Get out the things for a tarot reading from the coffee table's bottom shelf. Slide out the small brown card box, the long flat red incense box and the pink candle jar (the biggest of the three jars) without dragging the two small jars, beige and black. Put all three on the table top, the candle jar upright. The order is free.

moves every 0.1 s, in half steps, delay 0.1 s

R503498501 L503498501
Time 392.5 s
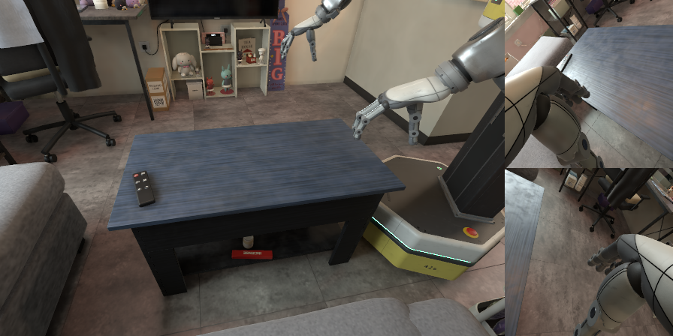C541 R547577508500600500403500526104t509490633i525612635m507613635r489613631e626508568 L579582375501600500596500474104t509510633i525388635m506387635r489387631e626477302

R501498515 Lt501496501i500504501m500504500r500504500
R496500537 Lt501493501i500507501m500507500r500507500
R494502565 Lt502490500i500510500m500510500r500510500
R493502587497500499500 Lt502490500i500510500m500511500r500511500
R494500584 Lt502490500i500510500m500511500r500511500
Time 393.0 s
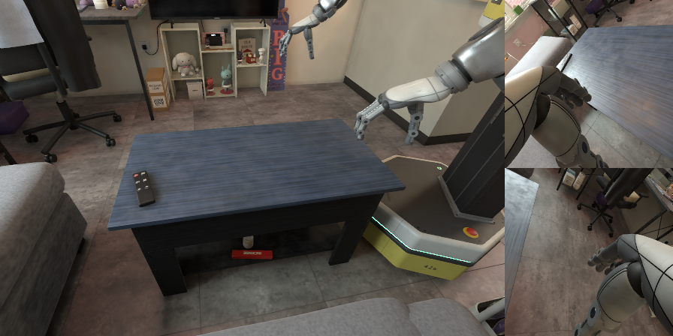C541 R545578518501600500403500526104t509490633i525612635m507613635r489613631e630508571 L579582375501600500596499474088t510501634i525397636m506396635r489395631e626477302

R497498566499500503500 Lt502490500i500510500m500511500r500511500
R499498540 Lt502490500i500510500m500511500r500511500
Lt502490500i500510500m500511500r500511500
Lt501491500i500504500m500505500r500505500
R502498499 Lt501497500i500504500m500505500r500505500
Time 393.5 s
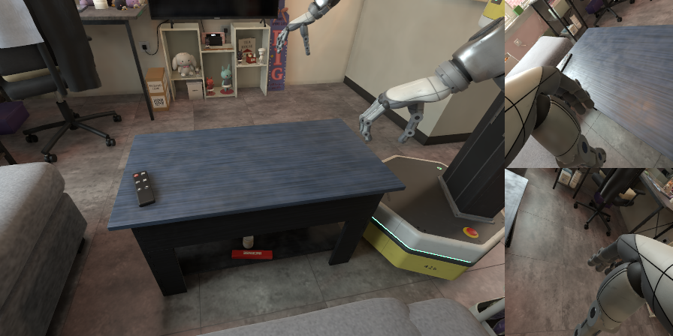C541 R544578530500600499403500526104t509490633i525612635m507613635r489613631e636506577 L579582375501600500596499474057t513486634i525413636m506413635r489413631e626477302

Lt500497500i500503500
Lt500497500i500504500
Lt501484498i499510499m500505499
R504496501 L503496501t500499500i500502500m500501500
Li500499500
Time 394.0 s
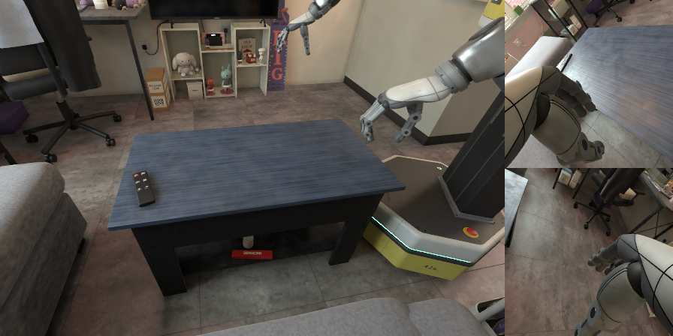C541 R544578530500600499403500526104t509490633i525612635m507613635r489613631e636506577 L579582375501600500596499474040t514475633i524420635m506418635r489416631e626477302

hold
Lm500499500
Lm500499500
Lt500501500
L499498503498502501500
L492496503497504503500
L481496506496506506500
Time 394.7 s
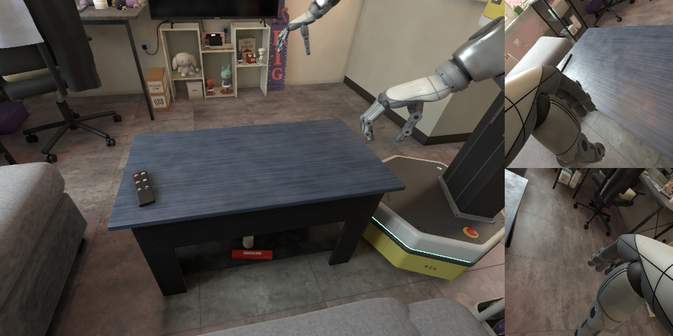C541 R545577530500600499403500526104t509490633i525612635m507613635r489613631e636506578 L579582375501600500596499473048t513482634i525417636m506417635r489416631e626477302

L470494510492510507500e484514503
L460492513490514508500e484522503
L453488516487516511500e480526504
L445484518485516513500e475530508
L438482523485518513500e475536508
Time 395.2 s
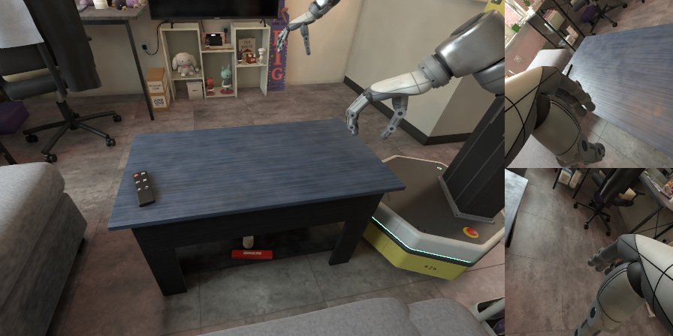C541 R545577530500600499403500526104t509490633i525612635m507613635r489613631e636506578 L569580377494599492593503463049t513482634i525417636m506417635r489416631e623481303

L432478525484520514500e475540508
L430472523484520514500e479546507
L429466521484518514500e480552509
Re497502497 L429462520484518514500e482554510
L431458514484516514500e488558508
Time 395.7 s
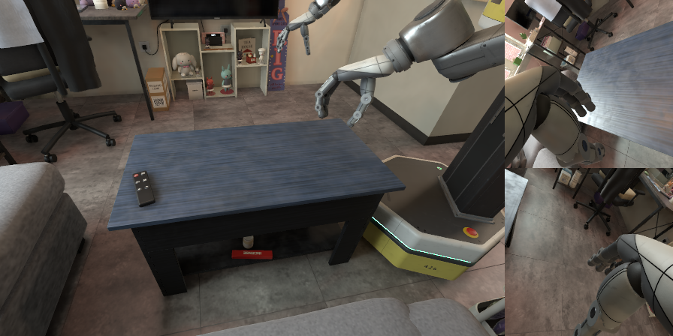C541 R545577530500600499403500526104t509490633i525612635m507613635r489613631e636506578 L550574383480596480584507446049t513482634i525417636m506417635r489416631e617492306

L435456507485516511500e492564509
L440454497486514509500e495562510
L444452485490512508500e503560508
L449454475492512507500e509566508
L458458463491512505500e511568509
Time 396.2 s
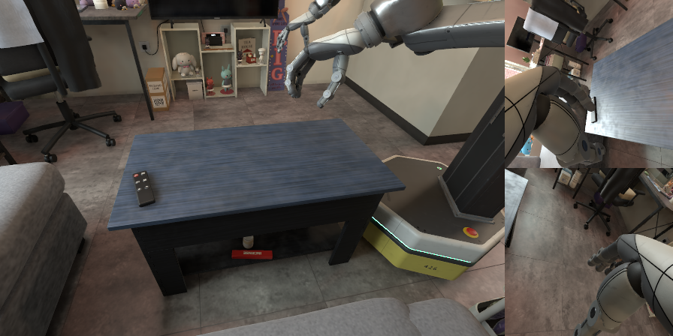C541 R545577530500600499403500526104t509490633i525612635m507613635r489613631e636506578 L531562383469591472575506434049t513482634i525417636m506417635r489416631e616507308

L465460453492510503500e515564508
L473464446494510502500e519558506
L480468439497508503500e523554505
L487474435497508503500e525550504
L493478435499508503500e525546504
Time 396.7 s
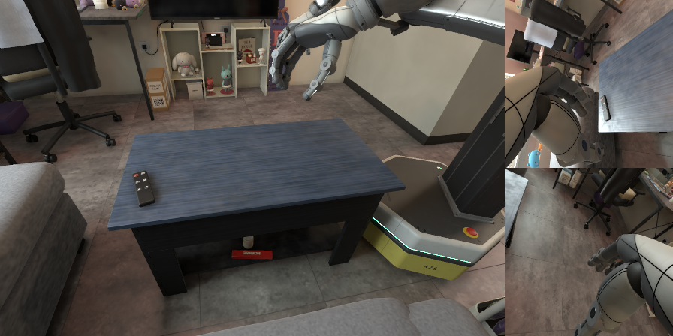C541 R545577530500600499403500526104t509490633i525612635m507613635r489613631e636506578 L522553369464589471568504427049t513482634i525417636m506417635r489416631e622522308

L498482437499506503500e523540505
L503486440499504503500e520532504
L506488449499504503500e518528504
L507492458500504500500e514522504
L506494468500502500500e508514504
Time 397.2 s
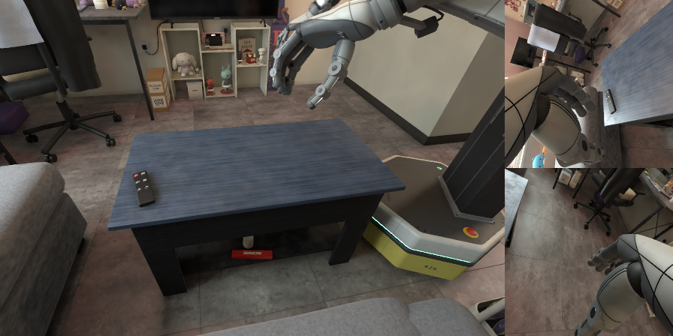C541 R545577530500600499403500526104t509490633i525612635m507613635r489613631e636506578 L521549353461588474563505423049t513482634i525417636m506417635r489416631e629532308

L504496482e505510503
L504496492498500501500e499504503
hold
hold
R497498518
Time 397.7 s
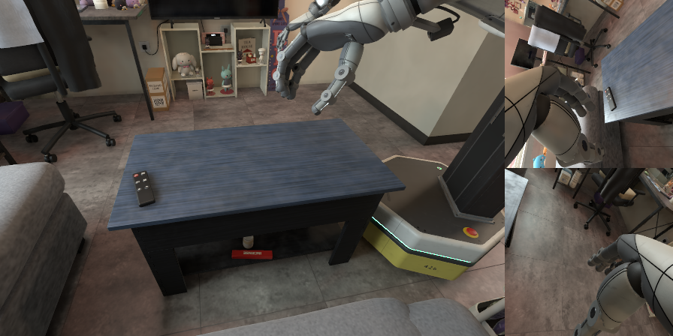C541 R545577530500600499403500526104t509490633i525612635m507613635r489613631e636506578 L522549348460588474562505422049t513482634i525417636m506417635r489416631e631534309

R495498535
R495498542
R496498537
R499498522
R501500508500500500500 L502498499
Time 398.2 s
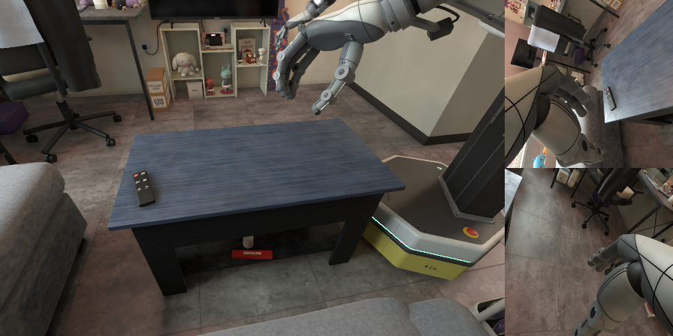C541 R543577538500600499403500526104t509490633i525612635m507613635r489613631e638505579 L522548348460588474562505422049t513482634i525417636m506417635r489416631e631534309

hold
hold
hold
L503496501e488540527
Le478576556
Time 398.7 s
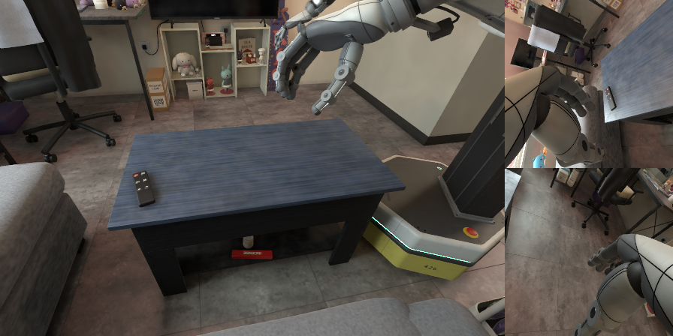C541 R543577539500600499403500526104t509490633i525612635m507613635r489613631e639505580 L522548347460588474562505422049t513482634i525417636m506417635r489416631e631534309

L501498502e471584573
Le468578580
Le463570586
Le461562591
Le458552594
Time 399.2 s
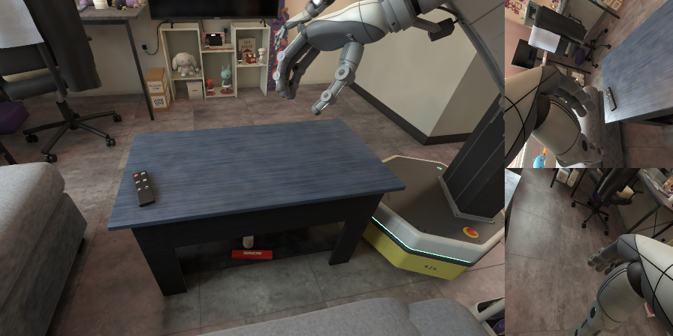C541 R543577539500600499403500526104t509490633i525612635m507613635r489613631e639505580 L522548348460588475562506422049t513482634i525417636m506417635r489416631e625554327

Le454542597
Le454532597
L503498501e466518570
Le485506530
hold
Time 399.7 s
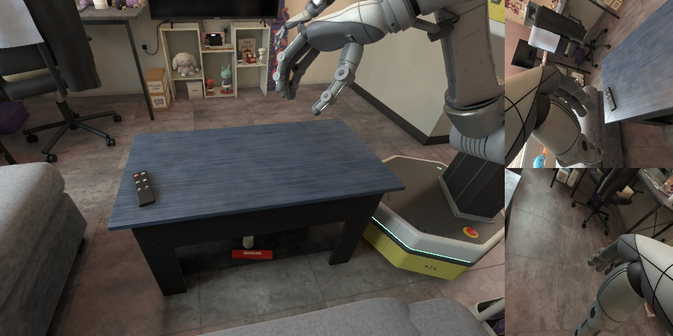C541 R543578539500600499403500526104t509490633i525612635m507613635r489613631e639505580 L522549348460588475562506422049t513482634i525417636m506417635r489416631e615564350

hold
hold
hold
R502502499 L502500499
R502506499e497514499 L502506499e498510501
R503514501e499522498 L503514501e498518501
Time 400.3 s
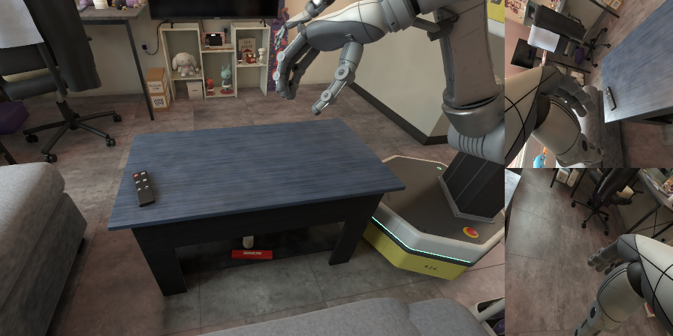C541 R543578539500600499403500526104t509490633i525612635m507613635r489613631e639505580 L522549348460588474562505422049t513482634i525417636m506417635r489416631e614565351

R503522501e497528499 L503520501e496524501
R502526499e497532497 L502526499e499528503
R502532499e497538497 L502532499e499534503
R502538499e497542497 L503538501e501538502
R503544501e497544497 L501544502e503542501
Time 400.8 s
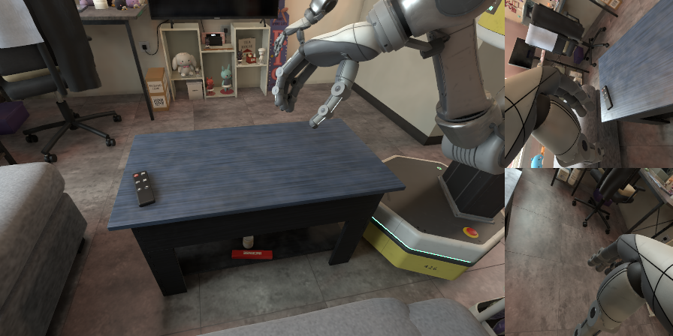C541 R543584539500600499403500526104t509490633i525612635m507613635r489613631e639512580 L522556348460588474562505422049t513482634i525417636m506417635r489416631e614572351

R503546501e497546497 L500546500e503544501
R502546499e497548497 L502546499e501544502
R502540499e497546497 L503540501e499542503
R502536499e497542497 L503534501e498540501
R502540499e497542497 L502538499e498540501
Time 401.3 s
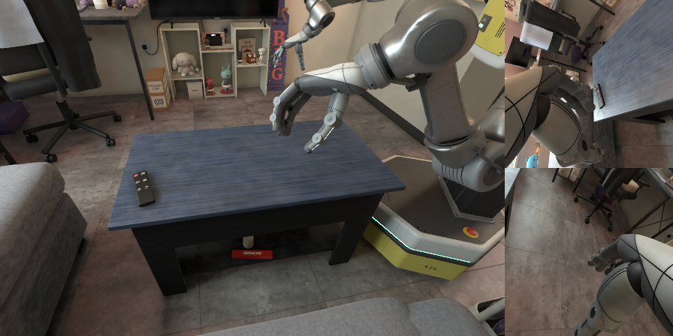C541 R543597539500600499403500526104t509490633i525612635m507613635r489613631e639524580 L522569348460588474562505422049t513482634i525417636m506417635r489416631e615583351

R502540499e497544497 L502540499e499542503
R500540500e497544497 L501540502e499542503
R502538499e497542497 L501536502e498540501
R502538499e497542497 L502538499e498540501
R503536501e497542499 L502536499e498540501
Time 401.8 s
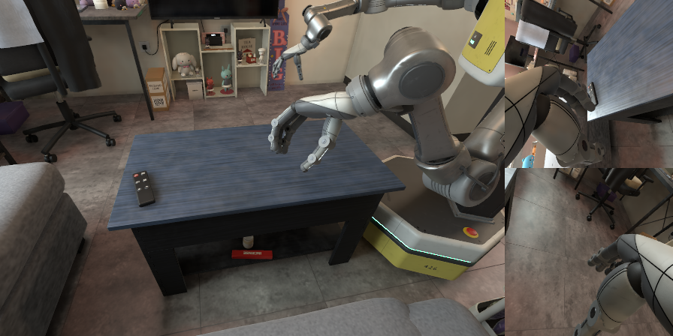C541 R543609539500600499403500526104t509490633i525612635m507613635r489613631e639536579 L522580348460588474562505422049t513482634i525417636m506417635r489416631e615595351

R503540501e497544497 L502540499e501542502
R502540499e497544497 L503538501e501540502
R502534499e497540497 L503534501e498538501
R500536500e497542497 L502536499e498540501
R500540500e497544497 L500538500e498540501
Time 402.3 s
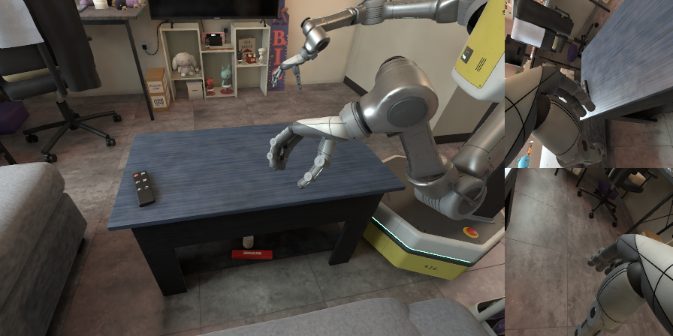C541 R543619539500600499403500526104t509490633i525612635m507613635r489613631e639546579 L522591348460588474562505422049t513482634i525417636m506417635r489416631e615606351

R502540499e497544499 L500538500e498540501
R503536501e497542499 L503536501e498540501
R503540501e497544499 L503540501e501542502
R502540499e497544497 L502540499e501542502
R502538499e497542497 L502538499e499540503
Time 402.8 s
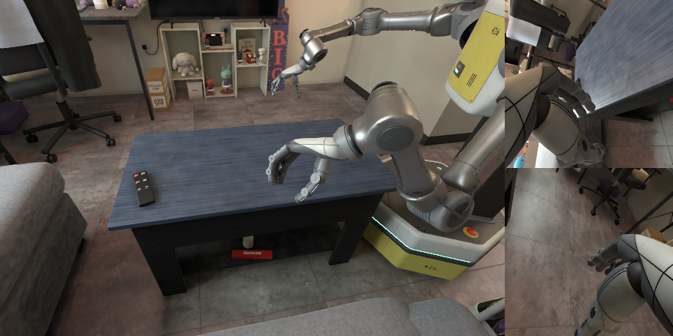C541 R543631539500600499403500526104t509490633i525612635m507613635r489613631e639558579 L522602348460588474562505422049t513482634i525417636m506417635r489416631e615617351

R500536500e497542497 L502536499e498540501
R500538500e497542499 L500536500e498540501
R502540499e497544499 L501538502e498540501
R502538499e499544498 L503538501e499542503
R503540501e497544499 L502540499e501542502
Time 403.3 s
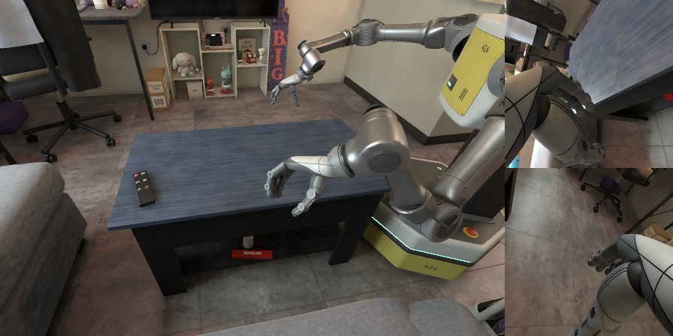C541 R543642539500600499403500526104t509490633i525612635m507613635r489613631e639569579 L522613348460588474562505422049t513482634i525417636m506417635r489416631e615628351

R503538501e497542499 L500536500e500540500
R500538500e497542499 L500538500e500540500
R500538500e497542497 L502538499e501540502
R502536499e497540499 L502536499e499540503
R502538499e497542499 L503536501e498540501
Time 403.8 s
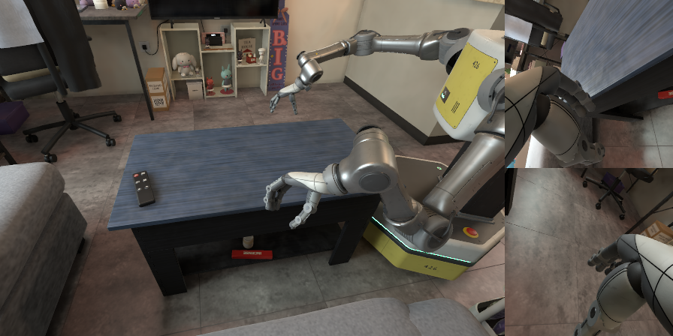C541 R543653539500600499403500526104t509490633i525612635m507613635r489613631e639580579 L522624348460588474562505422049t513482634i525417636m506417635r489416631e615639351

R500540500e497544499 L503540501e500542500
R500540500e497546499 L500540500e500542500
R502540499e499544498 L500540500e499542503
R502540499e499544498 L502538499e501542502
R503536501e499542498 L502536499e500540500
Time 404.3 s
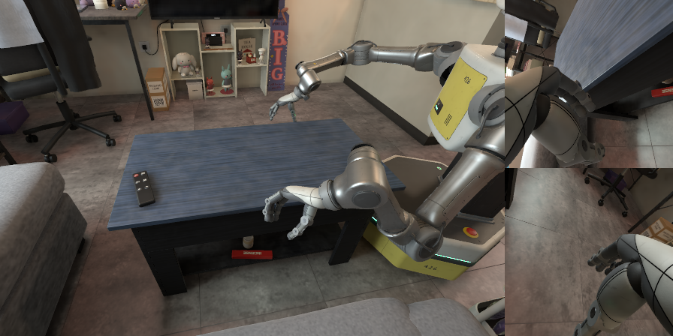C541 R543664539500600499403500526104t509490633i525612635m507613635r489613631e639591579 L522635348460588474562505422049t513482634i525417636m506417635r489416631e615650351

R503536501e497542499 L500536500e500540500
R500536500e497540499 L501536502e498540501
R500532500e497540499 L503532501e496538501
R500524500e497534499 L502524499e494532500
R502518499e497524499 L500516500e496524499
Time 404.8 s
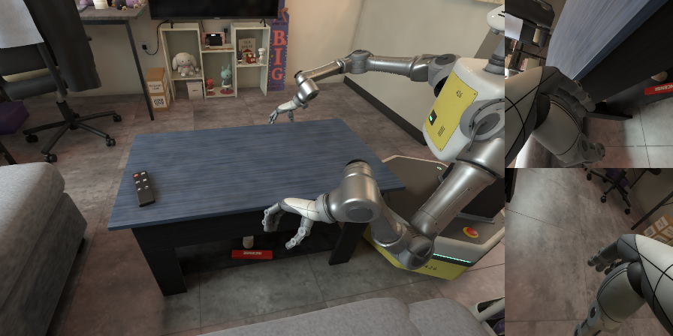C541 R543674539500600499403500526104t509490633i525612635m507613635r489613631e639602579 L522646348460588474562505422049t513482634i525417636m506417635r489416631e614661351

R502512499e497516499 L500510500e498514501
L502504499
hold
hold
hold
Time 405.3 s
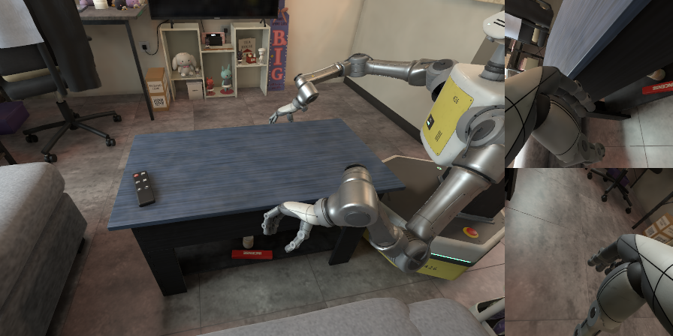C541 R543677539500600499403500526104t509490633i525612635m507613635r489613631e639605580 L522648348460588474562505422049t513482634i525417636m506417635r489416631e614664351

R501502502 L501502502
R501508502e497514499 L501508502e501512502
R500522500e497526499 L502520499e500524500
R502534499e497538499 L502534499e500536500
R502544499e497546499 L500544500e503544501
R500554500e497552497 L500552500e507548502
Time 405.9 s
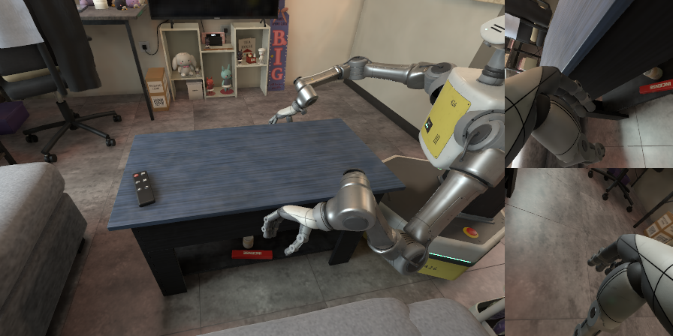C541 R543682539500600499403500526104t509490633i525612635m507613635r489613631e639610580 L522653348460588474562505422049t513482634i525417636m506417635r489416631e614669351

R500550500e497548497 L502548499e505546503
R502538499e499544498 L502540499e501542502
R502536499e499542498 L500536500e498540501
R500540500e497542499 L501538502e500540500
R500538500e497542499 L501538502e500540500
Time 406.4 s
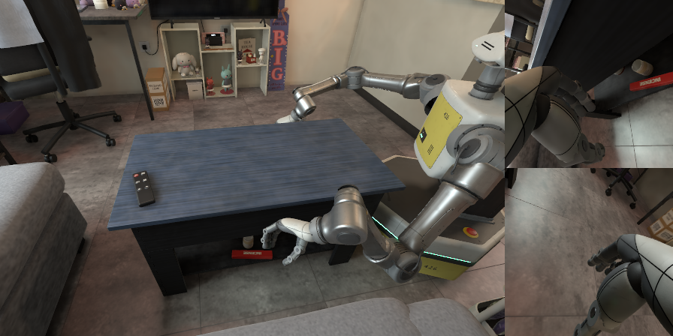C541 R543695539500600499403500526104t509490633i525612635m507613635r489613631e639622579 L522666348460588474562505422049t513482634i525417636m506417635r489416631e615681351

R502536499e499542498 L500536500e498540501
R502538499e499542498 L500536500e498540501
R500538500e497542499 L502538499e501542502
R500538500e497544499 L502538499e501542502
R500536500e499542498 L500536500e500540500
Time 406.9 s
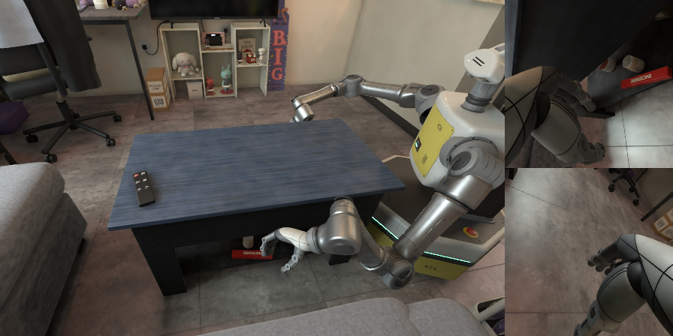C541 R543706539500600499403500526104t509490633i525612635m507613635r489613631e639633579 L522677348460588474562505422049t513482634i525417636m506417635r489416631e615692351

R500530500e500538500 L500528500e496536499
R500516500e498526501 L500516500e494526500
hold
hold
hold
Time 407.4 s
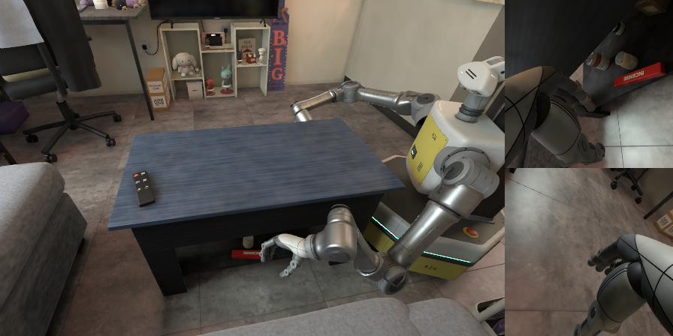C541 R543712539500600499403500526104t509490633i525612635m507613635r489613631e639640580 L522684348460588474562505422049t513482634i525417636m506417635r489416631e614700351

hold
hold
L500516513504504505500
L498538526509510508500
L496562537510520511500
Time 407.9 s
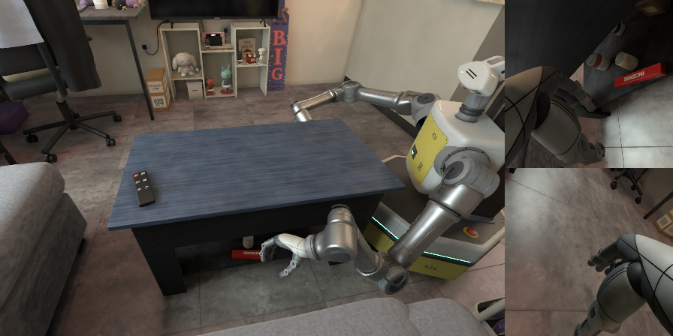C541 R543712539500600499403500526104t509490633i525612635m507613635r489613631e639640580 L521685349459588475561507421049t513482634i525417636m506417635r489416631e615701351

L496574544511528513500
L499576542506532513500e540532518
L502566537501534510500e531522511
L505556534499534509500e522512501
L504544530497534509500
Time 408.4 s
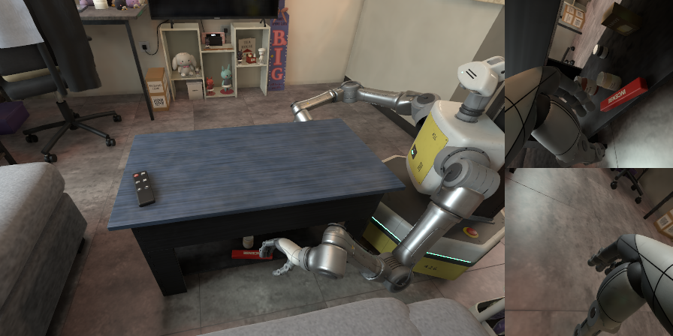C541 R543712539500600499403500526104t509490633i525612635m507613635r489613631e639640580 L520703360446584493538517409049t513482634i525417636m506417635r489416631e625709356

L501532529498528507500
L500520525497518505500
L501510515499510503500
hold
hold
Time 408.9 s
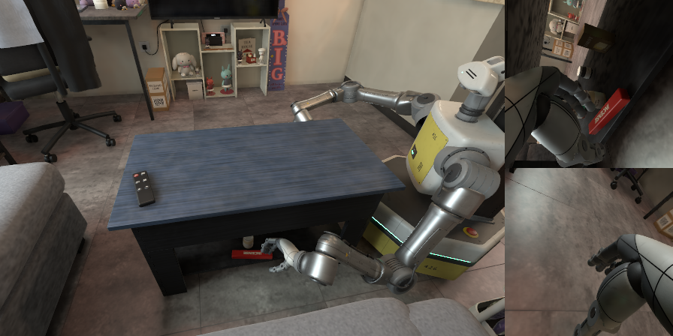C541 R543712539500600499403500526104t509490633i525612635m507613635r489613631e639640580 L520712368441581503517516403049t513482634i525417636m506417635r489416631e627710355

hold
hold
hold
L499498498
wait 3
L497504518498506501500
L495512535499514503500
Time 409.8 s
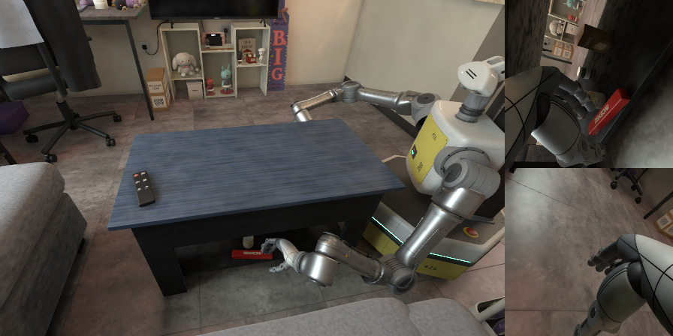C541 R543712539500600499403500526104t509490633i525612635m507613635r489613631e639640580 L520712368441581504516516403049t513482634i525417636m506417635r489416631e627710355

L492526553497520505500
L487538563497522505500e487502525
L483546552497520503500e485500526
L482546533498514501500
L486538515498508501500
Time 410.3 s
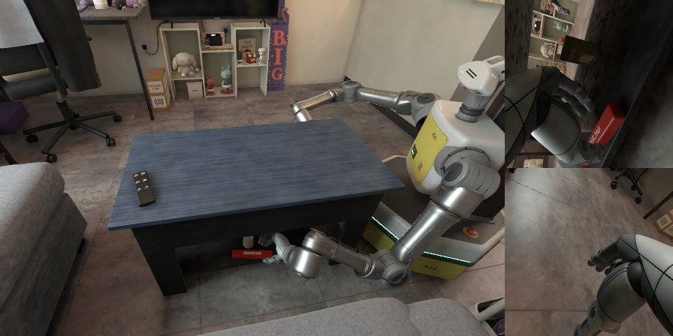C541 R543712539500600499403500526104t509490633i525612635m507613635r489613631e639640580 L517721381440579512498514401049t513482634i525417636m506417635r489416631e624710359

L491526505
L496512501
L498502501500500500500
hold
hold
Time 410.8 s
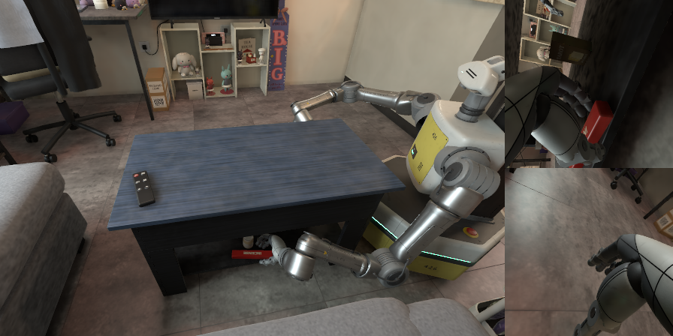C541 R543713539500600499403500526104t509490633i525612635m507613635r489613631e639640580 L515727383441579513496513401049t513482634i525417636m506417635r489416631e623709361

Lt500498500i500502500m500502500r500502500
Lt501495500i500506500m500505500r500505500
Lt501492500i500509500m500508500r500508500
Lt502490500i500511500m500510500r500510500
Lt502490500i500511500m500511500r500511500
Lt502490500i500506500m500511500r500511500
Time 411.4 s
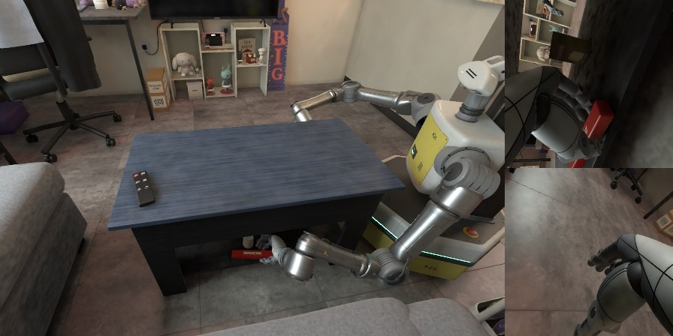C541 R543713539500600499403500526104t509490633i525612635m507613635r489613631e639640580 L515727383441579513496513401030t515473634i525428636m506426635r489425631e623709360

Lt501495500i500504499m500505500r500505500
Lt500498499m500500499r500505500
Lt500493497i500506498m500501498
Lt501489497i499507498m500502498
Lt501491498i499505499
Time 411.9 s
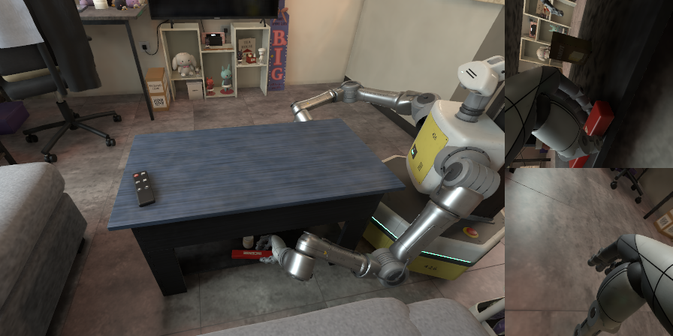C541 R543713539500600499403500526104t509490633i525612635m507613635r489613631e639640580 L515727383441579513496513401025t515471634i525431635m506429635r489435631e623709360

Lt501491498i499506498m500503499r500501500
Lt501491498
Lt501491498
hold
L501496497
L501486489500494500500t500492498i500506499
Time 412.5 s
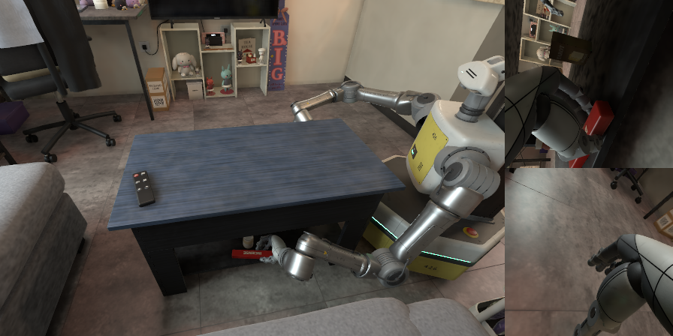C541 R543713539500600499403500526104t509490633i525612635m507613635r489613631e639640580 L515727383441579513496513401024t515470634i525431635m507429635r489436631e623709360

L501474478500486500500
L503470463500478500500
L504470450500470500500
L505466446501466502500e518512504
L506456443499464503500t501490498i499506498m500503499e515510508
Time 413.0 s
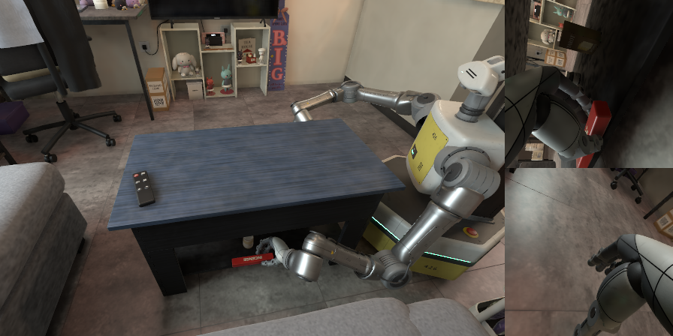C541 R543713539500600499403500526104t509490633i525612635m507613635r489613631e639640580 L515721375440580504512514402024t515471634i525431636m507430635r489436631e626710359

L506446441499464503500t501489498i499508498e509506503
L506434441499466504500t501488498m500502500e503502501
L506424448497470505500t501489498i498509498e491496497
L505412452497472503500t501489497i498512497m500502500r500502500e480488492
L504404456497476503500t501488497i498513497m500503500e470480487
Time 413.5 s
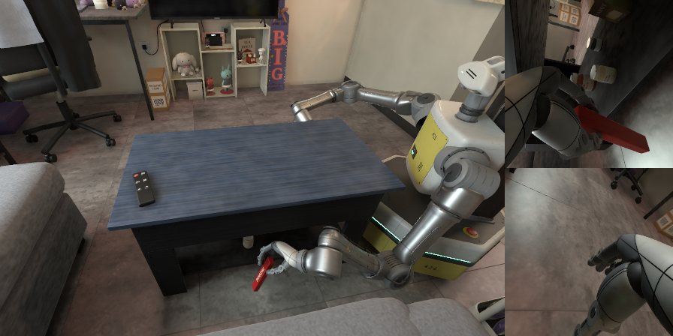C541 R543713539500600499403500526104t509490633i525612635m507613635r489613631e639640580 L517705358439578484542514410020t516468634i526430636m507433634r489436631e627711359

L502402461496480506500e465474484
L501400470496486506500e460470482
L501398477497488505500e453464480
L499396484497492505500e449458481
L496396493497496505500e448452482
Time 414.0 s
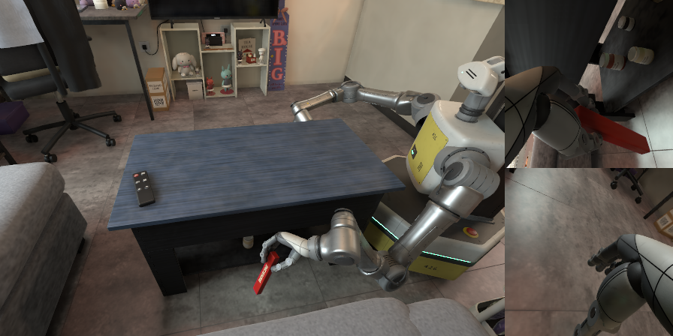C541 R543713539500600499403500526104t509490633i525612635m507613635r489613631e639641580 L517679348440575471556514418019t515469634i526431637m506435635r489438631e617704355

L494394502497500505500e446446482
L495394510496504506500e444444485
L496396518496508506500e445440487
L494398525497510505500e446438490
L495402535497516505500e451436491
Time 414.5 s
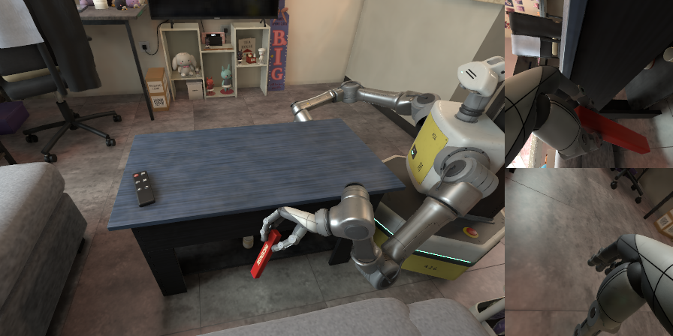C541 R543713539500600499403500526104t509490633i525612635m507613635r489613631e639641580 L516651349436571470554514417019t515469634i526431637m506436635r489438631e602689350

L497412547497524505500e468436473
L500438557497530505500e486452465
L507464565499534503500e498468467
L516486573502536499500e498484488
L526492580501536497500e503490489
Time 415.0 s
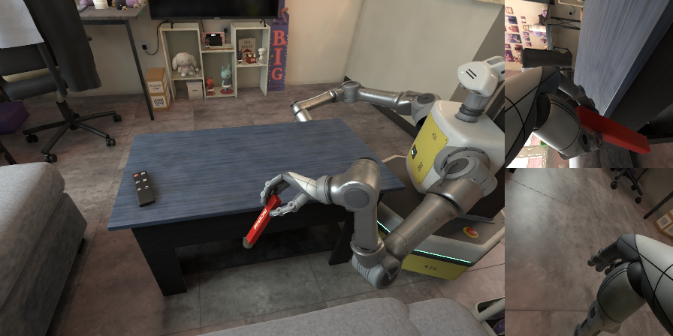C541 R543713539500600499403500526104t509490633i525612635m507613635r489613631e639641580 L515631363429568483534513407019t515469634i526431637m506436635r489438631e595674343

L538496584501534496500e505492484
L550498587502532493500e500496494
L557498589504530492500t503480495i498509497e503492489
R500498500 L559500590505528490500e500494494
L559504582505526490500t503483496m500506498r500502500
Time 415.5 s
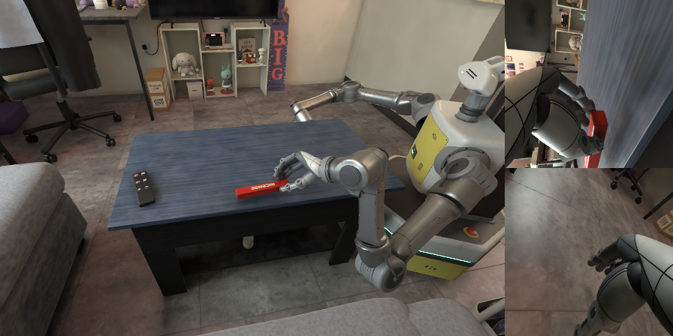C541 R543713539500600499403500526104t509490633i525612635m507613635r489613631e639640580 L526630386430571504506511401021t515472635i525434636m507434635r489438631e595671339

R502498499 L557510576503524489500
L545520559502518487500t502485497i498511497m500507497e501504502
L530528540503512489500e512502485
R500498500 L518532523501508491500e515508487
L508524510502504493500
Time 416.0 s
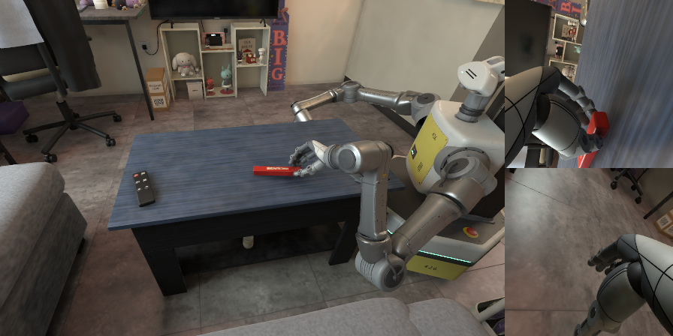C541 R543712539500600499403500526104t509490633i525612635m507613635r489613631e639640580 L539634404439577516490513401021t515470635i525432636m507433635r489440631e595670339

R500498500 L503514503
L501510502501502496500i499509497m500503499
hold
hold
Lt502487497i500506498m500502500
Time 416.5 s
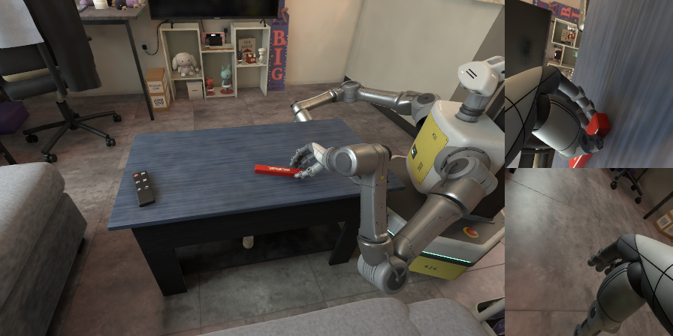C541 R543712539500600499403500526104t509490633i525612635m507613635r489613631e639640580 L540637406442579518488514402021t515472635i524434636m506435634r489440631e596671339

Lt501496499i500502499m500501500
Lt500501500i500499500m500499500
Lr500499500
Li500499500r500498500
Lt500499500i500499500m500498501
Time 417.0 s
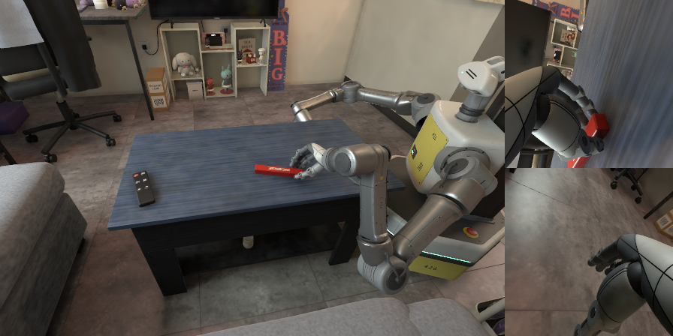C541 R543713539500600499403500526104t509490633i525612635m507613635r489613631e639641580 L540638406442579518488514402026t514475635i524433636m506433634r489440631e596671339

Lt500501499i500497500m500498500r500496500
Lt499504499i500492500m500493500r500491500
Lt499507499i500489500m501488501r500490500
Lt498510499i500488500m500486501r500486500
Lt498512499i500490500m500489501r500488500
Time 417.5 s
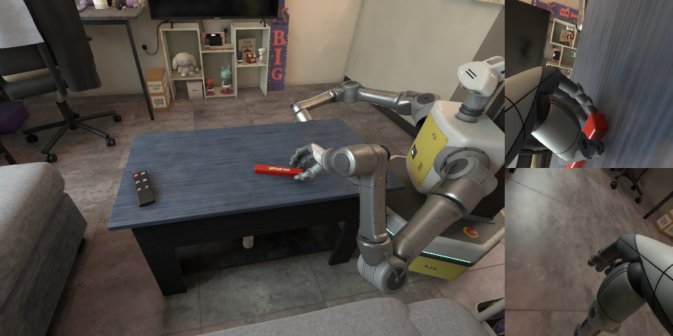C541 R543712539500600499403500526104t509490633i525612635m507613635r489613631e639640580 L540638406442580518488514402039t514478634i524423636m506423635r489430631e596672339

Lt498510499m500495500r500487500
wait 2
Lt500501500
Lt500499500
L502498499t500498501
Lt500497501
Lt501496501
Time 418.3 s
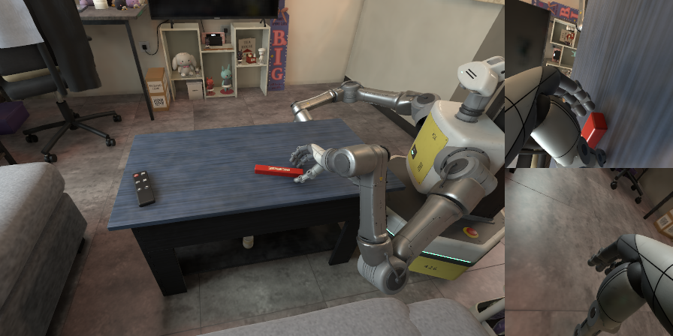C541 R543712539500600499403500526104t509490633i525612635m507613635r489613631e639640580 L540638406442580518488514402057t512489633i524415636m507416635r489415631e596672339

L498498501t500499500i500497499m500496500r500496500
L480490498504498499500t499504500i500493500m500493500r500493500
L458478495507494496500t499509500i500490500m500490500r500490500
L434466490514488491500t498511500i500489500m500489500r500489500
L415460484520484489500t499509500i500490500m500490500r500490500
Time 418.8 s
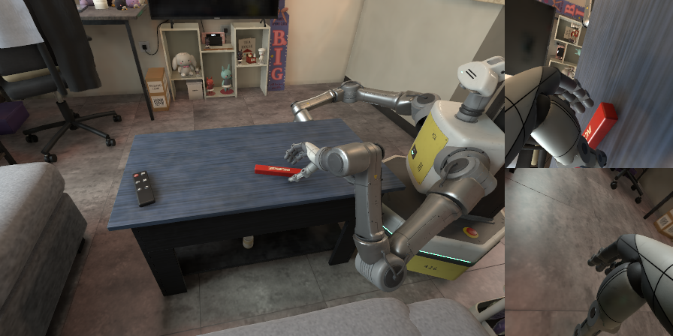C541 R543712539500600499403500526104t509490633i525612635m507613635r489613631e639640580 L534635405444581519492518402069t512492634i525407636m507408635r489407631e594670340

L408462476521482487500t499505500e467470528
L410466469522480484500e469470527
L414474463523478482500
L421480459523478480500
L429486456521478480500t500499500
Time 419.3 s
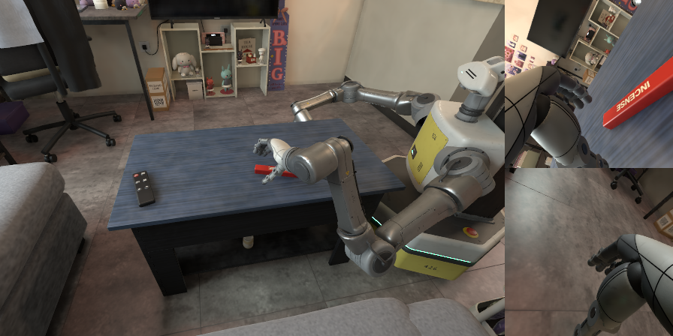C541 R543712539500600499403500526104t509490633i525612635m507613635r489613631e639640580 L510627397454584527513537408084t510499634i525399636m507399635r489399631e586661346

L434490454521476480500
L437494451521476480500
L439494449519476481500
L439496449518476479500
L443500449518476479500
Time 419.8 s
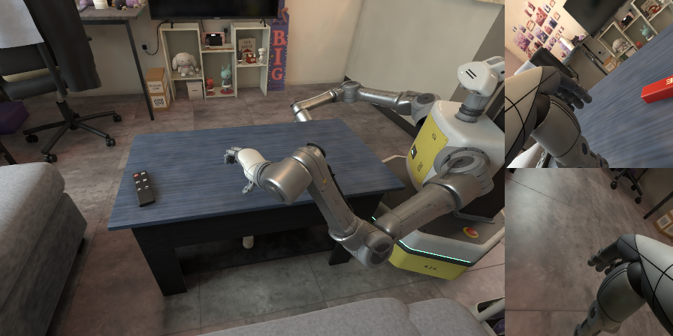C541 R543712539500600499403500526104t509490633i525612635m507613635r489613631e639640580 L492626385465587536540548422083t511499634i525399636m507399635r489399631e582652348

L445502449517474482500
L446504446517472482500
L448506444516472480500
L449508443515472480500
L453508446513472481500
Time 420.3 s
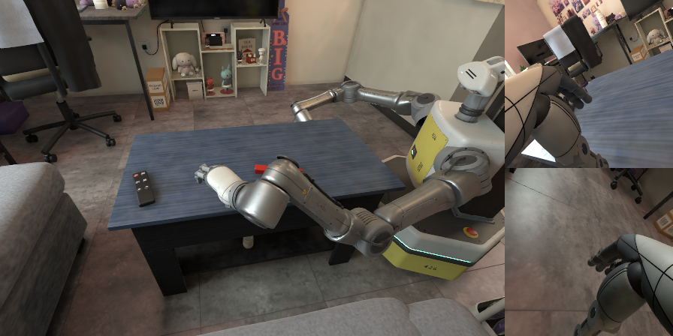C541 R543712539500600499403500526104t509490633i525612635m507613635r489613631e639640580 L477628371474586544566549443083t511499634i525399636m507399635r489399631e578641349

L457512447513470481500
L460516448513468483500
L463522453511468484500
L469528458512468485500
L475532462511466488500
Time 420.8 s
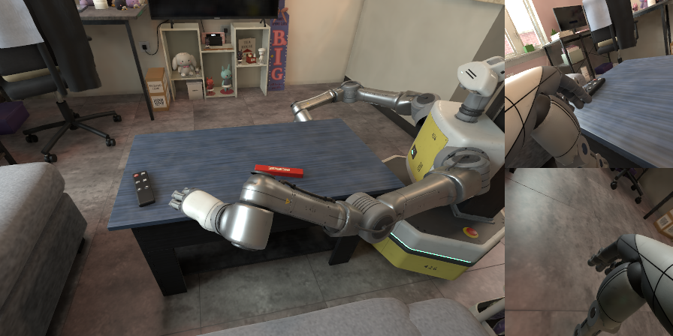C541 R543712539500600499403500526104t509490633i525612635m507613635r489613631e639640580 L466633357477585548586541470083t511499634i525399636m507399635r489399631e576629351

L480538466509464491500
L484540472509464491500
L491546478510464492500
L494546483509464495500
L497552486507464496500
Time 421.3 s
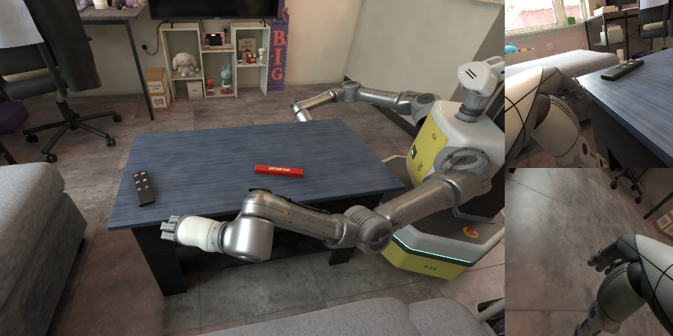C541 R543712539500600499403500526104t509490633i525612635m507613635r489613631e639640580 L461644349469582548594533504083t511499634i525399636m507399635r489399631e578640350

L501554491508464497500
L506562492510464499500
L508570493511466501500
L509580497512466504500
L513590500514468510500
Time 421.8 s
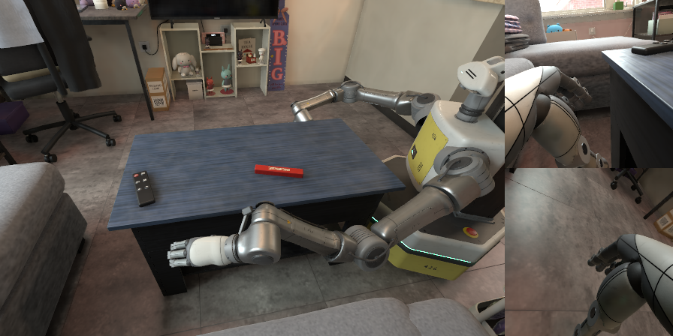C541 R543712539500600499403500526104t509490633i525612635m507613635r489613631e639640580 L461661346455578542588530538083t511499634i525399636m507399635r489399631e584662351

L516602505516472516500
L520606508518478522500
L523610513517486526500
L525610517518492528500
L524606528519500525500
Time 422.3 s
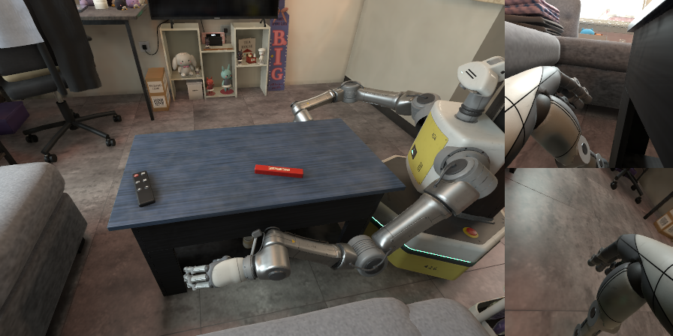C541 R543712539500600499403500526104t509490633i525612635m507613635r489613631e639640580 L466689348433561542571536560083t511499634i525399636m507399635r489399631e597690360

L522600541521506520500
L520592554523512511500
L518582566523520505500
L513564571523526499500
L509552577521530493500
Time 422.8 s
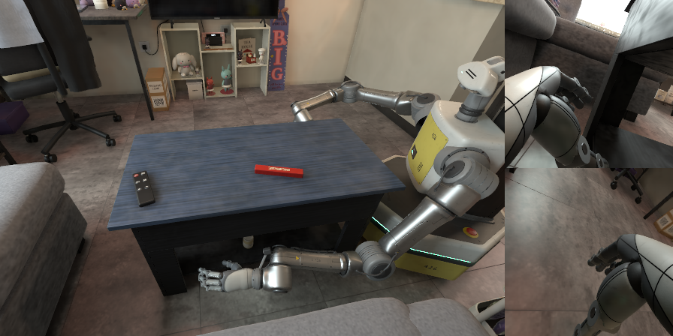C541 R543712539500600499403500526104t509490633i525612635m507613635r489613631e639640580 L471713362432542560573533560083t511499634i525399636m507399635r489399631e609701363

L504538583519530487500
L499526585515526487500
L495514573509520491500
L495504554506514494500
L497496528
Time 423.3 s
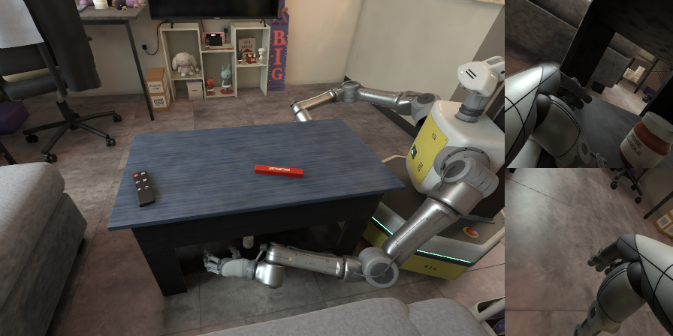C541 R543712539500600499403500526104t509490633i525612635m507613635r489613631e639640580 L472722384450537579587519546083t511499634i525399636m507399635r489399631e605694353

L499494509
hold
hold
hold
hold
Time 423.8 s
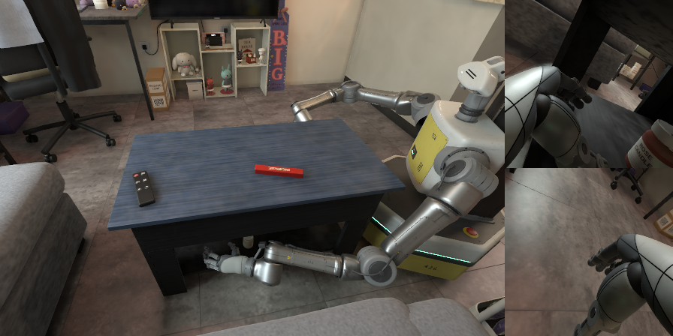C541 R543712539500600499403500526104t509490633i525612635m507613635r489613631e639640580 L471722386452537580588517545083t511499634i525399636m507399635r489399631e604693353

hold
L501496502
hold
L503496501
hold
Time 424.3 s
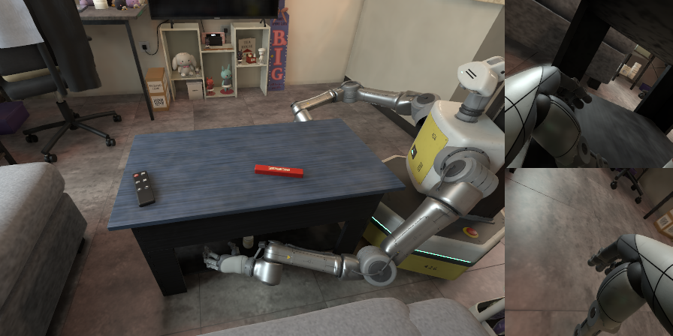C541 R543712539500600499403500526104t509490633i525612635m507613635r489613631e639640580 L471722386452537580588517545083t511499634i525399636m507399635r489399631e604693353

hold
L503494501508502497500i500499500r500501500
L507490502513504494500t500495500i500502500m500502500
L510486505518508490500t500499500i500500499m500501500
L512486511516510486500t500498500i500501500m500501500
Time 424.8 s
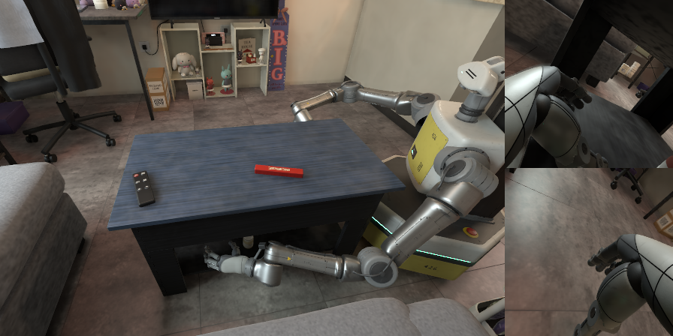C541 R543712539500600499403500526104t509490633i525612635m507613635r489613631e639640580 L472721387455533583589511544080t511497634i525400636m507400635r489399631e604692352

L506486517499508490500t500502500m500499500
L501490523480504496500
L497492530472502503500
L496488537470502510500
L494484546473500520500
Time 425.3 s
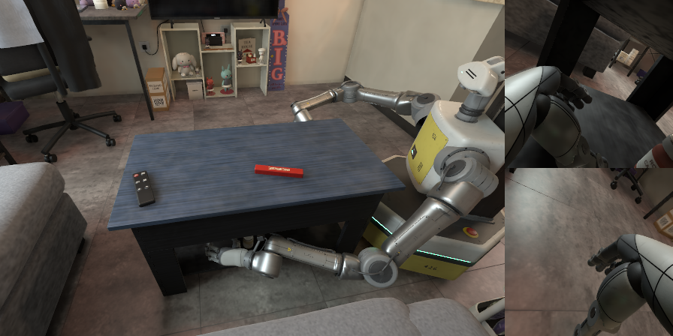C541 R543712539500600499403500526104t509490633i525612635m507613635r489613631e639640580 L473719393461544581592512538082t511498634i525400636m507400635r489399631e603691351

L494478552475500525500
L499480561479504526500
L504480568484512520500
L512490561492518507500
L520498548500522494500
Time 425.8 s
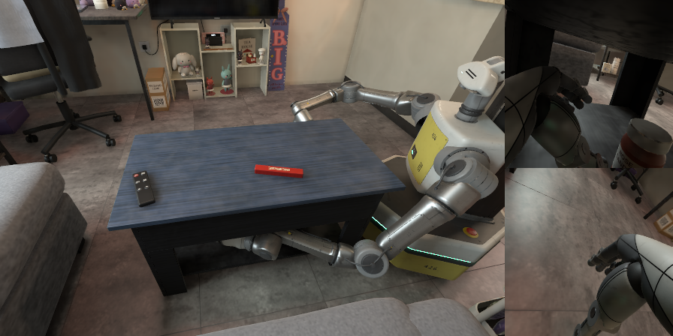C541 R543712539500600499403500526104t509490633i525612635m507613635r489613631e639640580 L473715408456551574589536528082t511498634i525400636m507400635r489399631e603696362

L520508542504520486500
L514510542504516486500
L507510540503510489500
L502506533501506491500
L501504529500504494500
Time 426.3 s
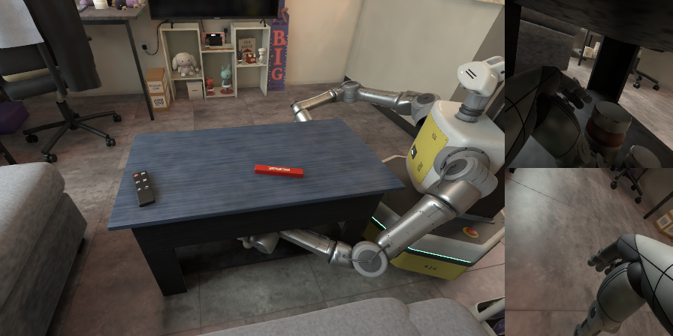C541 R543712539500600499403500526104t509490633i525612635m507613635r489613631e639640580 L477717420472553580595526516082t511498634i525400636m507400635r489399631e598689357

L501502523501502496500
L502502512
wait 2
Lt500498500i500502500m500504500r500503500
Lt501495500i500506500m500507500r500507500
Lt501491500i500509500m500510500r500510500
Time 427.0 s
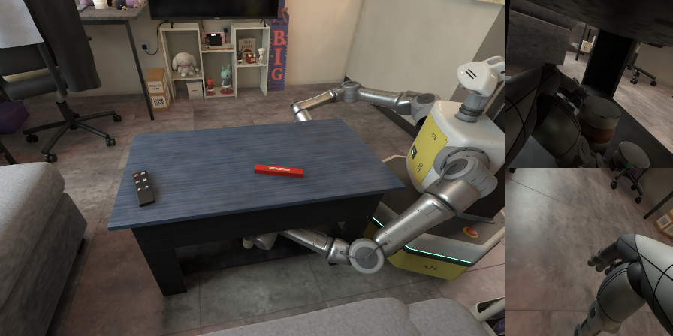C541 R543712539500600499403500526104t509490633i525612635m507613635r489613631e639640580 L477718424475553581596523514081t511497634i525400636m507400635r489400631e597689360

Lt502490500i500510500m500511500r500511500
Lt502490500i500510500m500511500r500511500
Lt501496500i500511500m500511500r500511500
Lt499504500i500511500m500511500r500510500
Lt500501500i500501500m500499500r500504500
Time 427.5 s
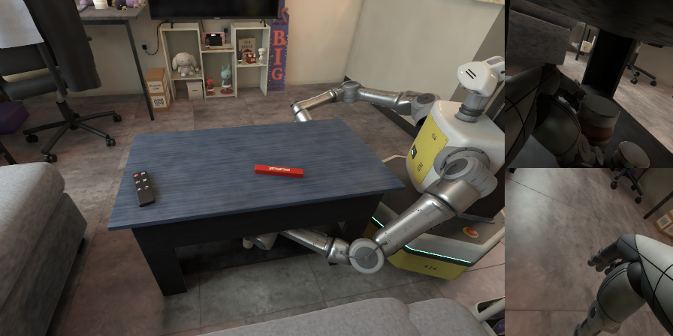C541 R543712539500600499403500526104t509490633i525612635m507613635r489613631e639640580 L477718424475553581596523514055t512487634i525414636m507416635r489416631e597689360

Lt501486499i500503499m500499499
Lt503472496i499506498m500500499
Lt503468494i499514497m500507498
Lt502473495i499517497m500509498
Lt502472494i499520497m500513497r500503500
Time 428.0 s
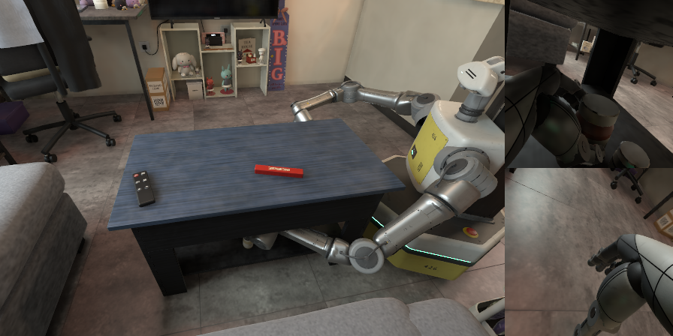C541 R543713539500600499403500526104t509490633i525612635m507613635r489613631e639640580 L477719424475553581596523514052t513483634i525414635m507416635r489420631e597689360

Lt502472494
Lt502472494
Lt502471494
Lt502471494
L499496492500498500500t502471494
L497494480500496500500t502471494
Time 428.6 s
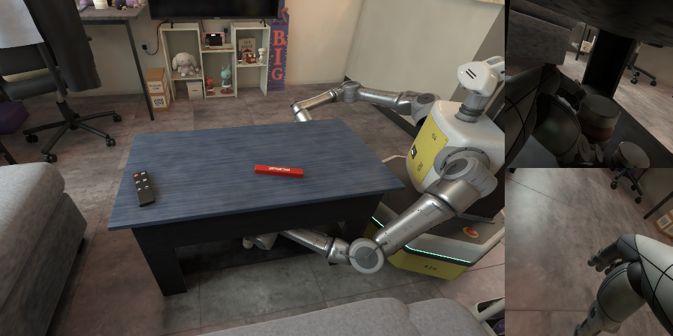C541 R543712539500600499403500526104t509490633i525612635m507613635r489613631e639640580 L477718424475553581596523514051t513484634i525415635m507417635r489423631e597689360

L497492465500494500500t502471494
L497492453500492500500t502470494
L496494438500490500500t503470494
L495494422500486500500t503470494
L496496406500484500500t503470494
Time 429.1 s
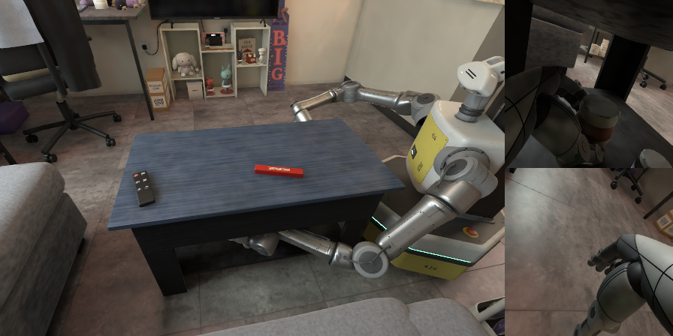C541 R543712539500600499403500526104t509490633i525612635m507613635r489613631e639640580 L475717413470554579595523521051t513484634i525415635m507418635r489423631e599690356

L496496400500482500500t503470494
L493496397500480500500t503470494
L491496398500480500500t503470494
L491496396500480500500t503470494
L487492397500478500500t503470494
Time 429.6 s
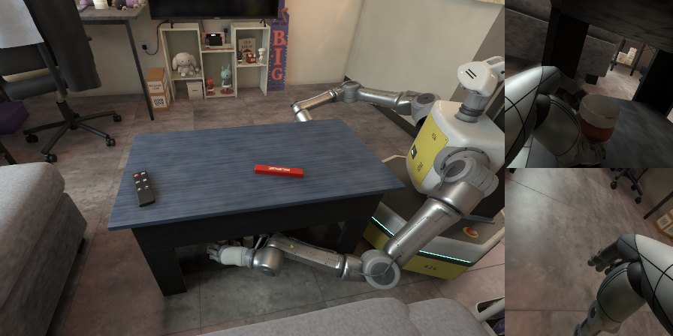C541 R543712539500600499403500526104t509490633i525612635m507613635r489613631e639640580 L473717386457554573590523536051t513484634i525416635m507418635r489423631e605691349

L481490399498478501500t503470494
L476486403498478501500t503470494
L467474408500478500500t503470494
L459462415500480500500t503470494
L457442428498484501500t503470494
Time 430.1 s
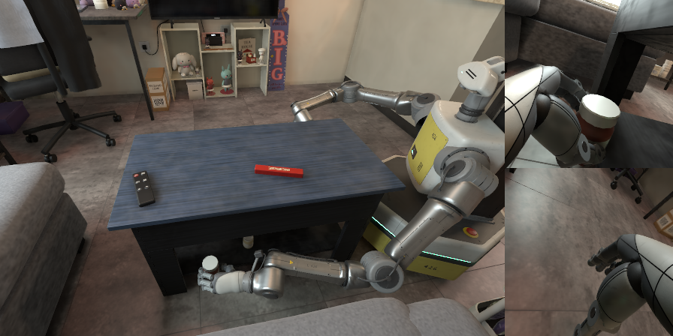C541 R543712539500600499403500526104t509490633i525612635m507613635r489613631e639640580 L466714358444554563581523553051t513484634i525416635m507418635r489423631e603687346

L458422444498488501500t503470494
L463406458t503470494
L468396468t503470494
L473396477t503470494
L476394485t503470494
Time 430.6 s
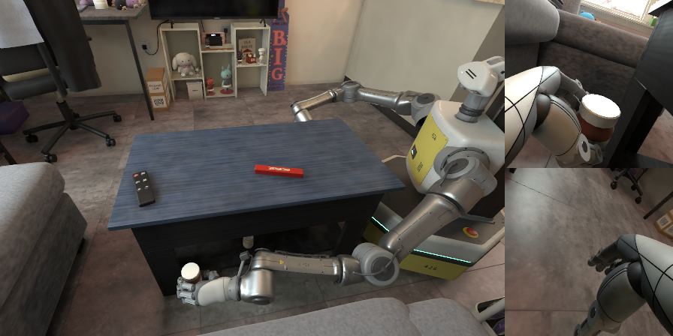C541 R543712539500600499403500526104t509490633i525612635m507613635r489613631e639640580 L456694343439554558577523560051t513484634i525416635m507418635r489423631e593673345

L477392489500502500500t503470494
L480390490500504500500t503470494
L483390493498506501500t503470494e471422495
L483390493498506501500t503470494
L486388496500506500500t503470494
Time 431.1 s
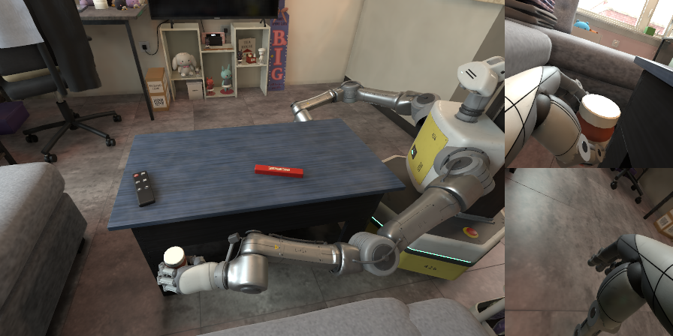C541 R543712539500600499403500526104t509490633i525612635m507613635r489613631e639640580 L449666340440554559578523558051t513484634i525416635m507418635r489423631e585655343

L488390502500508500500t503470494
L490390508500508500500t503470494
L494390515500508500500t503470494
L504396530498508501500t504470494
L512404549498508501500t504470494
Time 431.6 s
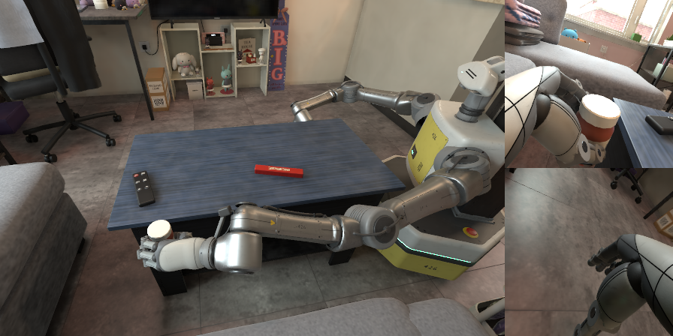C541 R543712539500600499403500526104t509490633i525612635m507613635r489613631e639640580 L446637341445554564582523552051t513484634i525416635m507418635r489423631e577631349

L520422565500506500500t504470494
L527440582500506500500t504470494
L533464592500506500500t504470494
L535482600t504470494e510546486
L533504601501504502500t504470494e509548491
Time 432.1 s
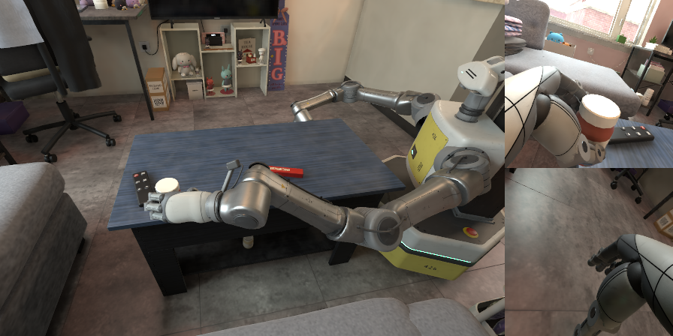C541 R543712539500600499403500526104t509490633i525612635m507613635r489613631e639640580 L451619360449555566585523547051t513484634i525416635m507418635r489423631e579634345

L530522596501506502500t504470494e506552504
L524536578t504470494e502552512
L516542556t504470494e505546509
L511542532502502499500t504470494
L505532515t504470494
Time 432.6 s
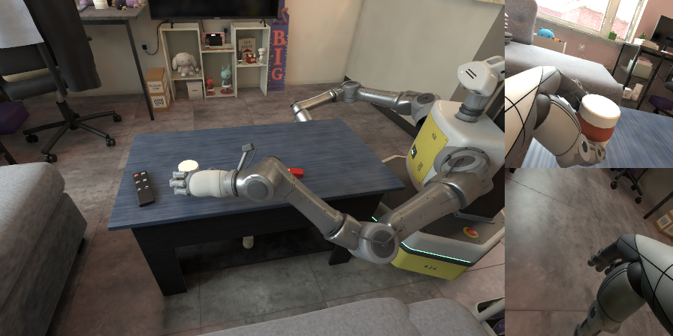C541 R543713539500600499403500526104t509490633i525612635m507613635r489613631e639640580 L458625382450555567586524545051t513484634i525416635m507418635r489423631e582647345

L503520503t504470494
L503506501t504470494i498518497
Lt504470494
Lt504470494
Lt504470494
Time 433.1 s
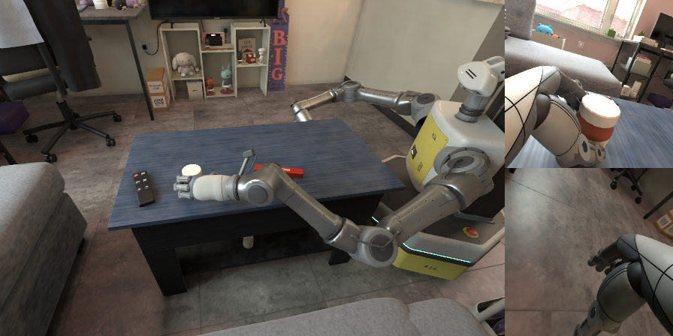C541 R543712539500600499403500526104t509490633i525612635m507613635r489613631e639640580 L459630384451554568587523544051t513484634i525415635m507418635r489423631e583651345

Lt502485498i499509499m499506499
Lt500501500i500501500m500501500
Li500499500m500499500r500499500
hold
Lt500501500i500499500m500499500r500498500
Lr500498500
Lt499505500i500496500m500495500r500494500
Lt499507500i500492500m500491500r500488500
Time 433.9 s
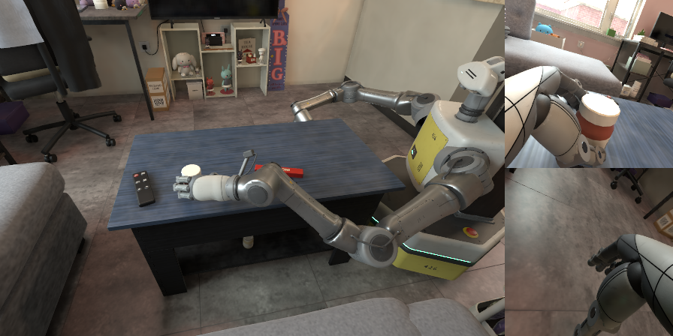C541 R543712539500600499403500526104t509490633i525612635m507613635r489613631e639640580 L459630384451554568587523544057t512487634i525412636m507415635r489421632e583651345

Lt499508500i500489500m500489500r500484500
Lt499508500i500489500m499489500r500483500
Lt499506500m499492500
Li500498500
hold
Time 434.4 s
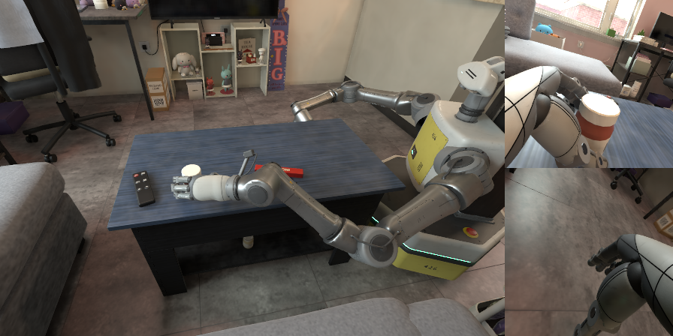C541 R543712539500600499403500526104t509490633i525612635m507613635r489613631e639640580 L459630384451554568587523544081t511497634i525399636m506401636r489401632e583651345

hold
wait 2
L504494480503496497500t500502500i500498500m500498500r500497500
L506492456510490492500
L503494427517484488500
L493498410523480486500
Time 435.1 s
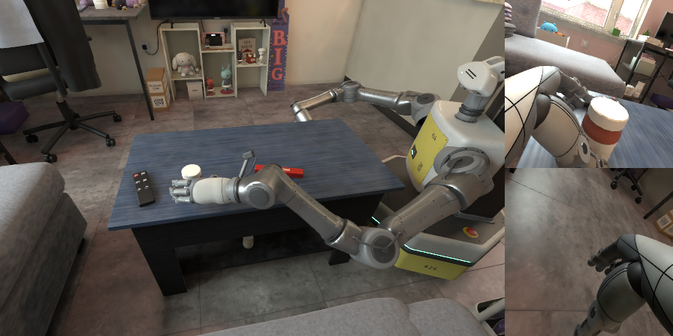C541 R543712539500600499403500526104t509490633i525612635m507613635r489613631e639640580 L459630379450553568586519548086t510500634i525398636m506398636r489397632e583651343

L483504398525480487500
L474510397526482489500
L472522402528484491500
L475538411531484492500
L480564433532486496500
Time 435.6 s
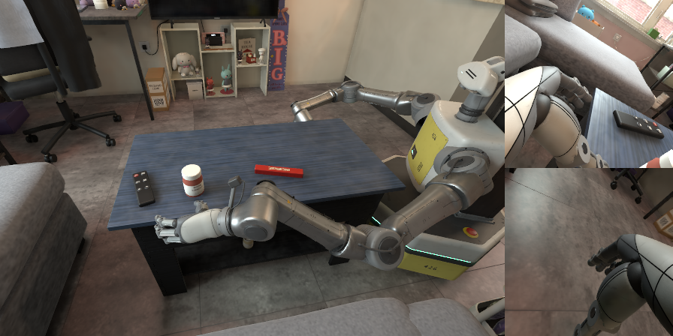C541 R543712539500600499403500526104t509490633i525612635m507613635r489613631e639640580 L454632353444542572577495563087t510501634i525397636m506398636r489397632e583646342

L486586456534488499500
L494602483533492504500
L504608505532496506500e519568506
L516608518528500510500
L527604523527504512500
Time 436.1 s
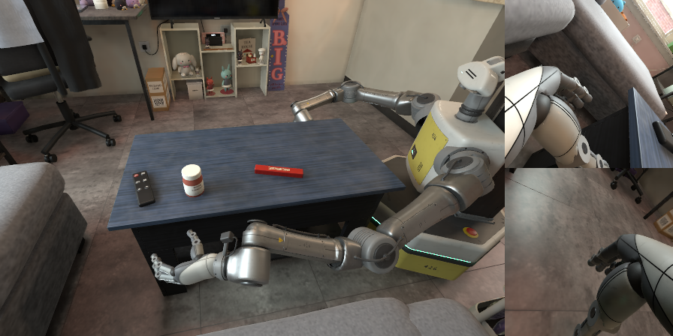C541 R543712539500600499403500526104t509490633i525612635m507613635r489613631e639640580 L450655343439519577572475564087t510501634i525397636m506397636r489397632e585656344

L541598529525508513500
L552590531524510515500
L561584532522514516500
L569576536518516515500
L576564538516518516500
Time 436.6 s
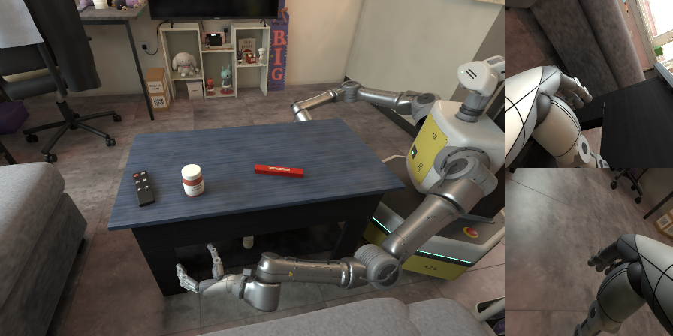C541 R543712539500600499403500526104t509490633i525612635m507613635r489613631e639640580 L462681351444493582580471552087t510501634i525397636m506397636r489397632e597679344

L583558540514518516500
L584548544509520516500
L585542548507522515500
L587534551504522513500
L590528555502522512500
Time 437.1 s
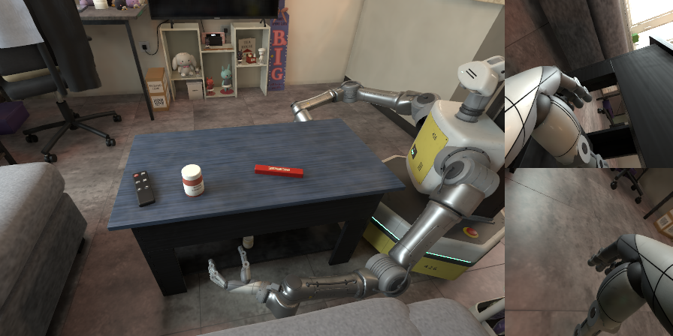C541 R543712539500600499403500526104t509490633i525612635m507613635r489613631e639640580 L484696362459476588590477536087t510501634i525397636m506397636r489397632e614698348

L590522556497524511500
L588518557495524510500
L586512562495524510500
L583510567495524510500
L577510573493526511500e541518503
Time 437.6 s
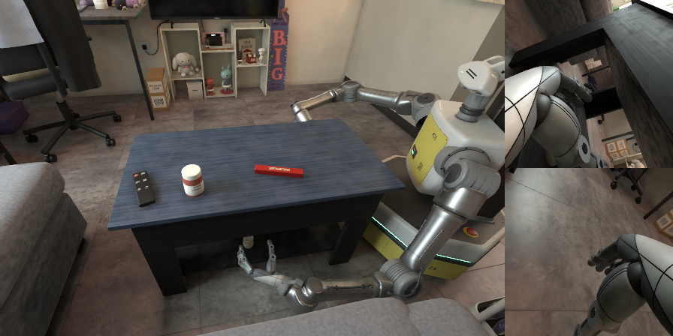C541 R543712539500600499403500526104t509490633i525612635m507613635r489613631e639640580 L509703377478475594597486519087t510501634i525397636m506397636r489397632e631709350

L569512580491528509500
L552512588489528510500
L537512591487528511500
L518508578488524508500
L504506558491518505500
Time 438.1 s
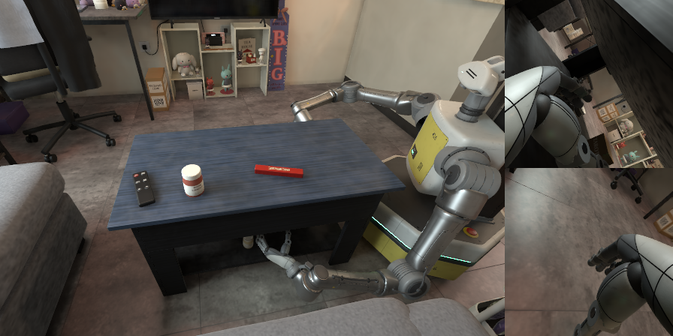C541 R543712539500600499403500526104t509490633i525612635m507613635r489613631e639640580 L526707399502482598600495497087t510501634i525397636m506397636r489397632e638713353

L500502532494510502500
hold
hold
hold
L492500521496502501500
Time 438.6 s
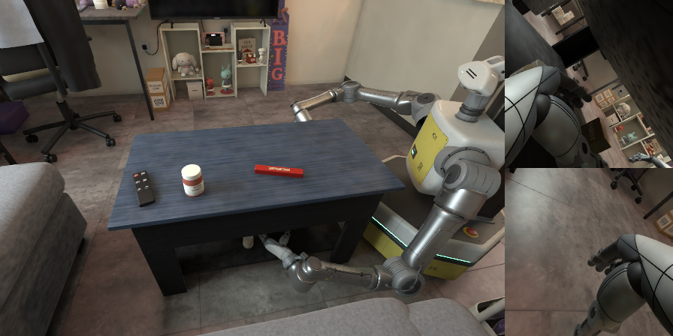C541 R543712539500600499403500526104t509490633i525612635m507613635r489613631e639640580 L527708407511487599599497489087t510501634i525397636m506397636r489397632e635713355

L483502546492506503500
L475504571488512502500
L471508585484518503500
L477508575483526506500
L484508554485530507500
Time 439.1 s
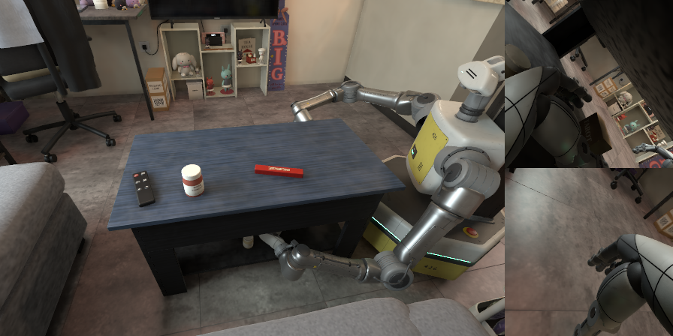C541 R543712539500600499403500526104t509490633i525612635m507613635r489613631e639640580 L523710421520495598598497480087t510501634i525397636m506397636r489397632e625710360

L492510532487530506500
L497512518489526506500
L502512506493518504500
L504512501497512503500
L504508499498506501500
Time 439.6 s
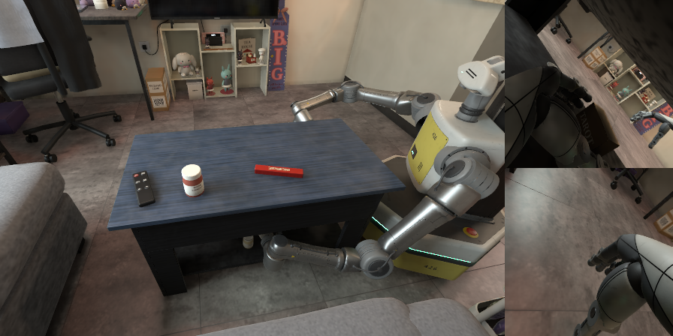C541 R543712539500600499403500526104t509490633i525612635m507613635r489613631e639640580 L522715429543506590590499457087t510501634i525397636m506397636r489397632e609701364

hold
hold
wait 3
L499498498
hold
hold
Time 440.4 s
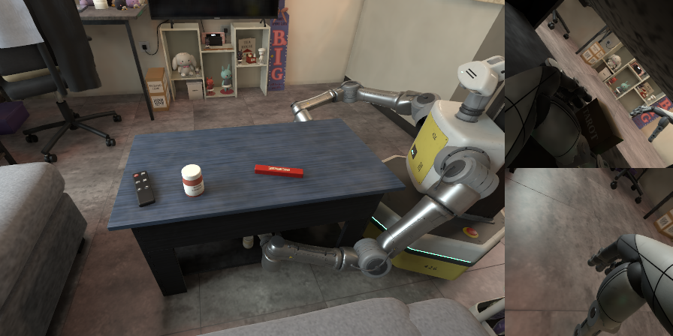C541 R543712539500600499403500526104t509490633i525612635m507613635r489613631e639640580 L522716429546507589589499454087t510501634i525397636m506397636r489397632e607700365

hold
Lt500498500i500502500m500503500r500503500
Lt501495500i500506500m500507500r500506500
Lt501492500i500509500m500510500r500509500
Lt502490500i500511500m500511500r500510500
Lt502490500i500511500m500511500r500511500
Lt502490500i500511500m500511500r500511500
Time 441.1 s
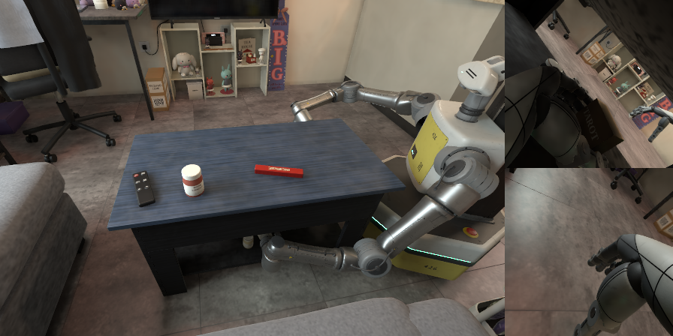C541 R543712539500600499403500526104t509490633i525612635m507613635r489613631e639640580 L522716429546507589589499454070t511493634i525406636m506407636r489406632e607700365

Lt502490500i500505500m500505500r500506500
Lt500502500i500505500m500500499r500505500
Lt500496499i499502499m500501499r500501500
Lt500490499i499505499m500503499
Lt501483498i499506499m500505499r500502499
Lt501485499
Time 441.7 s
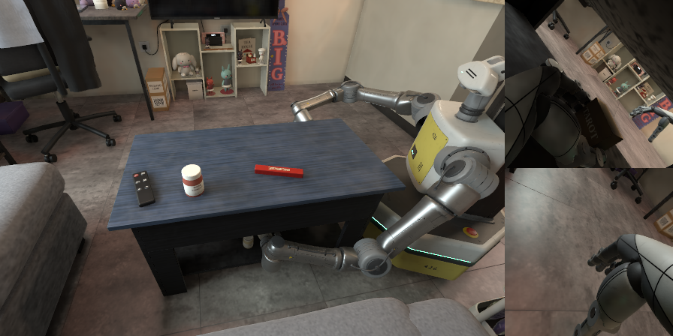C541 R543712539500600499403500526104t509490633i525612635m507613635r489613631e639640580 L522716429546507589589499454057t512488634i525415635m506415635r489415632e607700365

Lt501484498i500508499m500506499
Lt501485498i500509499r500502500
Lt501485498
Lt501485498
Lt501485499
L503494495500498500500t501484499
L504488488500492500500t501484499
L510484478500484500500t501484498i499507499
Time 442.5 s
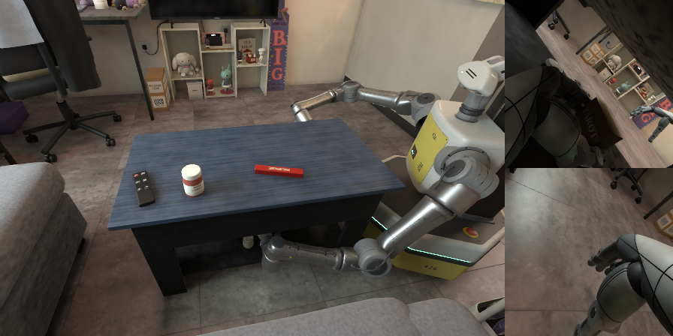C541 R543712539500600499403500526104t509490633i525612635m507613635r489613631e639640580 L522716428545507589589499455055t512487634i525416635m506416635r489415631e608700364

L514484466501476502500t501484498
L517488456500470500500t501484498
L518490452500466500500t501485498
L517490448502464499500t500485498
L513490443502464499500t500485498
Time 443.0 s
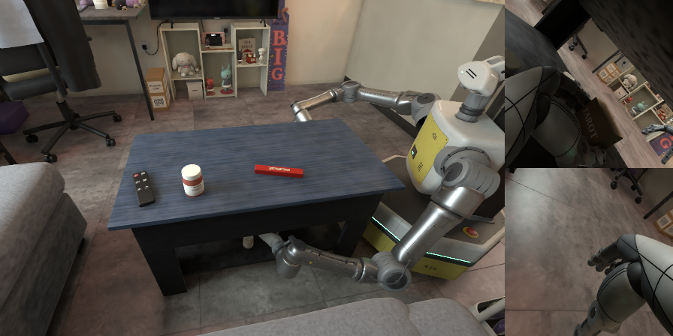C541 R543712539500600499403500526104t509490633i525612635m507613635r489613631e639640580 L525713419523508597597499477055t512487634i525416635m506415635r489415631e625708355

L509488438503464501500t500485498
L505486431501464502500t500485498
L498486425500466500500t500485498
L492484418502466499500t500485498
L486480414503464501500t500485499
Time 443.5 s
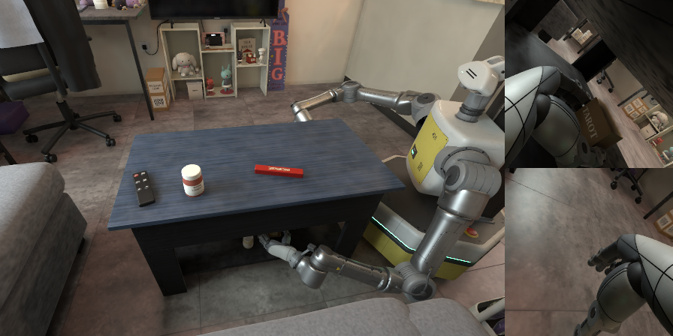C541 R543712539500600499403500526104t509490633i525612635m507613635r489613631e639640580 L525710401489508599599499511055t512487634i525416635m506415635r489415631e643713349

L482474409501464502500t500485499
L481466410500466500500t500485499
L477456413500466500500t500484498
L474444420500468500500t500484498
L474432429502472499500t500484498
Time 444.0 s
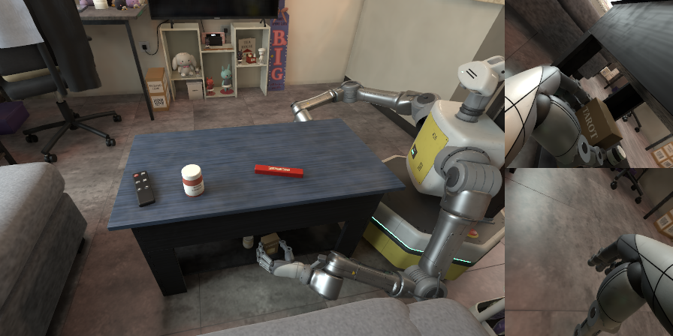C541 R543712539500600499403500526104t509490633i525612635m507613635r489613631e639640580 L519702376458507590591499542055t512487634i525416635m506416635r489415631e650714348

L475426437502476499500t500485498
L473418446500478500500t500485498
L474412454500480500500t500485498
L475406462500482500500t500485498
L475402468500486500500t500485498
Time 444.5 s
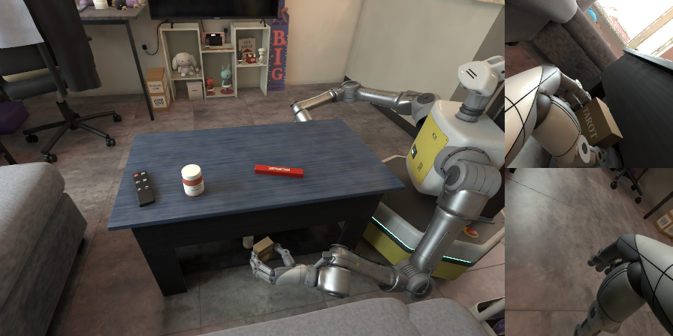C541 R543712539500600499403500526104t509490633i525612635m507613635r489613631e639640580 L511681359439507579579499561055t512487634i525416635m506416635r489415631e641714352

L477398476501488502500t500485498
L481396481501490502500t500485498
L481396487500494500500t500485498
L482396491t500485498
L482394497t500485499
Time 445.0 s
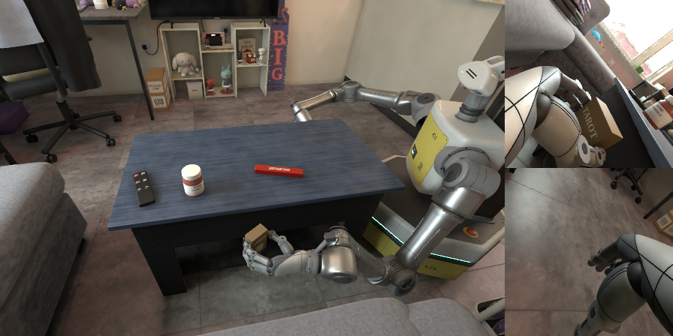C541 R543712539500600499403500526104t509490633i525612635m507613635r489613631e639640580 L505654352432507573573499568055t512487634i525416635m506416635r489415631e624707353

L482394504500502500500t500485499
L481396513500508500500t500485499
L482404527499514503500t500484498
L481416551501518502500t500484498
L480438572500520500500t500484498
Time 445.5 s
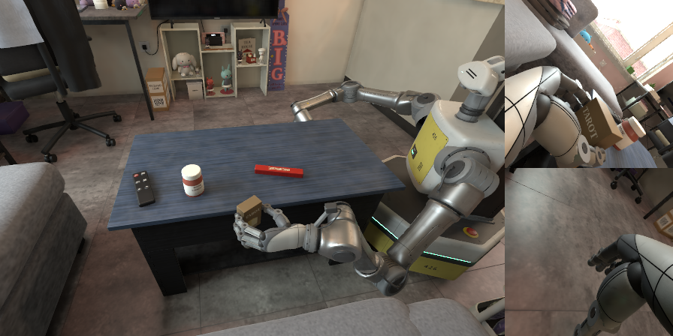C541 R543712539500600499403500526104t509490633i525612635m507613635r489613631e639640580 L500627355436507577577499564055t512487634i525416635m506416635r489415631e608692347

L481464589500522500500t500485498
L483488594500522500500t499485498
L483508596500522500500t499485498
L487520580501518502500t499485498
L492530558501512502500t499485498
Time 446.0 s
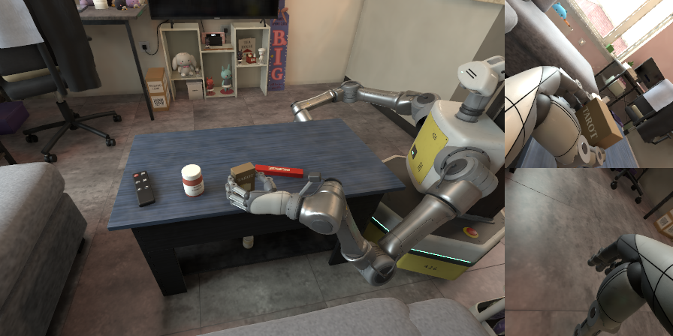C541 R543712539500600499403500526104t509490633i525612635m507613635r489613631e639640580 L495620378453507588588499547055t512487634i525416635m506416635r489415631e598685352

L496534533500506500500t499485498
L499530515500504500500t499485498
L500518506t499485498
Lt499485498
L502500499t499485499m500506499
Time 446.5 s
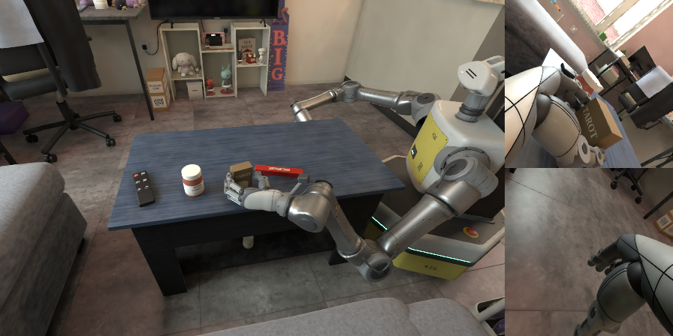C541 R543712539500600499403500526104t509490633i525612635m507613635r489613631e639640580 L494627387459506591591499541055t512487634i525416635m506416635r489415631e599689356

Lt499485499
Lt499485499
L500500500t499492500i500504500m500503500r500501500
Lt500500499i499500500m499500500r500500501
Li500499500m500499500r500499500
Lt500500499i500499500r500499500
Lt500501500i500499500m500499500r500498499
Li500499500m500498500
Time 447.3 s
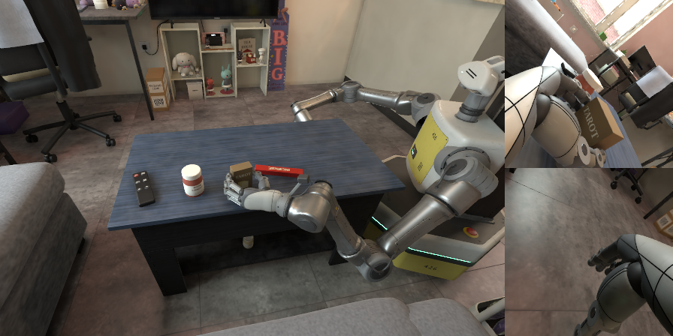C541 R543713539500600499403500526104t509490633i525612635m507613635r489613631e639640580 L494628387459506591591499542058t512489633i525414635m506414635r489414632e599689356

Lt499504501i500495500m500495500r500495500
Lt499506500i500491500m500491500r500491500
Lt499508500i500488500m500489500r500488500
Lt499506500i500490500m500490500r500490500
hold
hold
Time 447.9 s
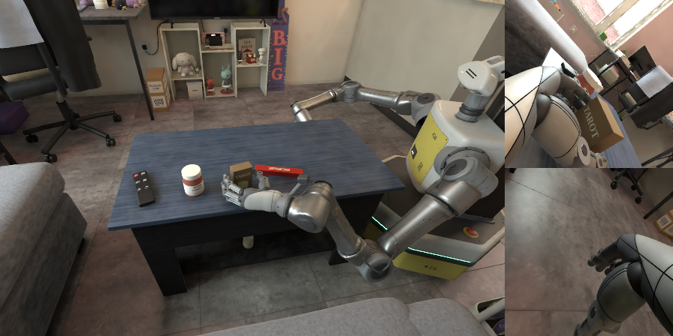C541 R543712539500600499403500526104t509490633i525612635m507613635r489613631e639640580 L494628387459506591591499542079t511497634i525402635m506402635r489401631e599689356

hold
hold
L507494489
L514490472
L524484452503498501500
L535478434
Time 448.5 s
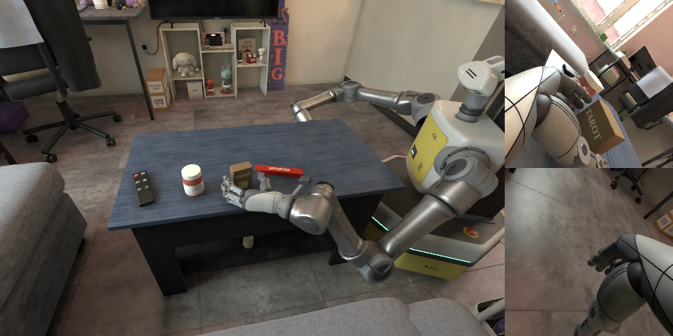C541 R543712539500600499403500526104t509490633i525612635m507613635r489613631e639640580 L495627385459506591591499542083t511499634i525400635m506400635r489399631e600689354

L537480433504496501500
L530482446505496503500
L518488467505498503500
L508492487
hold
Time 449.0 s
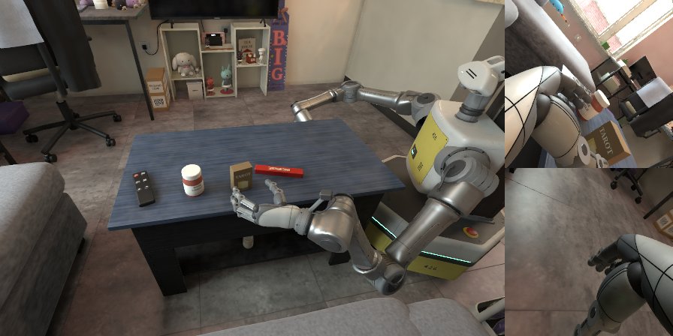C541 R543712539500600499403500526104t509490633i525612635m507613635r489613631e639640580 L502623370456502590590499544083t511499634i525400635m506400635r489399631e605689346

hold
hold
hold
hold
hold
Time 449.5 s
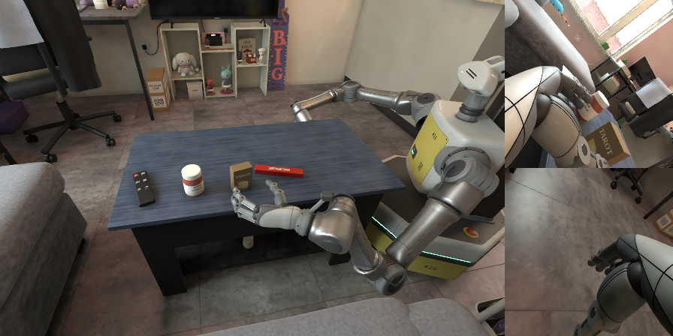C541 R543712539500600499403500526104t509490633i525612635m507613635r489613631e639640580 L502623370456502590590499544083t511499634i525400635m506400635r489399631e605689346

hold
hold
L502498499
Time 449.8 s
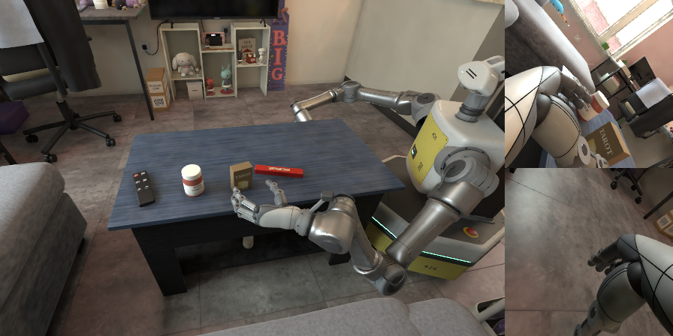C541 R543712539500600499403500526104t509490633i525612635m507613635r489613631e639640580 L502623370456502590590499544083t511499634i525400635m506400635r489399631e605689346

done
